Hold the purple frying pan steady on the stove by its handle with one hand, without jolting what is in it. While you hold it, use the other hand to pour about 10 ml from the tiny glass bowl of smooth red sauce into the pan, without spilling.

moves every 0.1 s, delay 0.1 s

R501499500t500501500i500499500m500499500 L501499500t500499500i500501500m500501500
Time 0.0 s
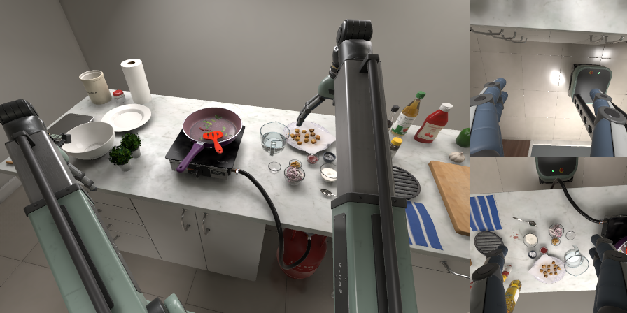C544 R567606395500600500402500522126t500425646i512574647m488574647e564555372 L376639365500600500598500479126t500575645i512426647m488426647e391585346

R501505504501504501500t500512500i500488500m500488500 L504499503t500488500i500512500m500512500
R502514511504511502500 L508499508i500512500m500512500
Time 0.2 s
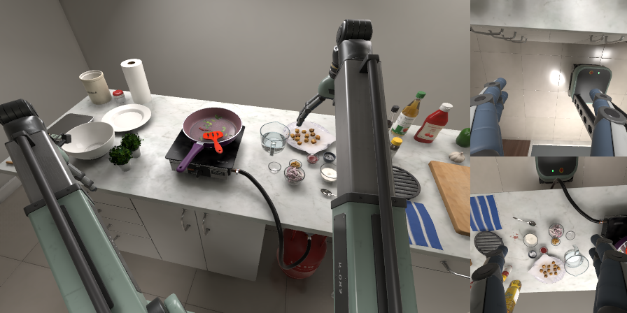C544 R567606395500600500402500522126t500426646i512573647m488573647e564555372 L376639365500600500598500479126t500574646i512427647m488427647e391585346

R503523519506517504500t500511499i500489499m500489499 L513499514499501500500t500489500i500511500m500511500
R504528524507522505500t500507499i500490499m500490499 L516499517t500493499i500511499m500511499
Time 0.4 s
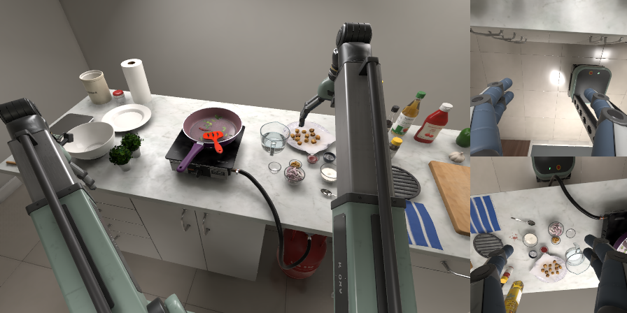C544 R567609397499600502404498529110t500436646i512563647m488563647e564557373 L377639367500600500598500479110t500564646i512437647m488437647e392585347

R505530526508524506500t500506500i500489500m500489500 L520499520t500494500i500511500m500511500
R504531525508526507500t500506500i500488500m500488500 L524499523499501500500t500494500i500511500m500511500
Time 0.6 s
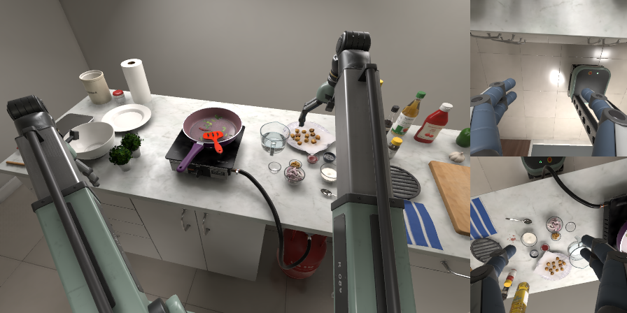C544 R567614402496600507409494541100t500440645i512557646m488557646e566561374 L380639370500600499597500478101t500560646i512443647m488443647e394585350

R504531524508526508500t500506500i500488500m500488500 L526499525t500494500i500512500m500512500
R504530523507526509500t500507500i500489500m500489500 L528499526499501499500t500493500i500512500m500512500
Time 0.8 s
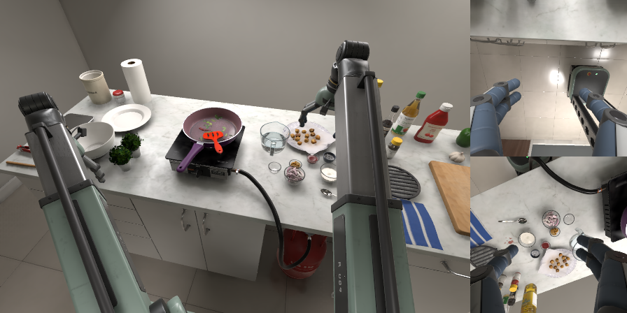C544 R568618405494599511414490551093t500442646i512552647m488552647e568566375 L383639372500600499597500477093t500558646i512448647m488448647e397585354

R504529522507525509500t500508500i500495500m500495500 L529500526499501499500t500492500i500512500m500512500
R505527521507525509500t500509500i500495500m500495500 L530500526499501500500t500491500i500512500m500512500
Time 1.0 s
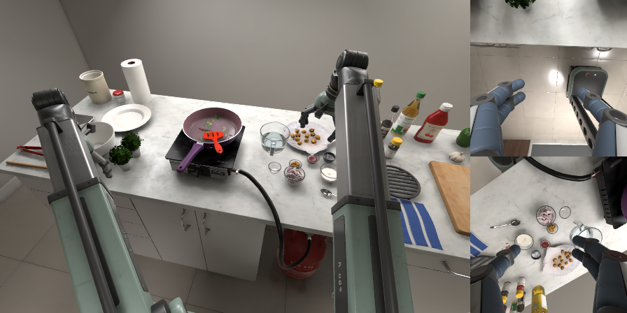C544 R568624410491598517427482566080t500447646i512544647m488544647e569571376 L389639378500600498597499477079t500553646i512456647m488456647e401584358

R504527520506525510500t500509500 L531500525499501500500t500491500i500512500m500512500
R505526520506525511500t500501500i500496500m500496500 L532499524499501500500t500491500i500505500m500505500
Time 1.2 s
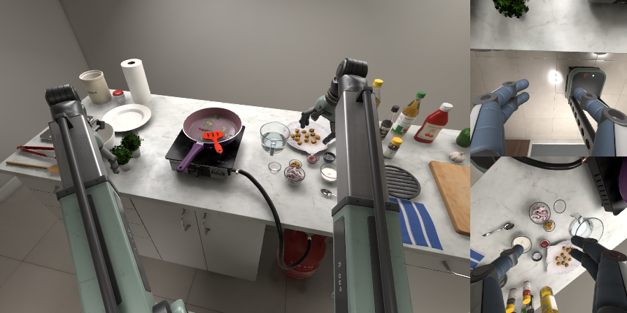C544 R569629414489597523439475575073t500453646i512542647m488542647e571576376 L394639383500600497597499476068t500548646i512463647m488463647e404585362

R505525519505525511500t500512499i500487499m500487499 L532499523498501500500t500491500i500505500m500505500
R506524518505525511500t500503500i500497500m500497500 L532499522498501500500t500489500
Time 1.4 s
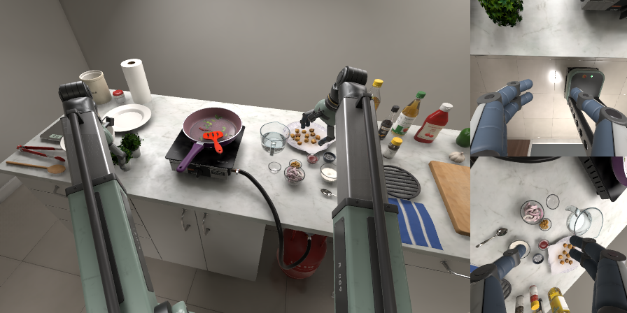C544 R570634418486595528452469582068t500455646i512540647m488540647e573581377 L399639387500600496597499476058t500543646i512467647m488467647e409585366

R506524517505524512500t500515498i500491499m500491499 L533499521499502500500t500499500i500502500m500502500
R506523516505524512500t500498500i500507500m500507500 L533500520499502500500t500491498i500509498m500509498
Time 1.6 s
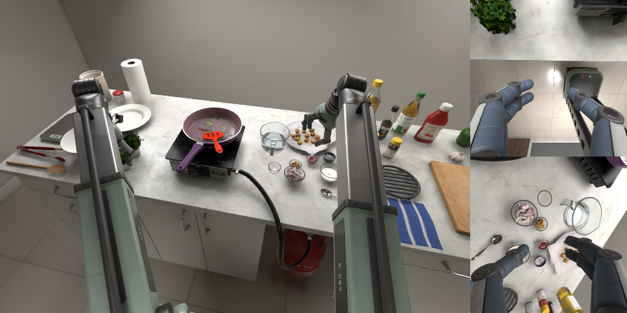C544 R571638421485593533467464587057t500460645i512534646m488534646e575585377 L405639391500600495597499475051t500537646i512469647m488469647e413585371

R506523515505524513500 L534500519t500495500i500501500m500501500
R506522514504524513500 L534500518499501500500t500489498i500507499m500507499
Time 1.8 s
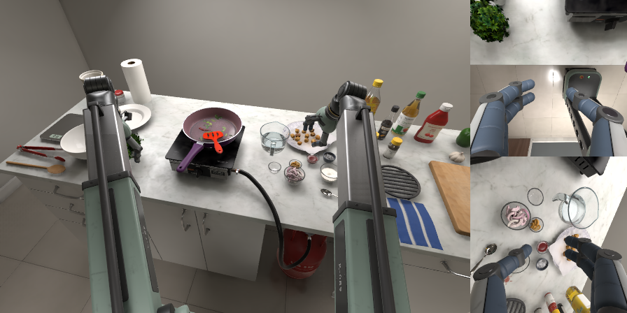C544 R571641423483592536479461589051t500465645i512533646m488533646e576590377 L409639393500600494597499474049t500536646i512470646m488470646e418585374

R507521513504524513500 L534499517499501500500t500500501i500497501m500497501
R508520513503524514500 L534499517499501500500t500501500
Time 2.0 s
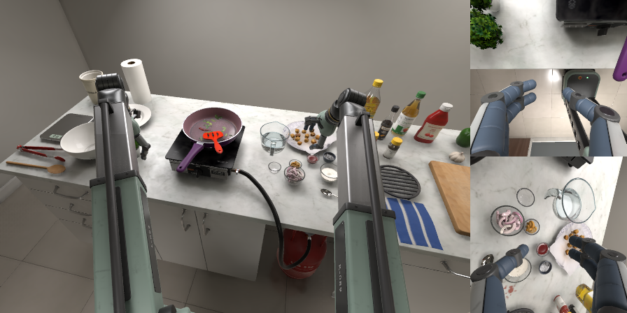C544 R572646427481589542499457590064t500459645i512540646m488540646e578595377 L416640397500600494596499473038t500529645i512474646m488474646e423585377

R508520512503524514500 L534499516499501500500t500502501
R508520511503523515500 L535500515499501500500
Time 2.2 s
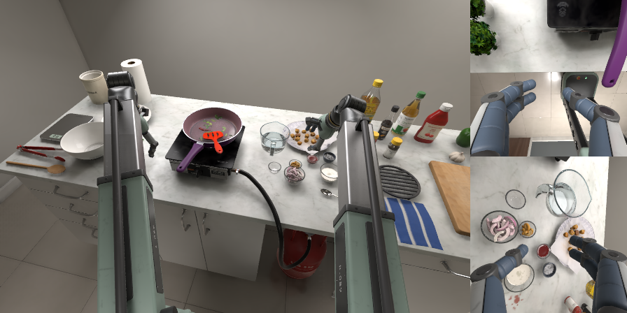C544 R573649429481587546512456589065t500459645i512540646m488540646e579599377 L421640399499600493596499473041t500531645i512472647m488472647e428585380

R509520510503523514500 L535500514499501500500
R510519510503523515500 L535500513499501500500
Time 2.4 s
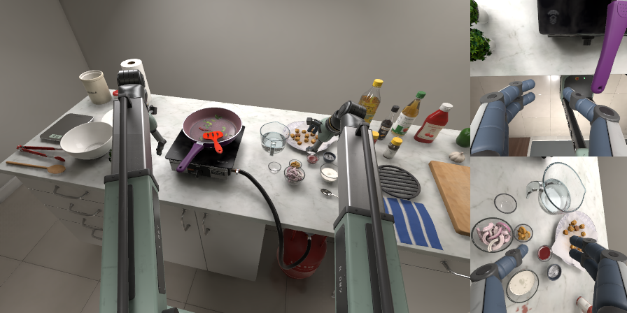C544 R575653431480584551532457584065t500459645i512541646m488541646e581603376 L428640403499600492596499472043t500531646i512471647m488471647e433585383

R510519509503523515500 L534499513499501501500
R510518508503523516500 L534499511499501501500
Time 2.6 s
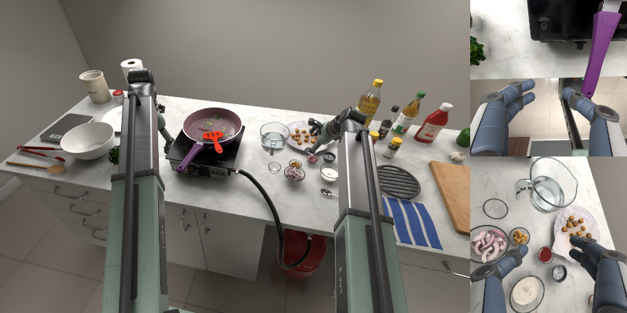C544 R576656433480582554543458580065t500459645i512541646m488541646e582607376 L432640405499600492596499472043t500531646i512471647m488471647e438585386

R511518507503523516500 L534499510499501501500
R511517507503522516500 L534500509
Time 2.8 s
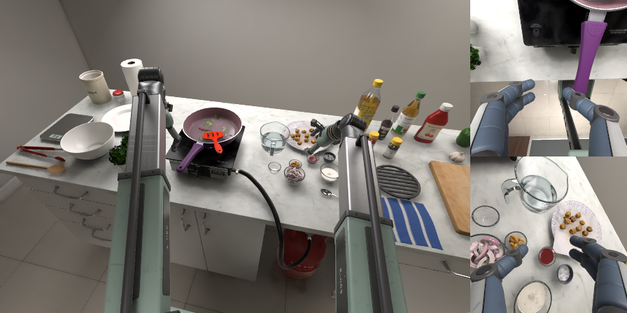C544 R578660435480578559561463570065t500459645i512541646m488541646e583612375 L440640407498600491596499471043t500531646i512471647m488471647e443585388

R512518506503522516500 L534500509499501500500
R513517505503522516500 L533500508499501500500
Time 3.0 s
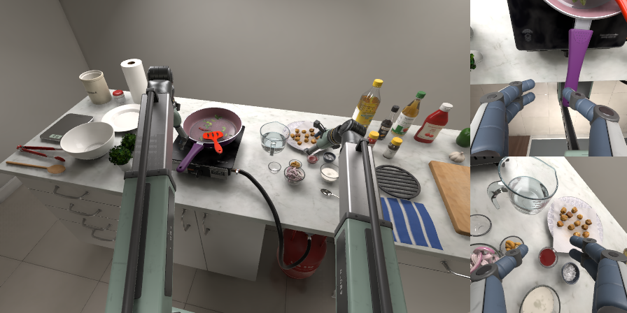C544 R580662436481576562570467563065t500459645i512541646m488541646e585616374 L444640408498599490596499470043t500531646i512471647m488471647e448585390

R514517504503522516500 L530499507
R514517504503522517500 L526499506499501501500
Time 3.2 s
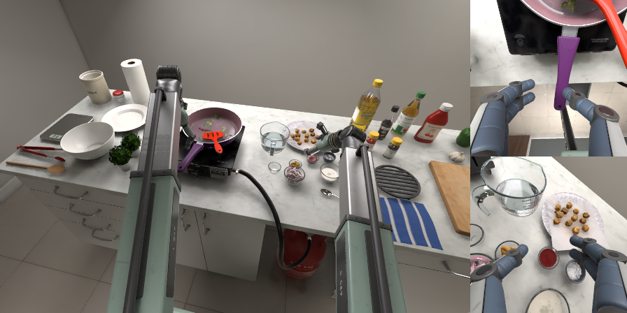C544 R583666437482572567583475549065t500459645i512541646m488541646e586620373 L451640410497599489595499470043t500531646i512471647m488471647e453585392

R512516503502520516500 L521499504
R511513502502517514500 L518499503
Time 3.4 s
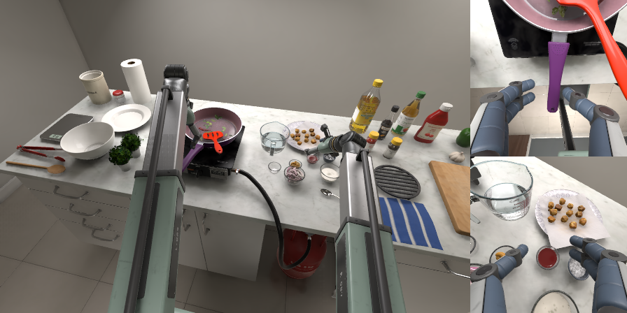C544 R585669438484570570591483537065t500459645i512541646m488541646e587624372 L456640411497599489595500469043t500531646i512471647m488471647e457585393

R508509500502512509500 L512499502
R505504500501507505500 L507499501
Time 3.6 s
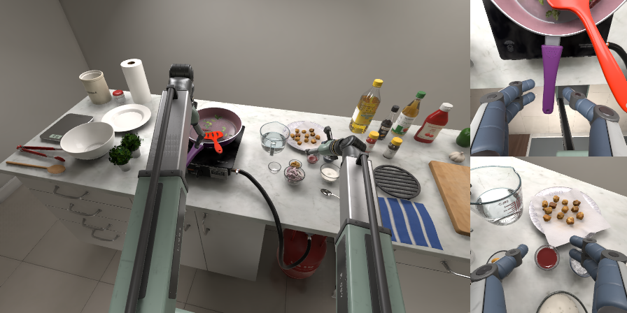C544 R586671438485568572595489530065t500459645i512541646m488541646e588627371 L458640412496599489595500469043t500531646i512471647m488471647e461585394

hold
hold
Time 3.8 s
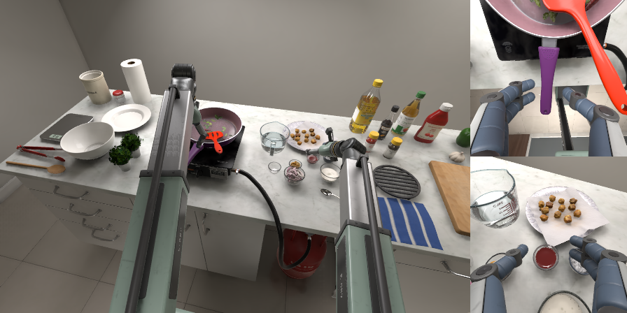C544 R588673439486567573597493524065t500459645i512541646m488541646e588629370 L460640412496599489595500469043t500531646i512471647m488471647e462585394

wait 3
R499498499
hold
hold
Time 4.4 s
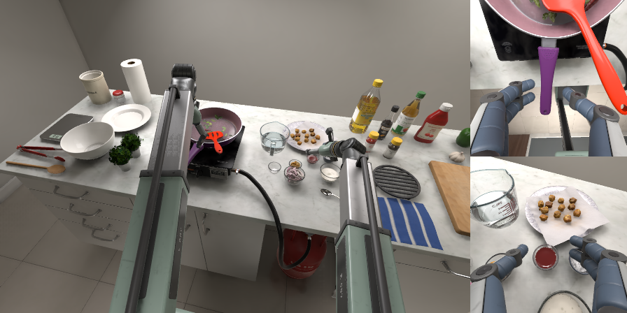C544 R588673439487567573597493524065t500459645i512541646m488541646e588629370 L460640412496599489595500469043t500531646i512471647m488471647e462585394

L500498499
hold
hold
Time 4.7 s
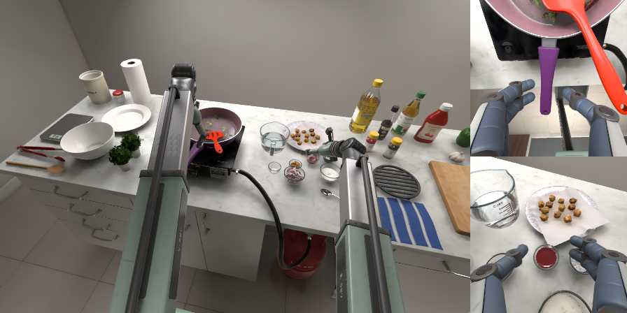C544 R588672438487567573597493524065t500459645i512541646m488541646e588629370 L460640412496599489595500469043t500531646i512471647m488471647e462585394

R500501499 L499500499
R498510499 L497507494
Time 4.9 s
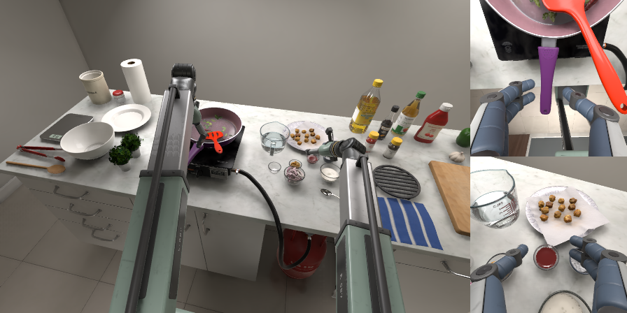C544 R588672438487567573597493524065t500459645i512541646m488541646e588629370 L460640412496599489595500469043t500531646i512471647m488471647e462585394

R496520499500501500500t500501500i500499500m500499500 L494515489t500499500i500501500m500501500
R495528499t500504500i500497500m500497500 L493522486500501500500t500496499i500504499m500504499
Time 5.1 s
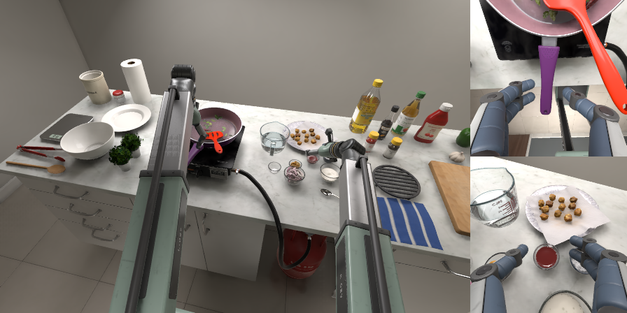C544 R587674438487567573597493524065t500459645i512541646m488541646e588630370 L459641411496599489595500469043t500531646i512471647m488471647e462585394

R497529499t500501500i500499500m500499500 L494525487t500499500i500501500m500501500
R499527499500501500500t500505500i500496500m500496500 L496524491t500495499i500504499m500504499
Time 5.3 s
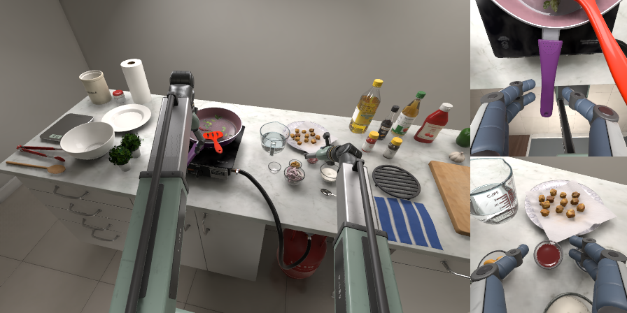C544 R587678438487567573597493523063t500460645i512540646m488540646e587634370 L458644409496599489595500469041t500530645i512472647m488472647e461589391

R500522500t500499500i500499500m500499500 L498520494t500500501i500500501m500500501
R500514500t500499500 L499513497
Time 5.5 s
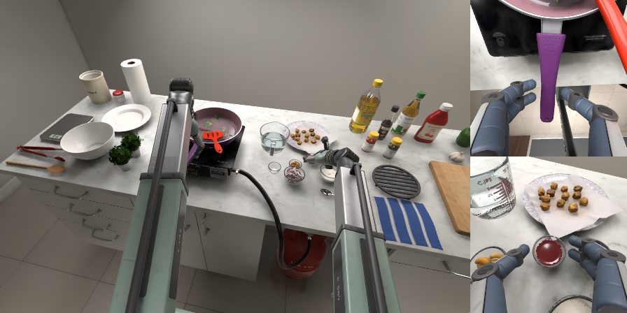C544 R586683438487567573597493523061t500461645i512539646m488539646e587638370 L457649407496599489595500468039t500528645i512473646m488473646e460592390

R500507500 Lt500501500i500499500m500499500
R500502500m500502500
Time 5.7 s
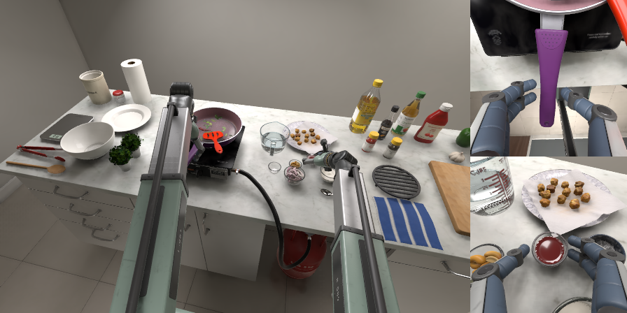C544 R586687438488567573597493523060t500461645i512538646m488537646e586641370 L457652407496599489595500468038t500528646i512473647m488473647e460595389

Rt500506500i500494500m500495500 Lt500493500i500507500m500507500
Rt500501500i500499500m500499500 Lt500498500i500501500m500501500
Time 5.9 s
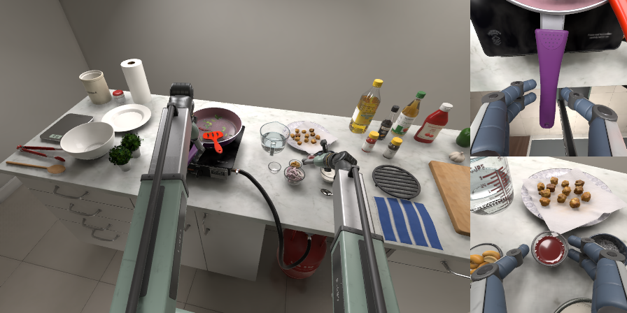C544 R586687438488567573597493523060t500461645i512538646m488537646e586641370 L457652407496599489595500468038t500528645i512473646m488473646e460595389

Rt500505500i500496500m500496500 Lt500495499i500504499m500504499
Rt500509498i500493499m500493499 Lt500495500i500505500m500505500
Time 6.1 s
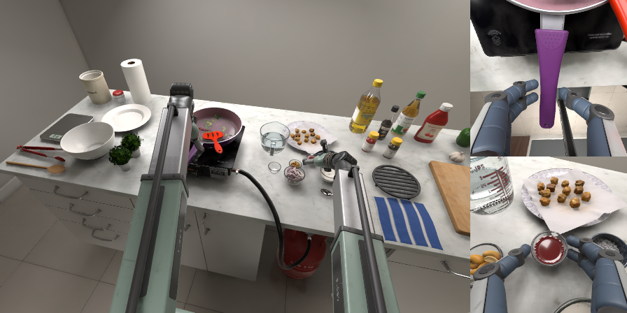C544 R586687438488567573597493523055t500463645i512535646m488535646e586641370 L457652407496599489595500468031t500524646i512476647m488476647e460595389

Rt500512498i500491499m500491499 Li500505500m500505500
Ri500492499m500492499
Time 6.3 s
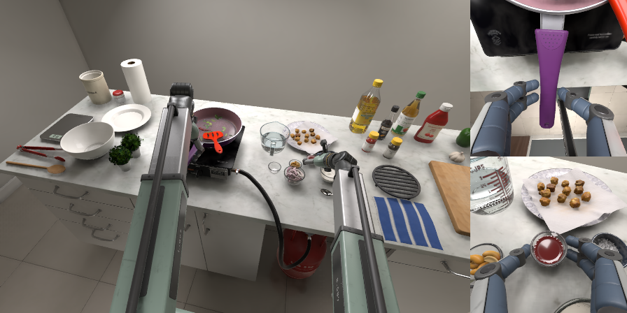C544 R586687438488567573597493523051t500466645i512534646m488534646e586641370 L457652407496599489595500468028t500523645i512477646m488477646e460595389

Rt500510499i500489499m500493500 Lt500499500i500501500m500501500
Rm500493499 Lt500495498i500504499m500503499
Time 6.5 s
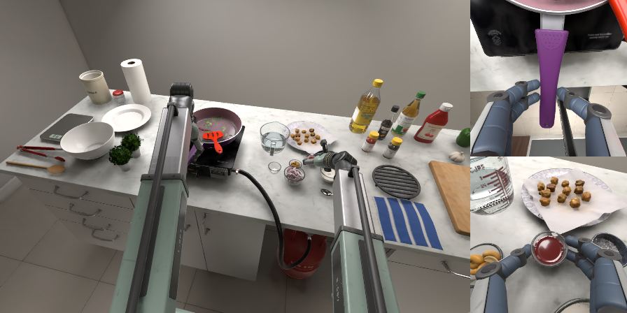C544 R586687438488567573597493523047t500468645i512533646m488530646e586641370 L457652407496599489595500468025t500521646i512479647m488479647e460595389

Rt500510498 Lt500491497i500507498m500506498
Lt500489496i500509497m500508497
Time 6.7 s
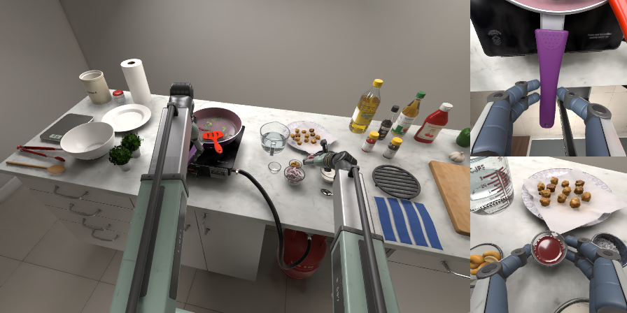C544 R586687438488567573597493523047t500468645i512533647m488530646e586641370 L457652407496599489595500468024t500521645i512479647m488479647e460595389

R499499500
R495498501495504502500 Lt500489496i500509497m500509497
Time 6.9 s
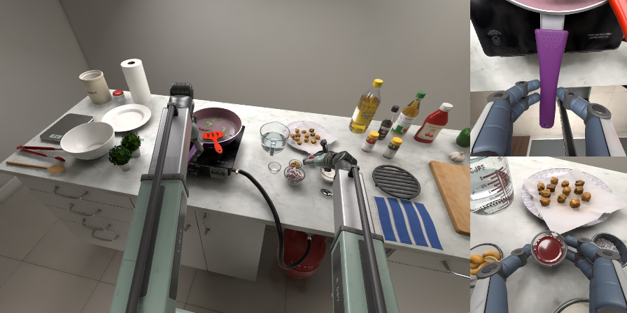C544 R586687438488567573597493523046t500468645i512533647m488530646e586641370 L457652407496599489595500468023t500520645i512480647m488480646e460595389

R491496502490508504500 Lm500508498
R491495502486512506500
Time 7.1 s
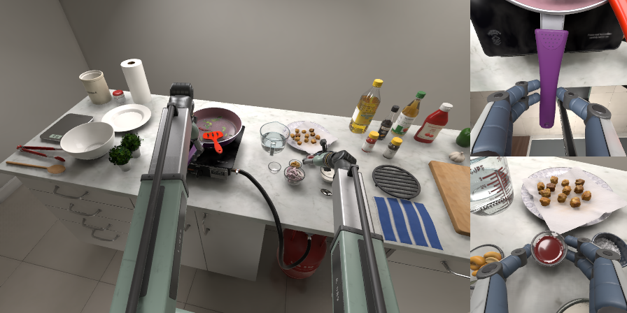C544 R585687438488569572598495521046t500468645i512533647m488530646e586641370 L457652407496599489595500468023t500520645i512480646m488480646e460595389

R494495502484514506500
R496495501483515505500t500511498m500492499
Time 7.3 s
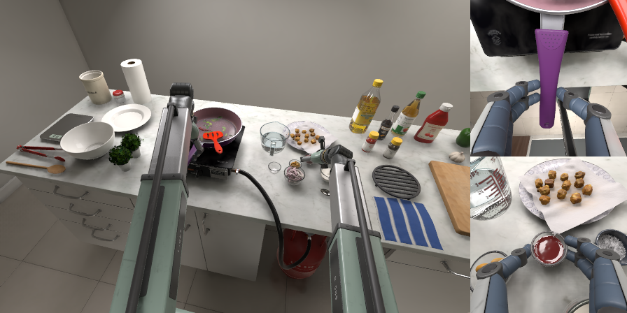C544 R584686439491574566599500514046t500468645i512532647m488530646e583638373 L457652407496599489595500468023t500520645i512480646m488480646e460595389

R497495501483515504500
R496496500483515503500
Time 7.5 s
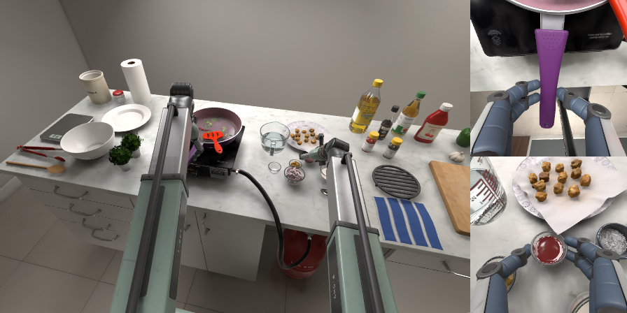C544 R583686439493579561600503507046t500468645i512532647m488530646e581634378 L457652407496599489595500468023t500520645i512480646m488480646e460595389

R495496498483514502500
R493496493484513502500
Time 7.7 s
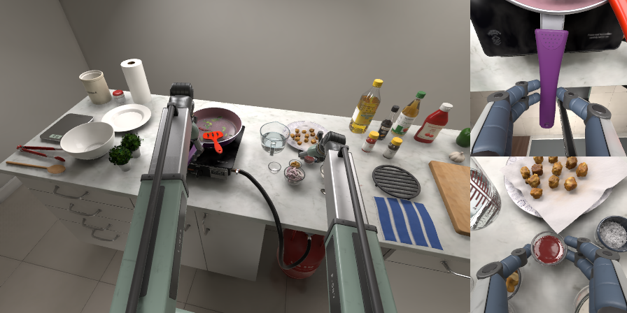C544 R583686439497585553600506498046t500468645i512532647m488530646e579631382 L457652407496599489595500468023t500520645i512480646m488480646e460595389

R492496489486510502500
R493494486492505501500
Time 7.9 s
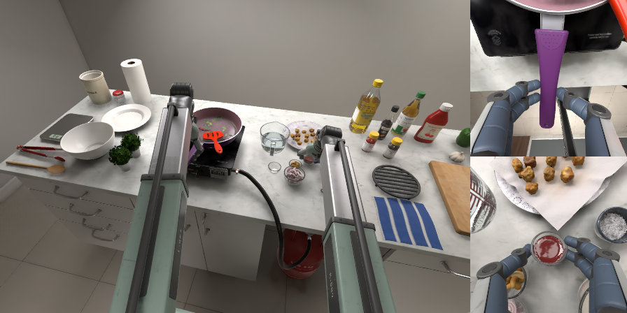C544 R582685437500590543599506487046t500468645i512532647m488530646e577628386 L457652407496599489595500468023t500520645i512480646m488480646e460595389

R496492487500500500500
R498490490508495499500
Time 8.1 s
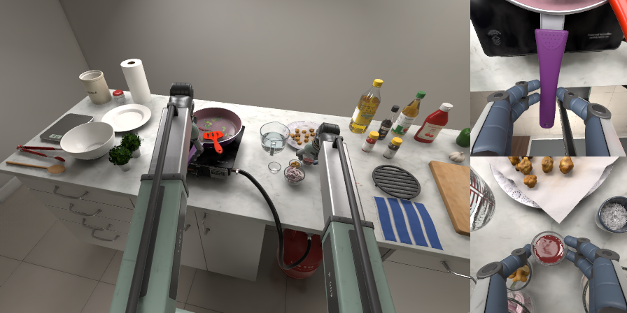C544 R580685435501592539599506484046t500468645i512532647m488530647e575626387 L457652407496599489595500468023t500520645i512480646m488480646e460595389

R499488494514491497500
R500489497518490496500
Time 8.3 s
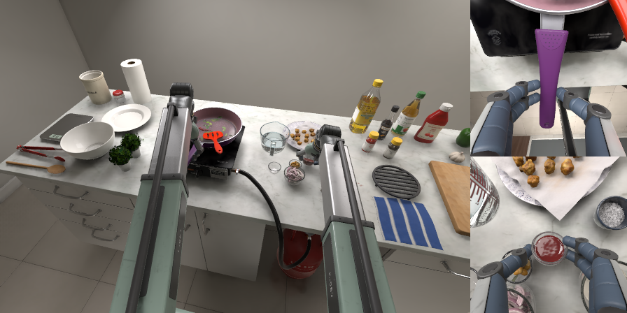C544 R580683433500590543599506488044t500469645i512529646m488530647e575626384 L457652407496599489595500468023t500520645i512480646m488480646e460595389

R501490498519489495500
R501491498519489495500i500495499m500490498
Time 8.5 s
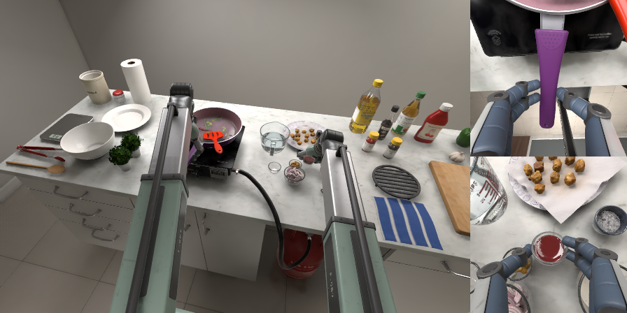C544 R580681433499585553600504494044t500469645i512529646m488530647e575626378 L457652407496599489595500468023t500520645i512480646m488480646e460595389

R501492499519489494500
R501493499518489493500
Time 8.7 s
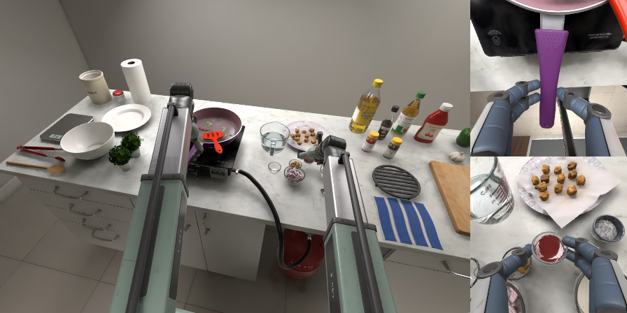C544 R580679433498579562600501502044t500469645i512529646m488530647e576628373 L457652407496599489595500468023t500520645i512480646m488480646e460595389

R501494499516491493500
R501495500511494495500
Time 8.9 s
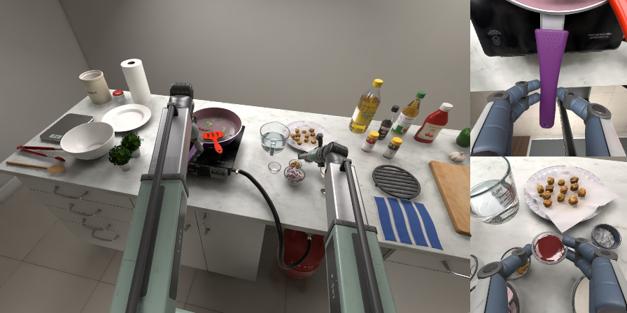C544 R580679433497573568600498507044t500469645i512529646m488530647e576631368 L457652407496599489595500468023t500520645i512480646m488480646e460595389

hold
hold
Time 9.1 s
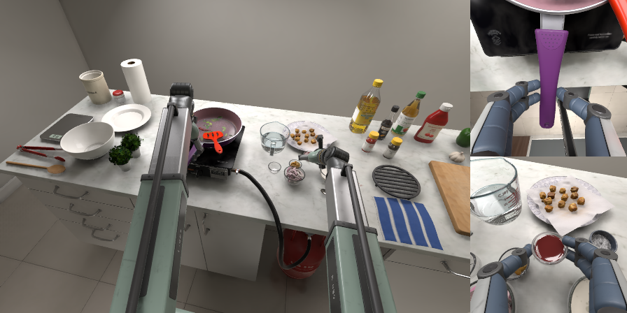C544 R580678434496567574599493511044t500469645i512529646m488530647e576633365 L457652407496599489595500468023t500520645i512480646m488480646e460595389

hold
hold
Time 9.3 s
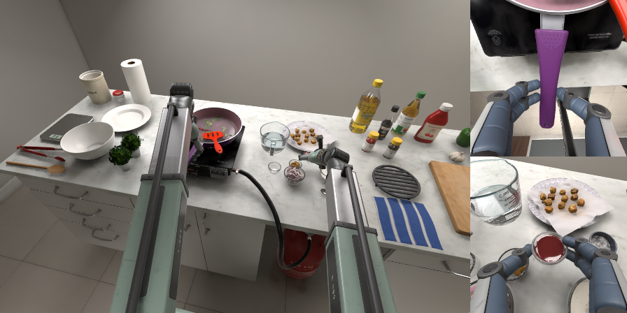C544 R580677434496567574599493511044t500469645i512529646m488530647e576633364 L457652407496599489595500468023t500520645i512480646m488480646e460595389

hold
hold
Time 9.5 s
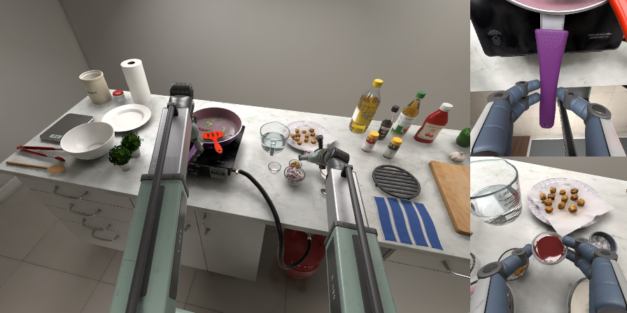C544 R580678434496567574599493511044t500469645i512529646m488530647e576633364 L457652407496599489595500468023t500520645i512480646m488480646e460595389

hold
hold
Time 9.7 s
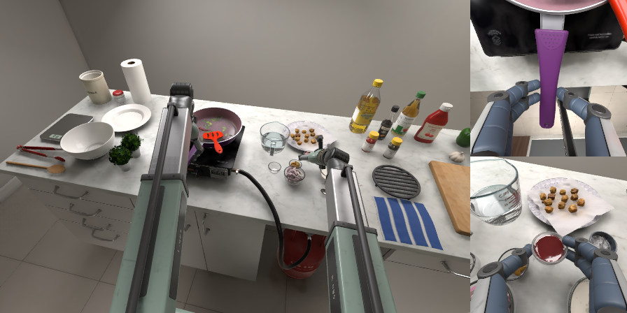C544 R580678434496567574599493511044t500469645i512529646m488530647e576633364 L457652407496599489595500468023t500520645i512480646m488480646e460595389

R498488500503498500500
R497476500506497499500
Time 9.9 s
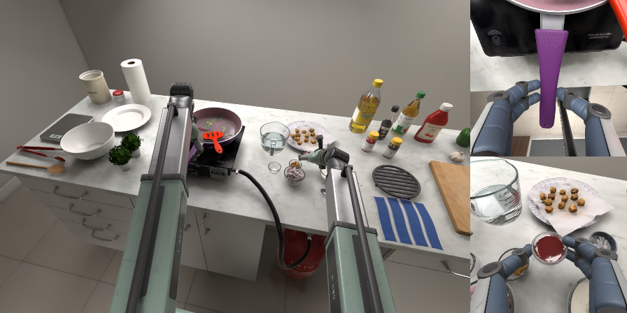C544 R580677434496567574599493511044t500469645i512529646m488530647e576633364 L457652407496599489595500468023t500520645i512480646m488480646e460595389

R493462501509495499500
R489456502510494498500
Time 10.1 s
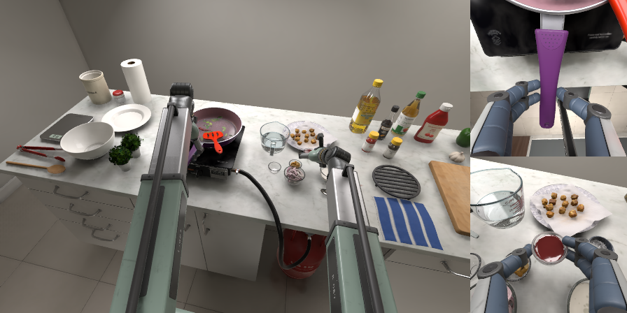C544 R580674434495565576599492513044t500469645i512529646m488530647e576632363 L457652407496599489595500468023t500520645i512480646m488480646e460595389

R479453505510493498500
R469456507508492498500
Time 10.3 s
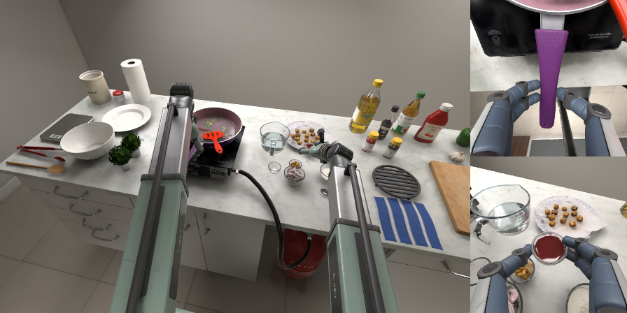C544 R577665434493559580598490516044t500469645i512529646m488530647e576628361 L457652407496599489595500468023t500520645i512480646m488480646e460595389

R458460509506491499500
R452464509504490499500
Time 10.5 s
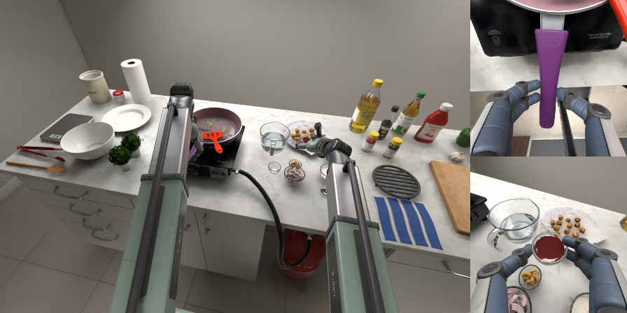C544 R572658436490555583597488521044t500469645i512529646m488530647e573623361 L457652407496599489595500468023t500520645i512480646m488480646e460595389

R446467510503490498500
R444470510501490498500
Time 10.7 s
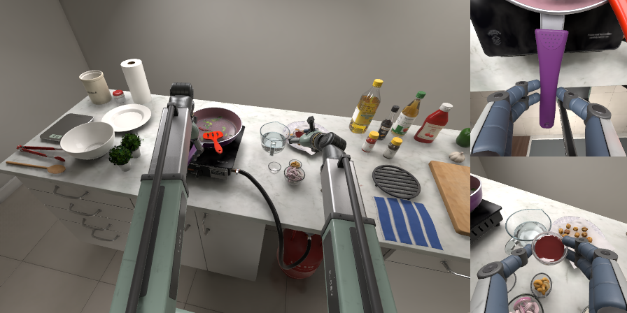C544 R565653437486554583596487525044t500469645i512529646m488530647e569619362 L457652407496599489595500468023t500520645i512480646m488480646e460595389

R442473511500490498500
R441475512500490497500
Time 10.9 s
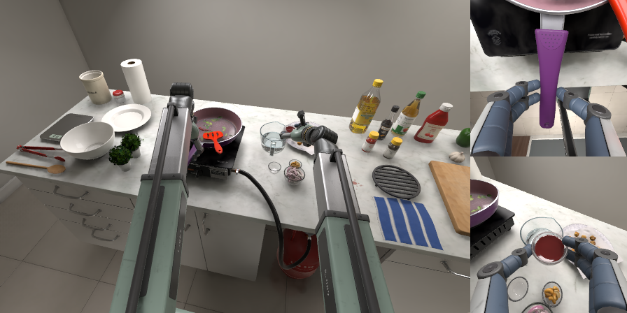C544 R553647439481554582594485531044t500469645i512529646m488530647e563615364 L457652407496599489595500468023t500520645i512480646m488480646e460595389

R439478512500490496500
R438481512499490495500
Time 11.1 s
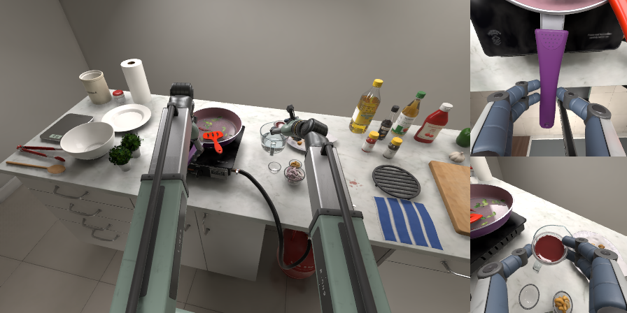C544 R543643442477554581591483537044t500469645i512529646m488530647e557611366 L457652407496599489595500468023t500520645i512480646m488480646e460595389

R439485512499490494500
R440489512499490493500
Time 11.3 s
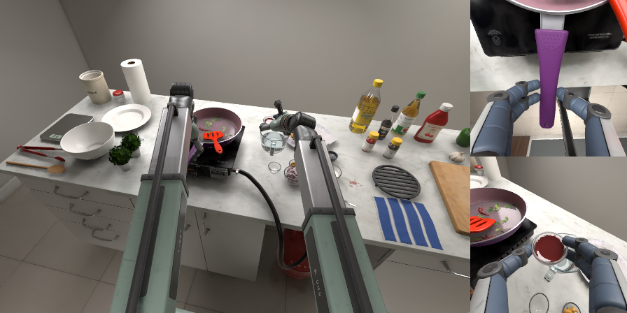C544 R535640443475555580589481541044t500469645i512529646m488530647e549608370 L457652407496599489595500468023t500520645i512480646m488480646e460595389

R441493511499490492500
R443496511498489490500
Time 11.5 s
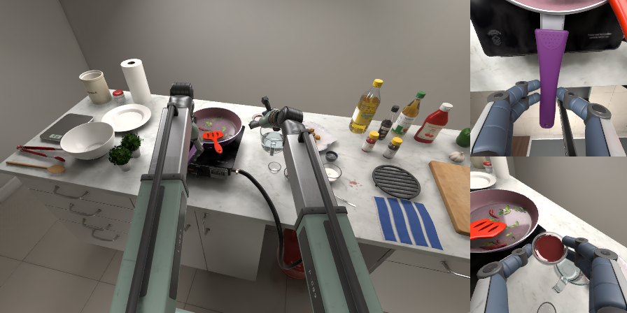C544 R522638446472557577585477548044t500469645i512529646m488530647e542606373 L457652407496599489595500468023t500520645i512480646m488480646e460595389

R450500511498488486500
R459502510498487483500
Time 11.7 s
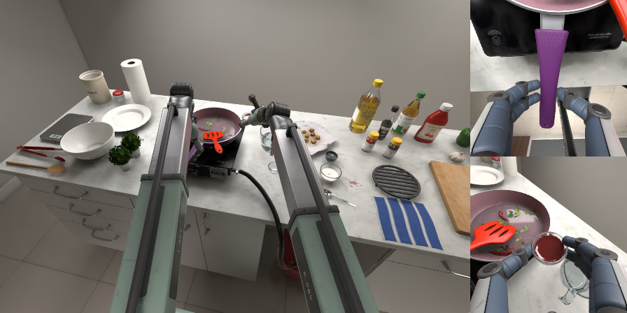C544 R512638448471560575580473553044t500469645i512529646m488530647e534604376 L457652407496599489595500468023t500520645i512480646m488480646e460595389

R471504508498486482500
R480505507499485481500
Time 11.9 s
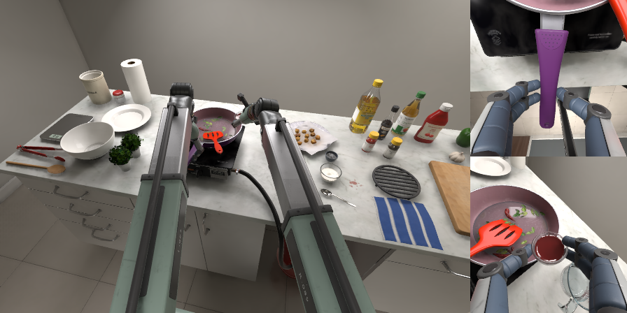C544 R505639450472564572572465560044t500469645i512529646m488530647e527602380 L457652407496599489595500468023t500520645i512480646m488480646e460595389

R490505505500485481500
R494505504501486481500
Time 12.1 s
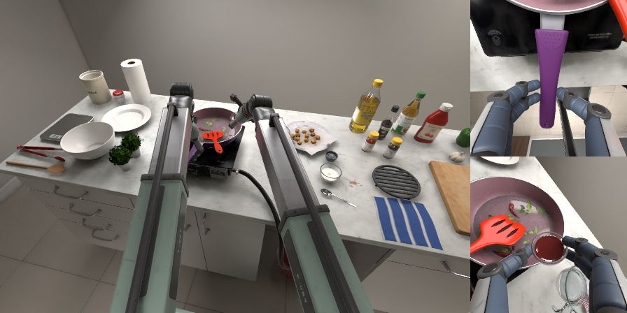C544 R501640451473567569562458566044t500469645i512529646m488530647e523601384 L457652407496599489595500468023t500520645i512480646m488480646e460595389

R498505503501486481500
R498504503502487481500
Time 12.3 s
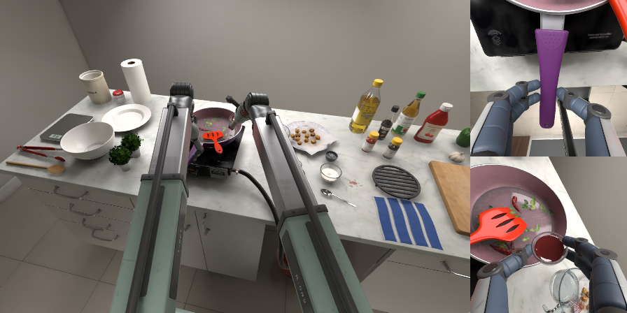C544 R501641451475570567551451571044t500469645i512529646m488530647e521601386 L457652407496599489595500468023t500520645i512480646m488480646e460595389

R498503503503487480500
R497501502504487480500
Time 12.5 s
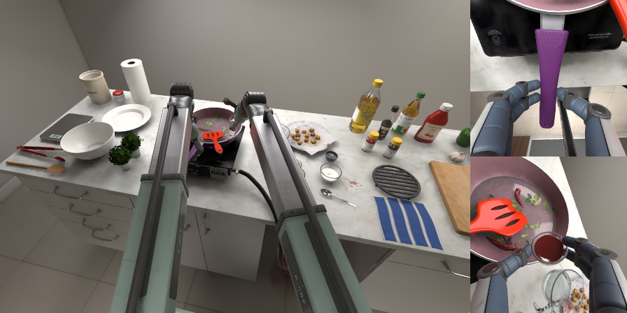C544 R500642452478572566539445574044t500469645i512529646m488530647e519600387 L457652407496599489595500468023t500520645i512480646m488480646e460595389

R497500502505487480500
R497499501506488480500
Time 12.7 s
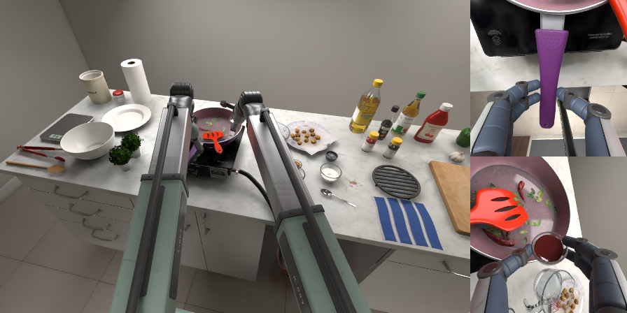C544 R500642452481573566530441575044t500469645i512529646m488530647e517600388 L457652407496599489595500468023t500520645i512480646m488480646e460595389

R497498501507489480500
R496497500507489480500
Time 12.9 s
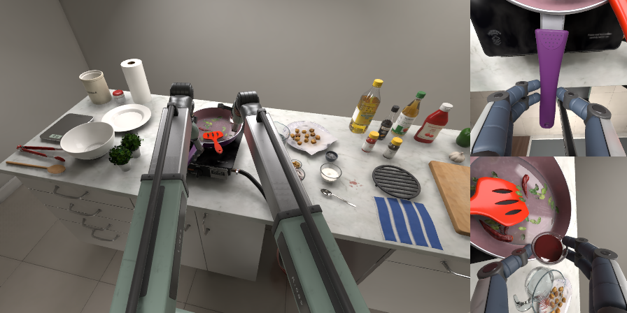C544 R499642453485573567513434574044t500469645i512529646m488530647e515600388 L457652407496599489595500468023t500520645i512480646m488480646e460595389

R495497500508488481500
R495497499508488481500
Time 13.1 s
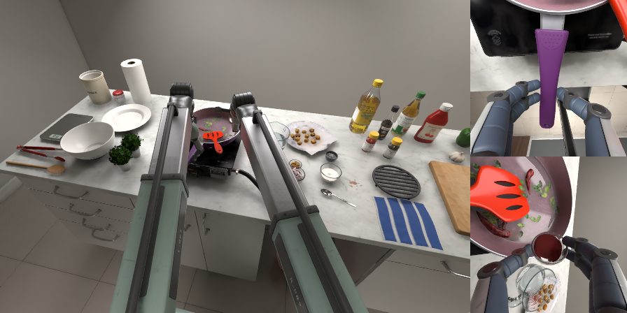C544 R499642453488571569504431572044t500469645i512529646m488530647e512601387 L457652407496599489595500468023t500520645i512480646m488480646e460595389

R496497499509489482500
R496497498509490483500
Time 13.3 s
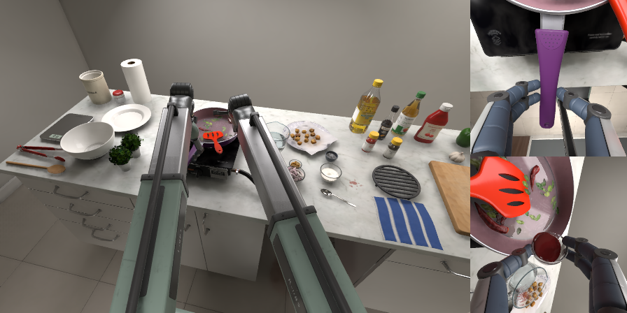C544 R498642453491569572490428569044t500469645i512529646m488530647e510602385 L457652407496599489595500468023t500520645i512480646m488480646e460595389

hold
R499498499503497494500i500496500m500489497
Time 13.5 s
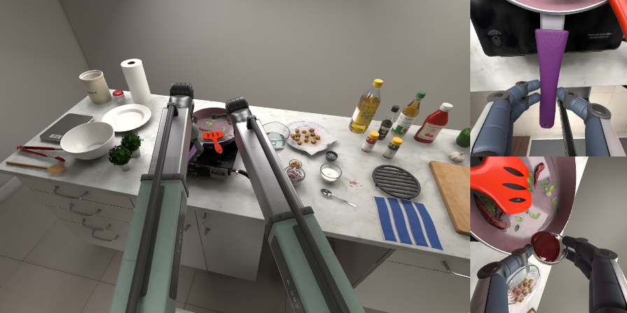C544 R497641453494566575478426564044t500469645i512529646m488530647e508603383 L457652407496599489595500468023t500520645i512480646m488480646e460595389

hold
hold
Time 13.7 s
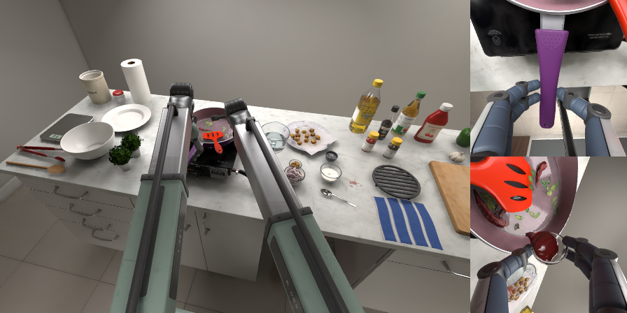C544 R497641453495564576473426561044t500469645i512529647m488530647e507604382 L457652407496599489595500468023t500520645i512480646m488480646e460595389

hold
hold
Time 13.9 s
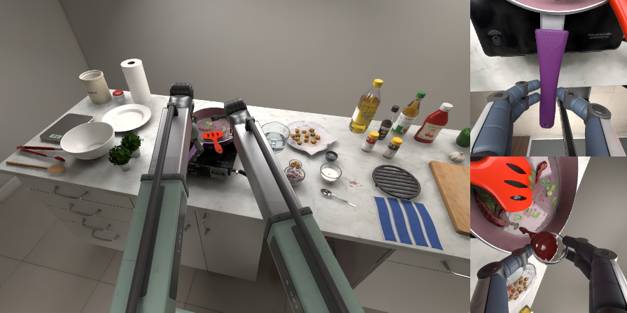C544 R497641453495564576473426561044t500469645i512529647m488530647e507604382 L457652407496599489595500468023t500520645i512480646m488480646e460595389

hold
hold
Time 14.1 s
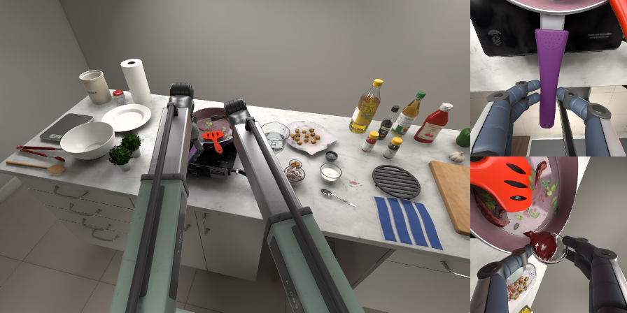C544 R497641453495564576473426561044t500469645i512529647m488530647e507604382 L457652407496599489595500468023t500520645i512480646m488480646e460595389

hold
hold
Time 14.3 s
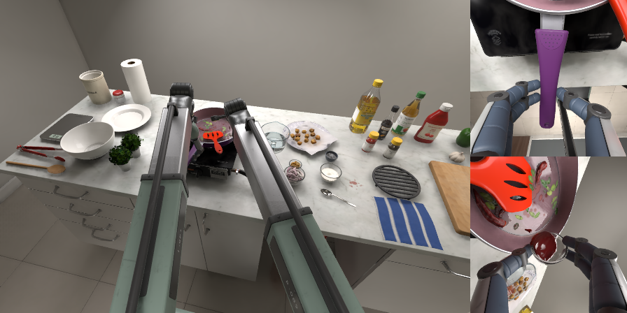C544 R497641453495564576473426561044t500469645i512529647m488530647e507604382 L457652407496599489595500468023t500520645i512480646m488480646e460595389

hold
R501499499
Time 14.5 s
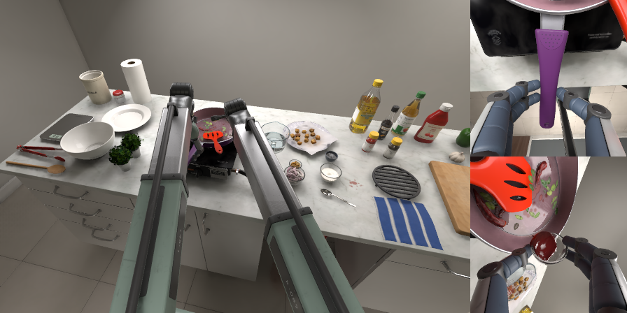C544 R497641453495564576473426561044t500469645i512529647m488530647e507604382 L457652407496599489595500468023t500520645i512480646m488480646e460595389

hold
hold
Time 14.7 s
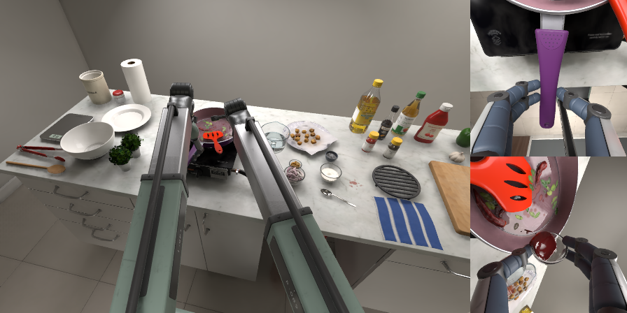C544 R497641453495564576473426561044t500469645i512529647m488530647e507604382 L457652407496599489595500468023t500520645i512480646m488480646e460595389

R501499500
hold
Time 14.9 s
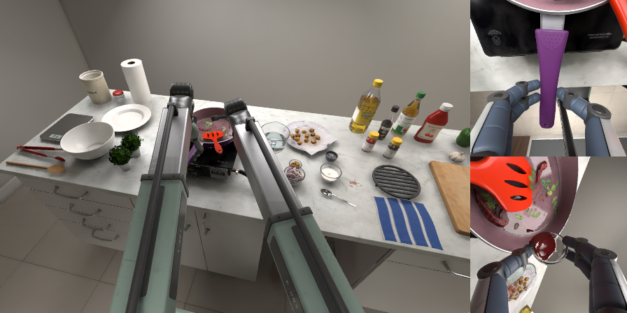C544 R497641453495564576473426561044t500469645i512529647m488530647e507604382 L457652407496599489595500468023t500520645i512480646m488480646e460595389

R502499500499502504500
R503500500495505509500
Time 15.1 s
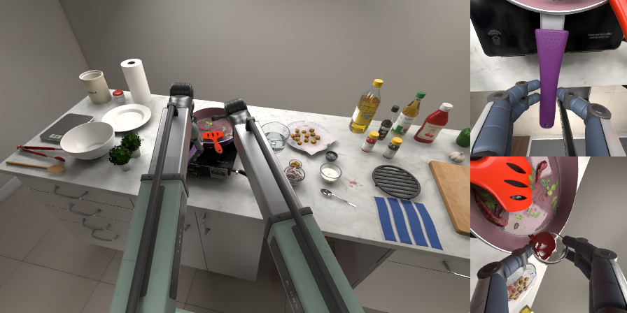C544 R497641453495564576473426561044t500469645i512529647m488530647e507604382 L457652407496599489595500468023t500520645i512480646m488480646e460595389

R504500500493508515500
R505500500491510517500
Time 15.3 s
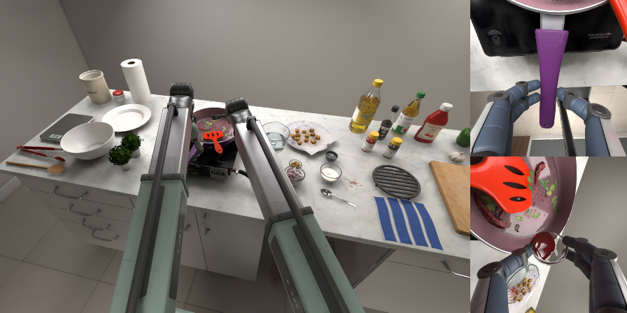C544 R498641453494566575477426563044t500469645i512529647m488530647e508603383 L457652407496599489595500468023t500520645i512480646m488480646e460595389

R505501500491511518500
R505501499492511519500t500512497i500491498m500490498
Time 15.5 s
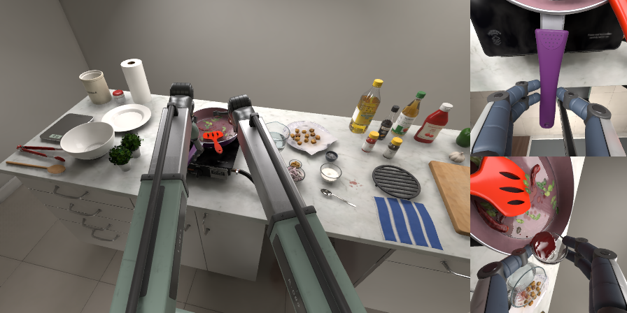C544 R498642453491569571491428569044t500469645i512529647m488530647e510602385 L457652407496599489595500468023t500520645i512480646m488480646e460595389

R505501499493511520500
R506500499493510520500
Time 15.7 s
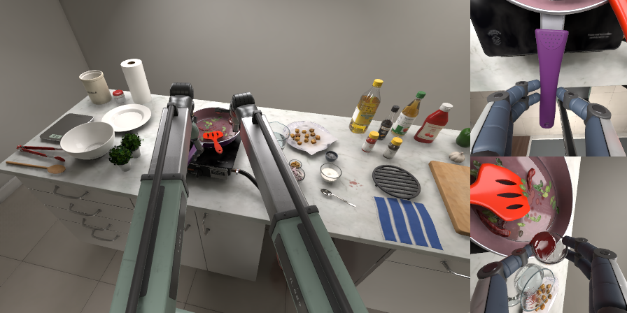C544 R499642453489571569501430572044t500469645i512529647m488530647e512601387 L457652407496599489595500468023t500520645i512480646m488480646e460595389

R506500499493509520500
R506499499494508521500
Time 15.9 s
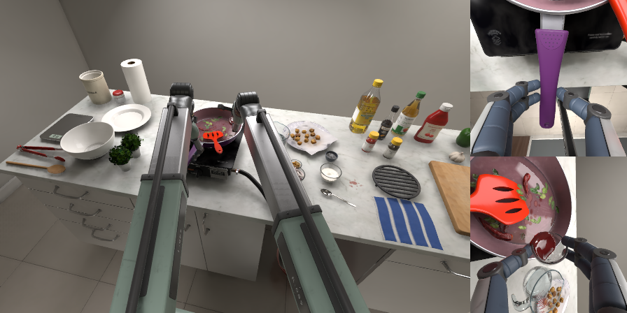C544 R500643453483573567517436575043t500469645i512528646m488530647e515601387 L457652407496599489595500468023t500520645i512480646m488480646e460595389

R507499498494507521500
R507498498495507522500
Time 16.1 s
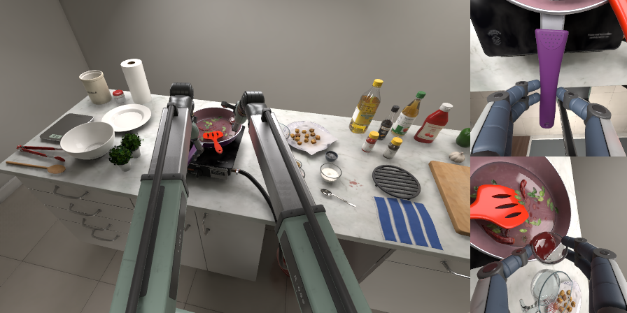C544 R501643453477573565528441576043t500469645i512528646m488530647e518601388 L457652407496599489595500468023t500520645i512480646m488480646e460595389

R507498498495506522500
R507498498496505522500
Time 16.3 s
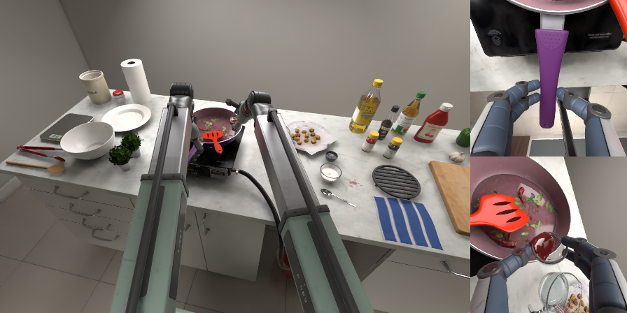C544 R502643452471571564539448576043t500469645i512528646m488530647e522601389 L457652407496599489595500468023t500520645i512480646m488480646e460595389

R507497498496505522500
R507497498496504523500
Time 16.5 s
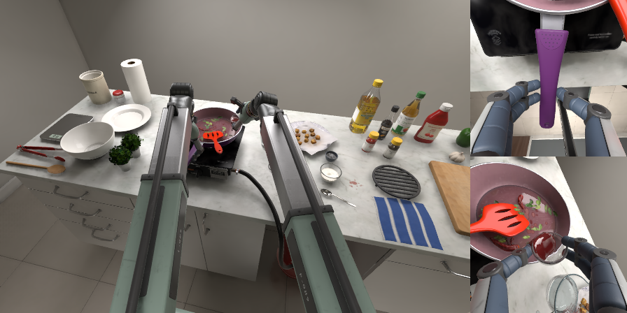C544 R502642452465569563545454576043t500469645i512528646m488530647e527602389 L457652407496599489595500468023t500520645i512480646m488480646e460595389

R507496498496504523500
R507496498497504523500
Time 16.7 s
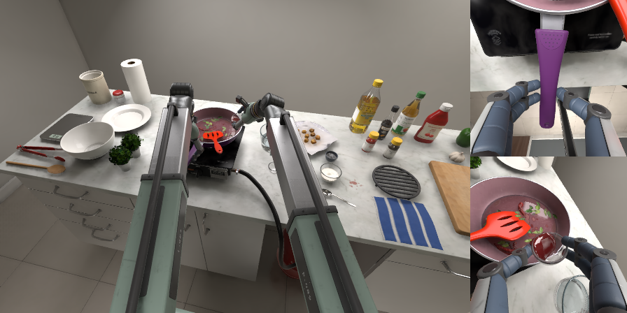C544 R503642452456565562555465576043t500469645i512528646m488530647e532604389 L457652407496599489595500468023t500520645i512480646m488480646e460595389

R506496497497504523500
R506496497497504523500
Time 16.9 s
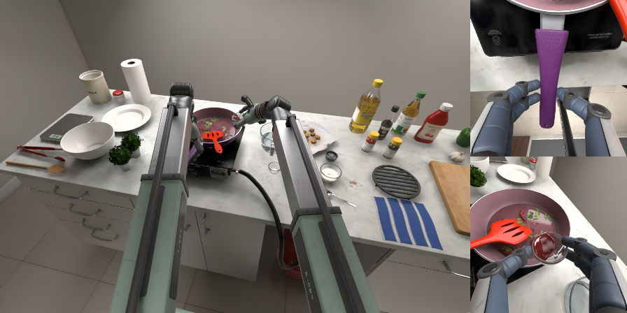C544 R504641452449559562561474575043t500469645i512528646m488530647e536606389 L457652407496599489595500468023t500520645i512480646m488480646e460595389

R510497496498504523500 Lt500495498i500504499m500504499
R519497495498504522500 Lt500501500i500501500m500501500
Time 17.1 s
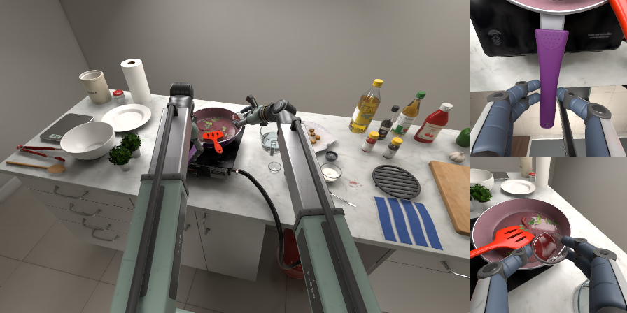C544 R505641451443553562566484574043t500469645i512528646m488530647e540609388 L457652407496599489595500468023t500520645i512480646m488480646e460595389

R530497493499504518500 L500499499t500502500i500498500m500498500
R543498492499504514500 Lt500504500i500496500m500496500
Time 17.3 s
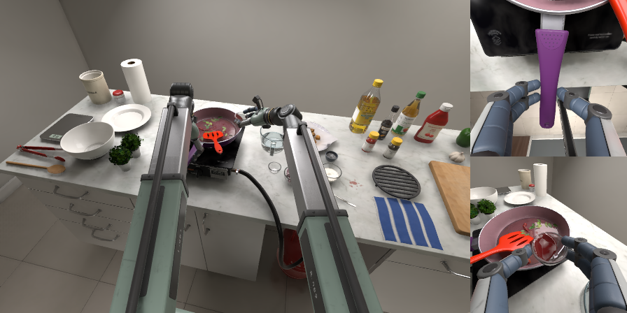C544 R508640450438546564569494572043t500469645i512528646m488530647e545612387 L457652407496599489595500468025t500521645i512479647m488480647e460595389

R551500490500504509500 Lt500510500i500489500m500489500
R556502489500504505500 Lt500511500
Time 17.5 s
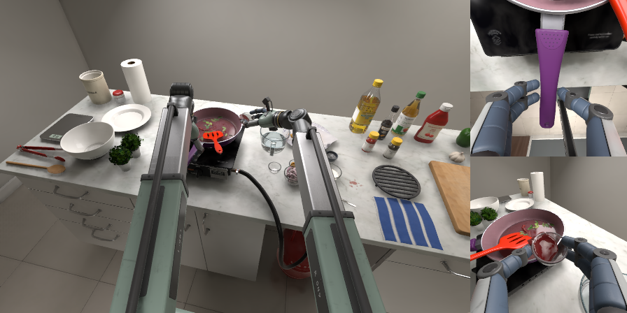C544 R516640449436541565571500570043t500469645i512528646m488530647e552614385 L457652407496599489595500468029t500523645i512477647m488478647e460595389

R558505488500503501500 L500494500t500507500i500493500m500493500
R560509488499502499500 L501485501i500498500
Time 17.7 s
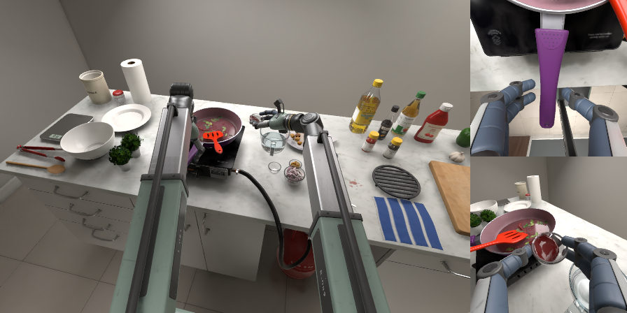C544 R526640447436539566573501569043t500469645i512528646m488530647e560616382 L457652407496599489595500468044t500531645i512470647m488471647e460595389

R561513488500502497500 L500475501
R560516487500501495500 L500466499
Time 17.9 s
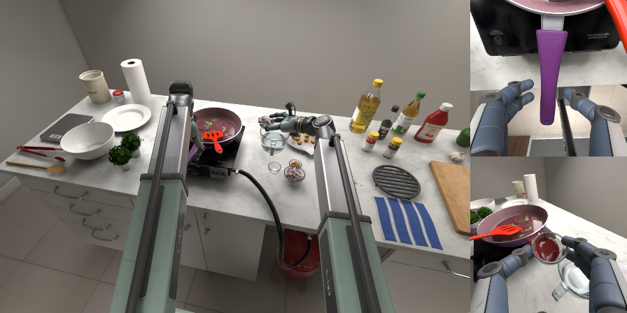C544 R536642445437540567573501568043t500469645i512528646m488530647e568617380 L457650407496599489595500468046t500532645i512469647m488469647e460594389

R559518487500501494500 L497462493501500500500
R559519487499500493500 L494462485
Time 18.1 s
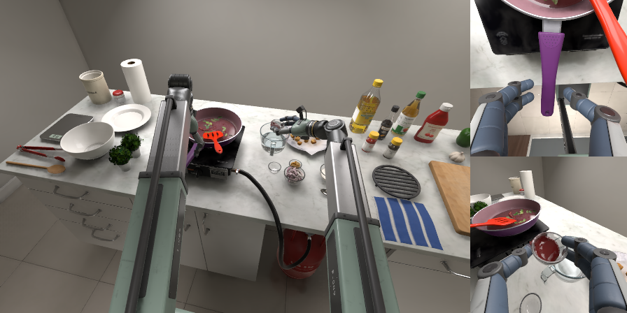C544 R546645443439542568574499567043t500469645i512528646m488530647e576619378 L457644407496599489595500468046t500532645i512469647m488469647e460590389

R558521488499500492500 L492468480502500500500
R556524488499500492500 L493476481
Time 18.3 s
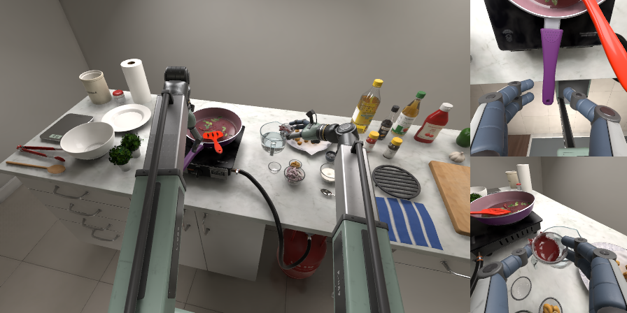C544 R557649441441544567574496567043t500469645i512528646m488530647e583620376 L456637404496599490595500468046t500532645i512469647m488469647e459584387

R552527489499500492500 L495485486
R548531489499500493500 L497492492
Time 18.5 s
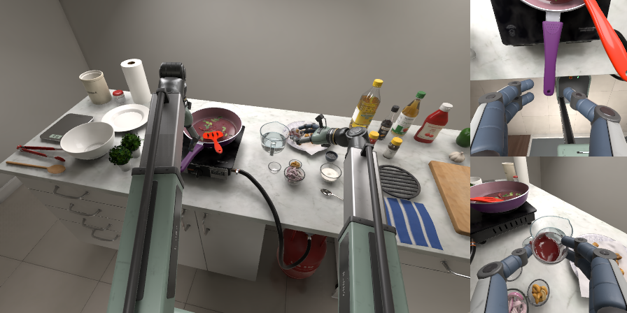C544 R566653439443548567574493567043t500469645i512528646m488530647e591622375 L455634401496600491595501468046t500532645i512469647m488469647e458580383

R540536491499500494500
R532541493499500495500
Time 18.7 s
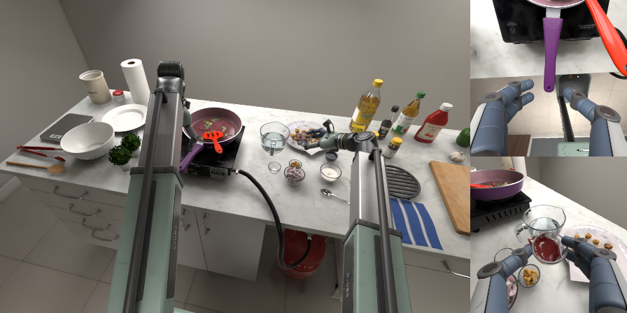C544 R572657438445550567573491567043t500469645i512528646m488530647e597625374 L454633400496600491595501468046t500532645i512469647m488469647e457579381

R522543496498500496500
R513544497498500497500
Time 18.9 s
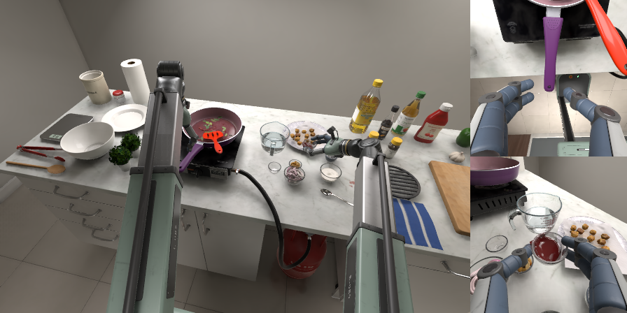C544 R580666436446552567573489568043t500469645i512528646m488530647e602630373 L454632400496600491595501468046t500532645i512469647m488469647e457579381

R508541498
R505538499499500498500
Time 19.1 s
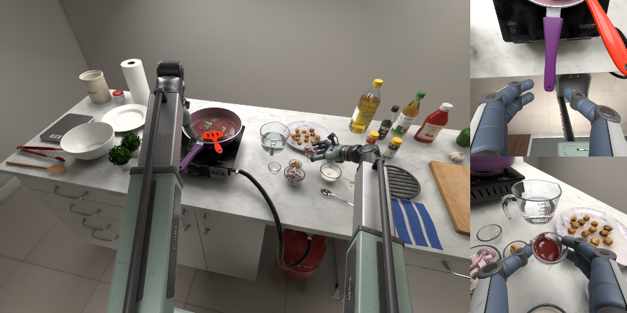C544 R582674436447554566573488568043t500469645i512528646m488530647e604636373 L454632400496600491595501468046t500532645i512469647m488469647e457579381

R503532499
R501526500
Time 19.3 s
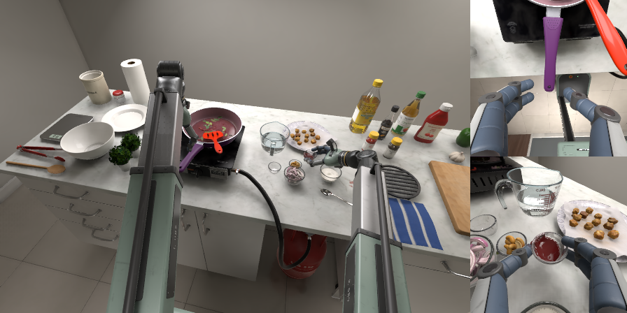C544 R583679436447554566573488568043t500469645i512528646m488530647e605642373 L454632400496600491595501468046t500532645i512469647m488469647e457579381

R500518499
hold
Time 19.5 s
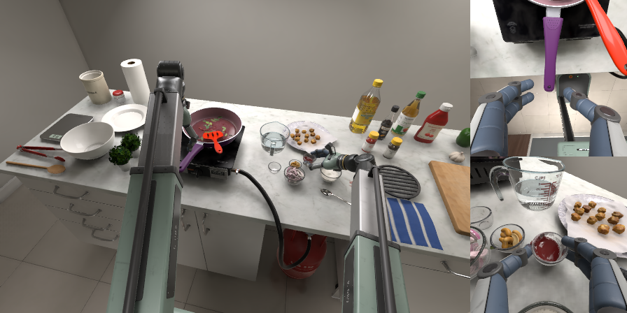C544 R583686436448555565572488568043t500469645i512528646m488530647e605646373 L454632400496600491595501468046t500532645i512469647m488469647e457579381

hold
hold
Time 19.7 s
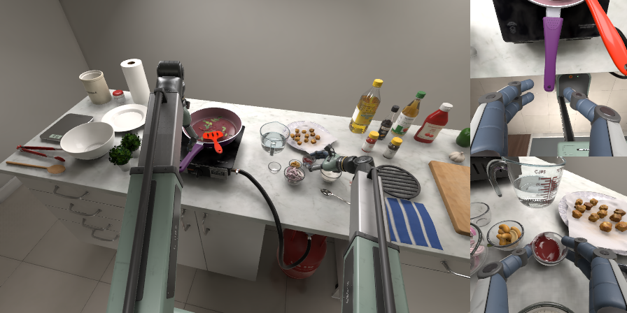C544 R583687436448555565572488568043t500469645i512528646m488530647e605648373 L454632400496600491595501468046t500532645i512469647m488469647e457579381

hold
hold
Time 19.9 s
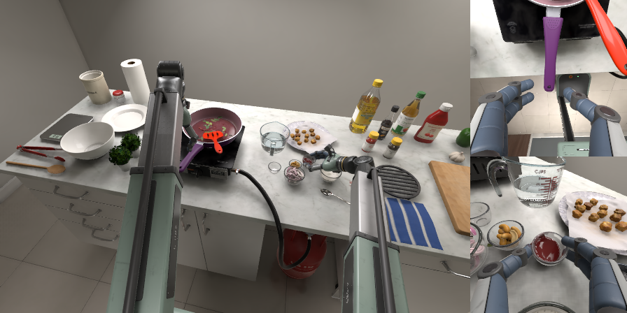C544 R583687435448555565572488568043t500469645i512528646m488530647e605648373 L454632400496600491595501468046t500532645i512469647m488469647e457579381

hold
R499500500
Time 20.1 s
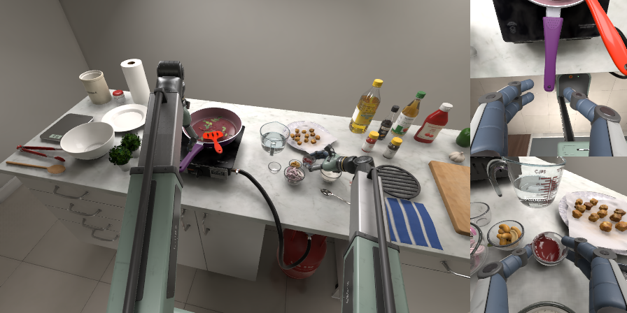C544 R583687435448555565572488568043t500469645i512528646m488530647e605648373 L454632400496600491595501468046t500532645i512469647m488469647e457579381

hold
hold
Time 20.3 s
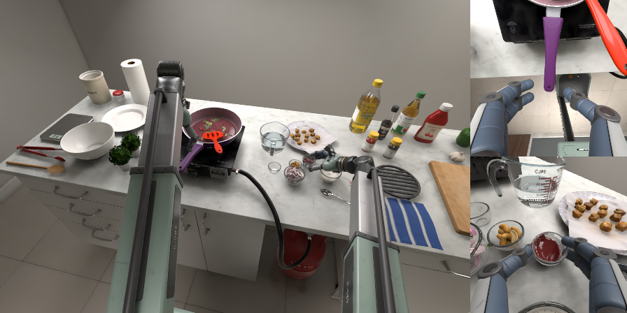C544 R583687435448555566572488568043t500469645i512528646m488530647e605648373 L454632400496600491595501468046t500532645i512469647m488469647e457579381

Rt500510498i500494499m500491498
Rt500503499i500501499m500498499
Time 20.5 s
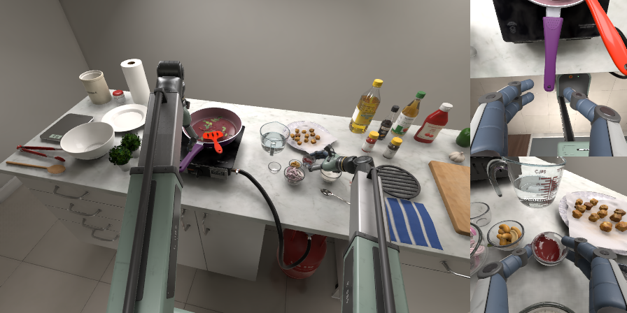C544 R583687436448555566572488568043t500469645i512528646m488530647e604648373 L454632400496600491595501468046t500532645i512469647m488469647e457579381

Rt500495500i500508500m500505500
Rt500492500i500510500m500507500
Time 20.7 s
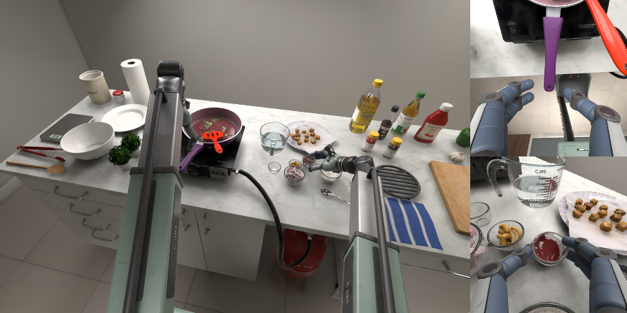C544 R583687436448555566572488568044t500469645i512528646m488531647e604648373 L454632400496600491595501468046t500532645i512469647m488469647e457579381

Rt500491501i500509501m500507500
Rt500495500i500507500
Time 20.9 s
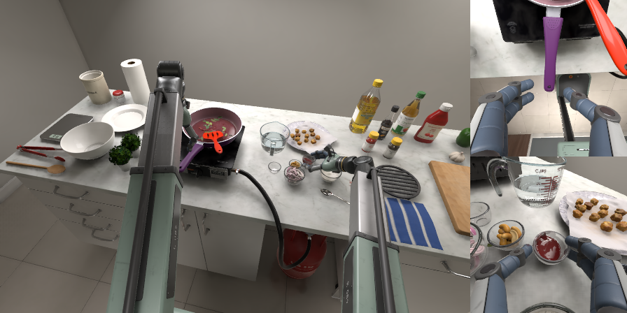C544 R583687436448555565572488568054t500464645i512535646m488535647e604648373 L454632400496600491595501468046t500532645i512469647m488469647e457579381

Rt500498500i500502500m500502500
hold
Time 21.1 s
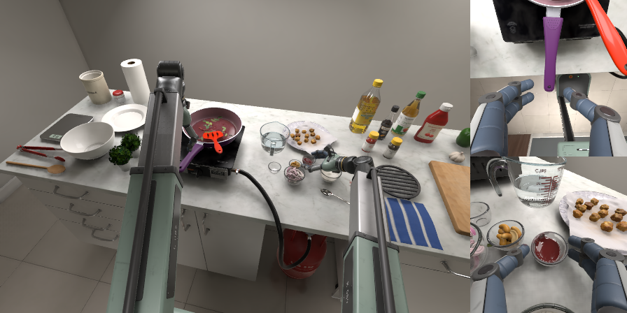C544 R583687435448555565572488568061t500461646i512539647m488538647e604648373 L454632400496600491595501468046t500532645i512469647m488469647e457579381

R500494500t500499500i500501500m500501500
R500486500
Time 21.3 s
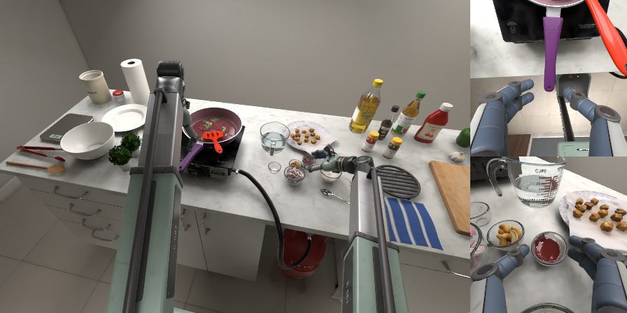C544 R583687436448555565572488568061t500461645i512539647m488538647e604648373 L454632400496600491595501468046t500532645i512469647m488469647e457579381

R500476500
R500467499t500499500
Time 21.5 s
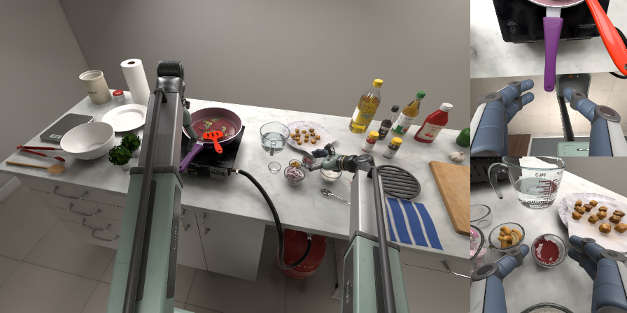C544 R583685436448555565572488568062t500460645i512540647m488539647e604647373 L454632400496600491595501468046t500532645i512469647m488469647e457579381

R500461499
R500458500
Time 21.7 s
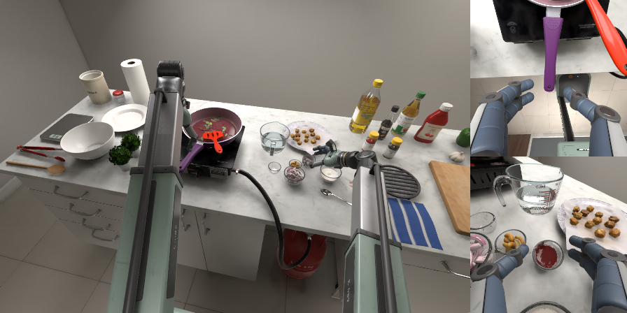C544 R583679435448555565572488568063t500460645i512540647m488539647e604642373 L454632400496600491595501468046t500532645i512469647m488469647e457579381

R500457500
R500459500
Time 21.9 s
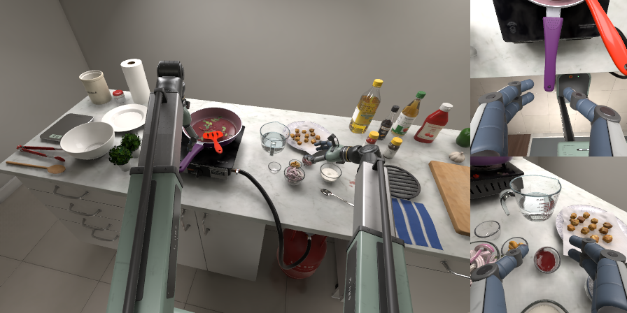C544 R583672435448555565572488568063t500460645i512540647m488539647e604636373 L454632400496600491595501468046t500532645i512469647m488469647e457579381

R500468499
R500481499
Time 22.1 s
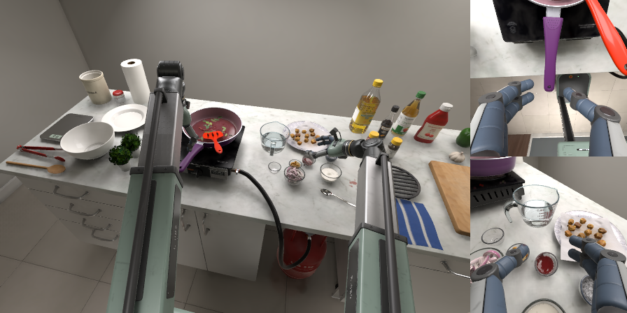C544 R583665436448555565572488568063t500460645i512540647m488539647e604630373 L454632400496600491595501468046t500532645i512469647m488469647e457579381

hold
hold
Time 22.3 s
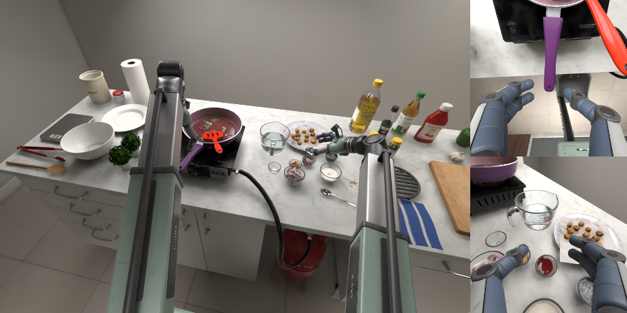C544 R583662435448555565572488568063t500460645i512540647m488539647e604627373 L454632400496600491595501468046t500532645i512469647m488469647e457579381

hold
R500499500
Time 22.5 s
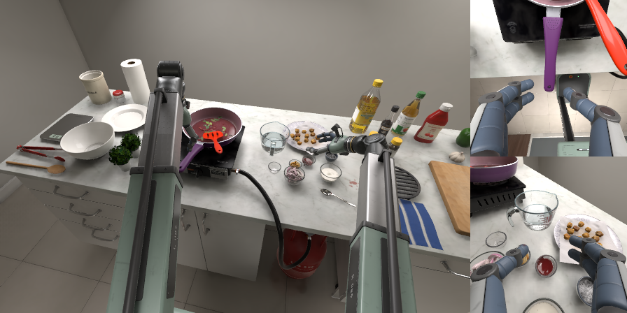C544 R583662435448555565572488568063t500460645i512540647m488539647e604626373 L454632400496600491595501468046t500532645i512469647m488469647e457579381

hold
hold
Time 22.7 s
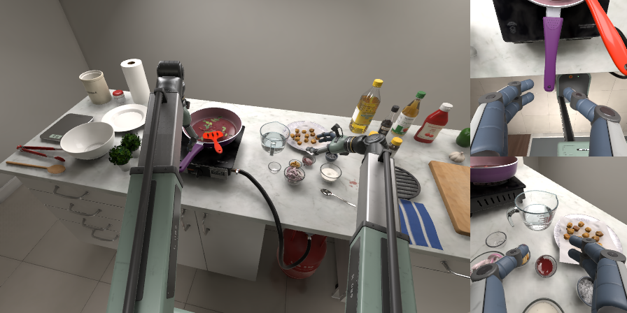C544 R583662435448555565572488568063t500460645i512540647m488539647e604626373 L454632400496600491595501468046t500532645i512469647m488469647e457579381

hold
hold
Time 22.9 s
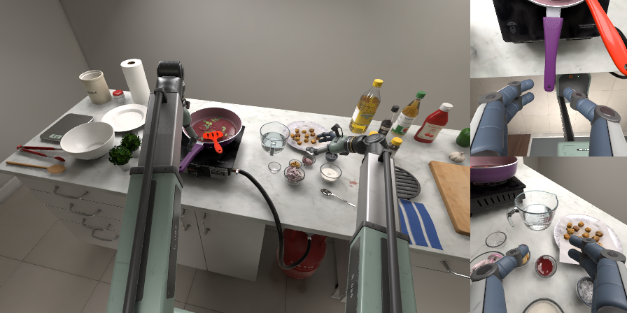C544 R583662435448555565572488568063t500460645i512540647m488539647e604626373 L454632400496600491595501468046t500532645i512469647m488469647e457579381

hold
hold
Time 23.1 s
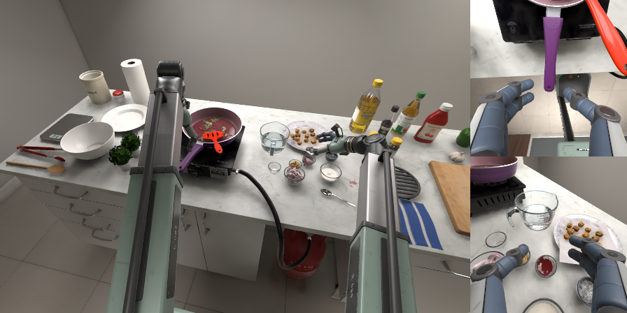C544 R583662435448555565572488568063t500460645i512540647m488539647e604626373 L454632400496600491595501468046t500532645i512469647m488469647e457579381

hold
hold
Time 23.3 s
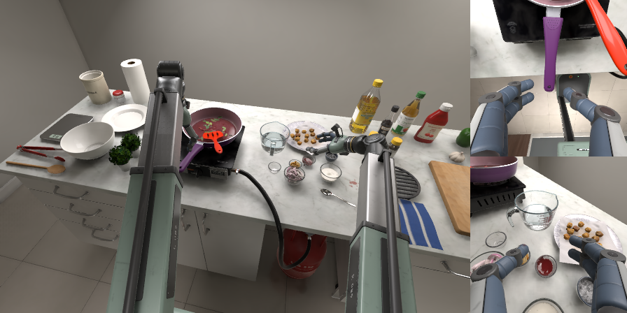C544 R583662435448555565572488568063t500460645i512540647m488539647e604626373 L454632400496600491595501468046t500532645i512469647m488469647e457579381

hold
hold
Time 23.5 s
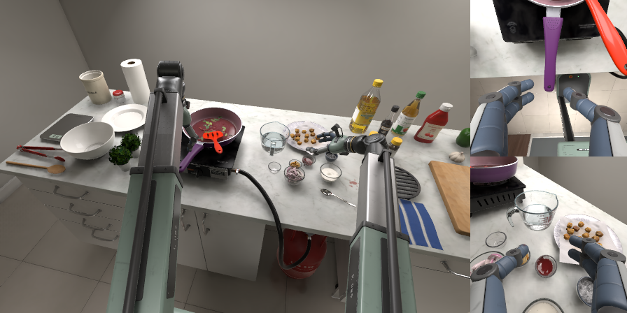C544 R583662435448555565572488568063t500460645i512540647m488539647e604626373 L454632400496600491595501468046t500532645i512469647m488469647e457579381

hold
hold
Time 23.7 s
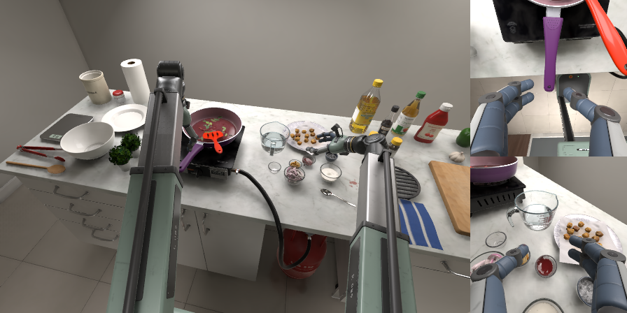C544 R583662435448555565572488568063t500460645i512540647m488539647e604626373 L454632400496600491595501468046t500532645i512469647m488469647e457579381

done
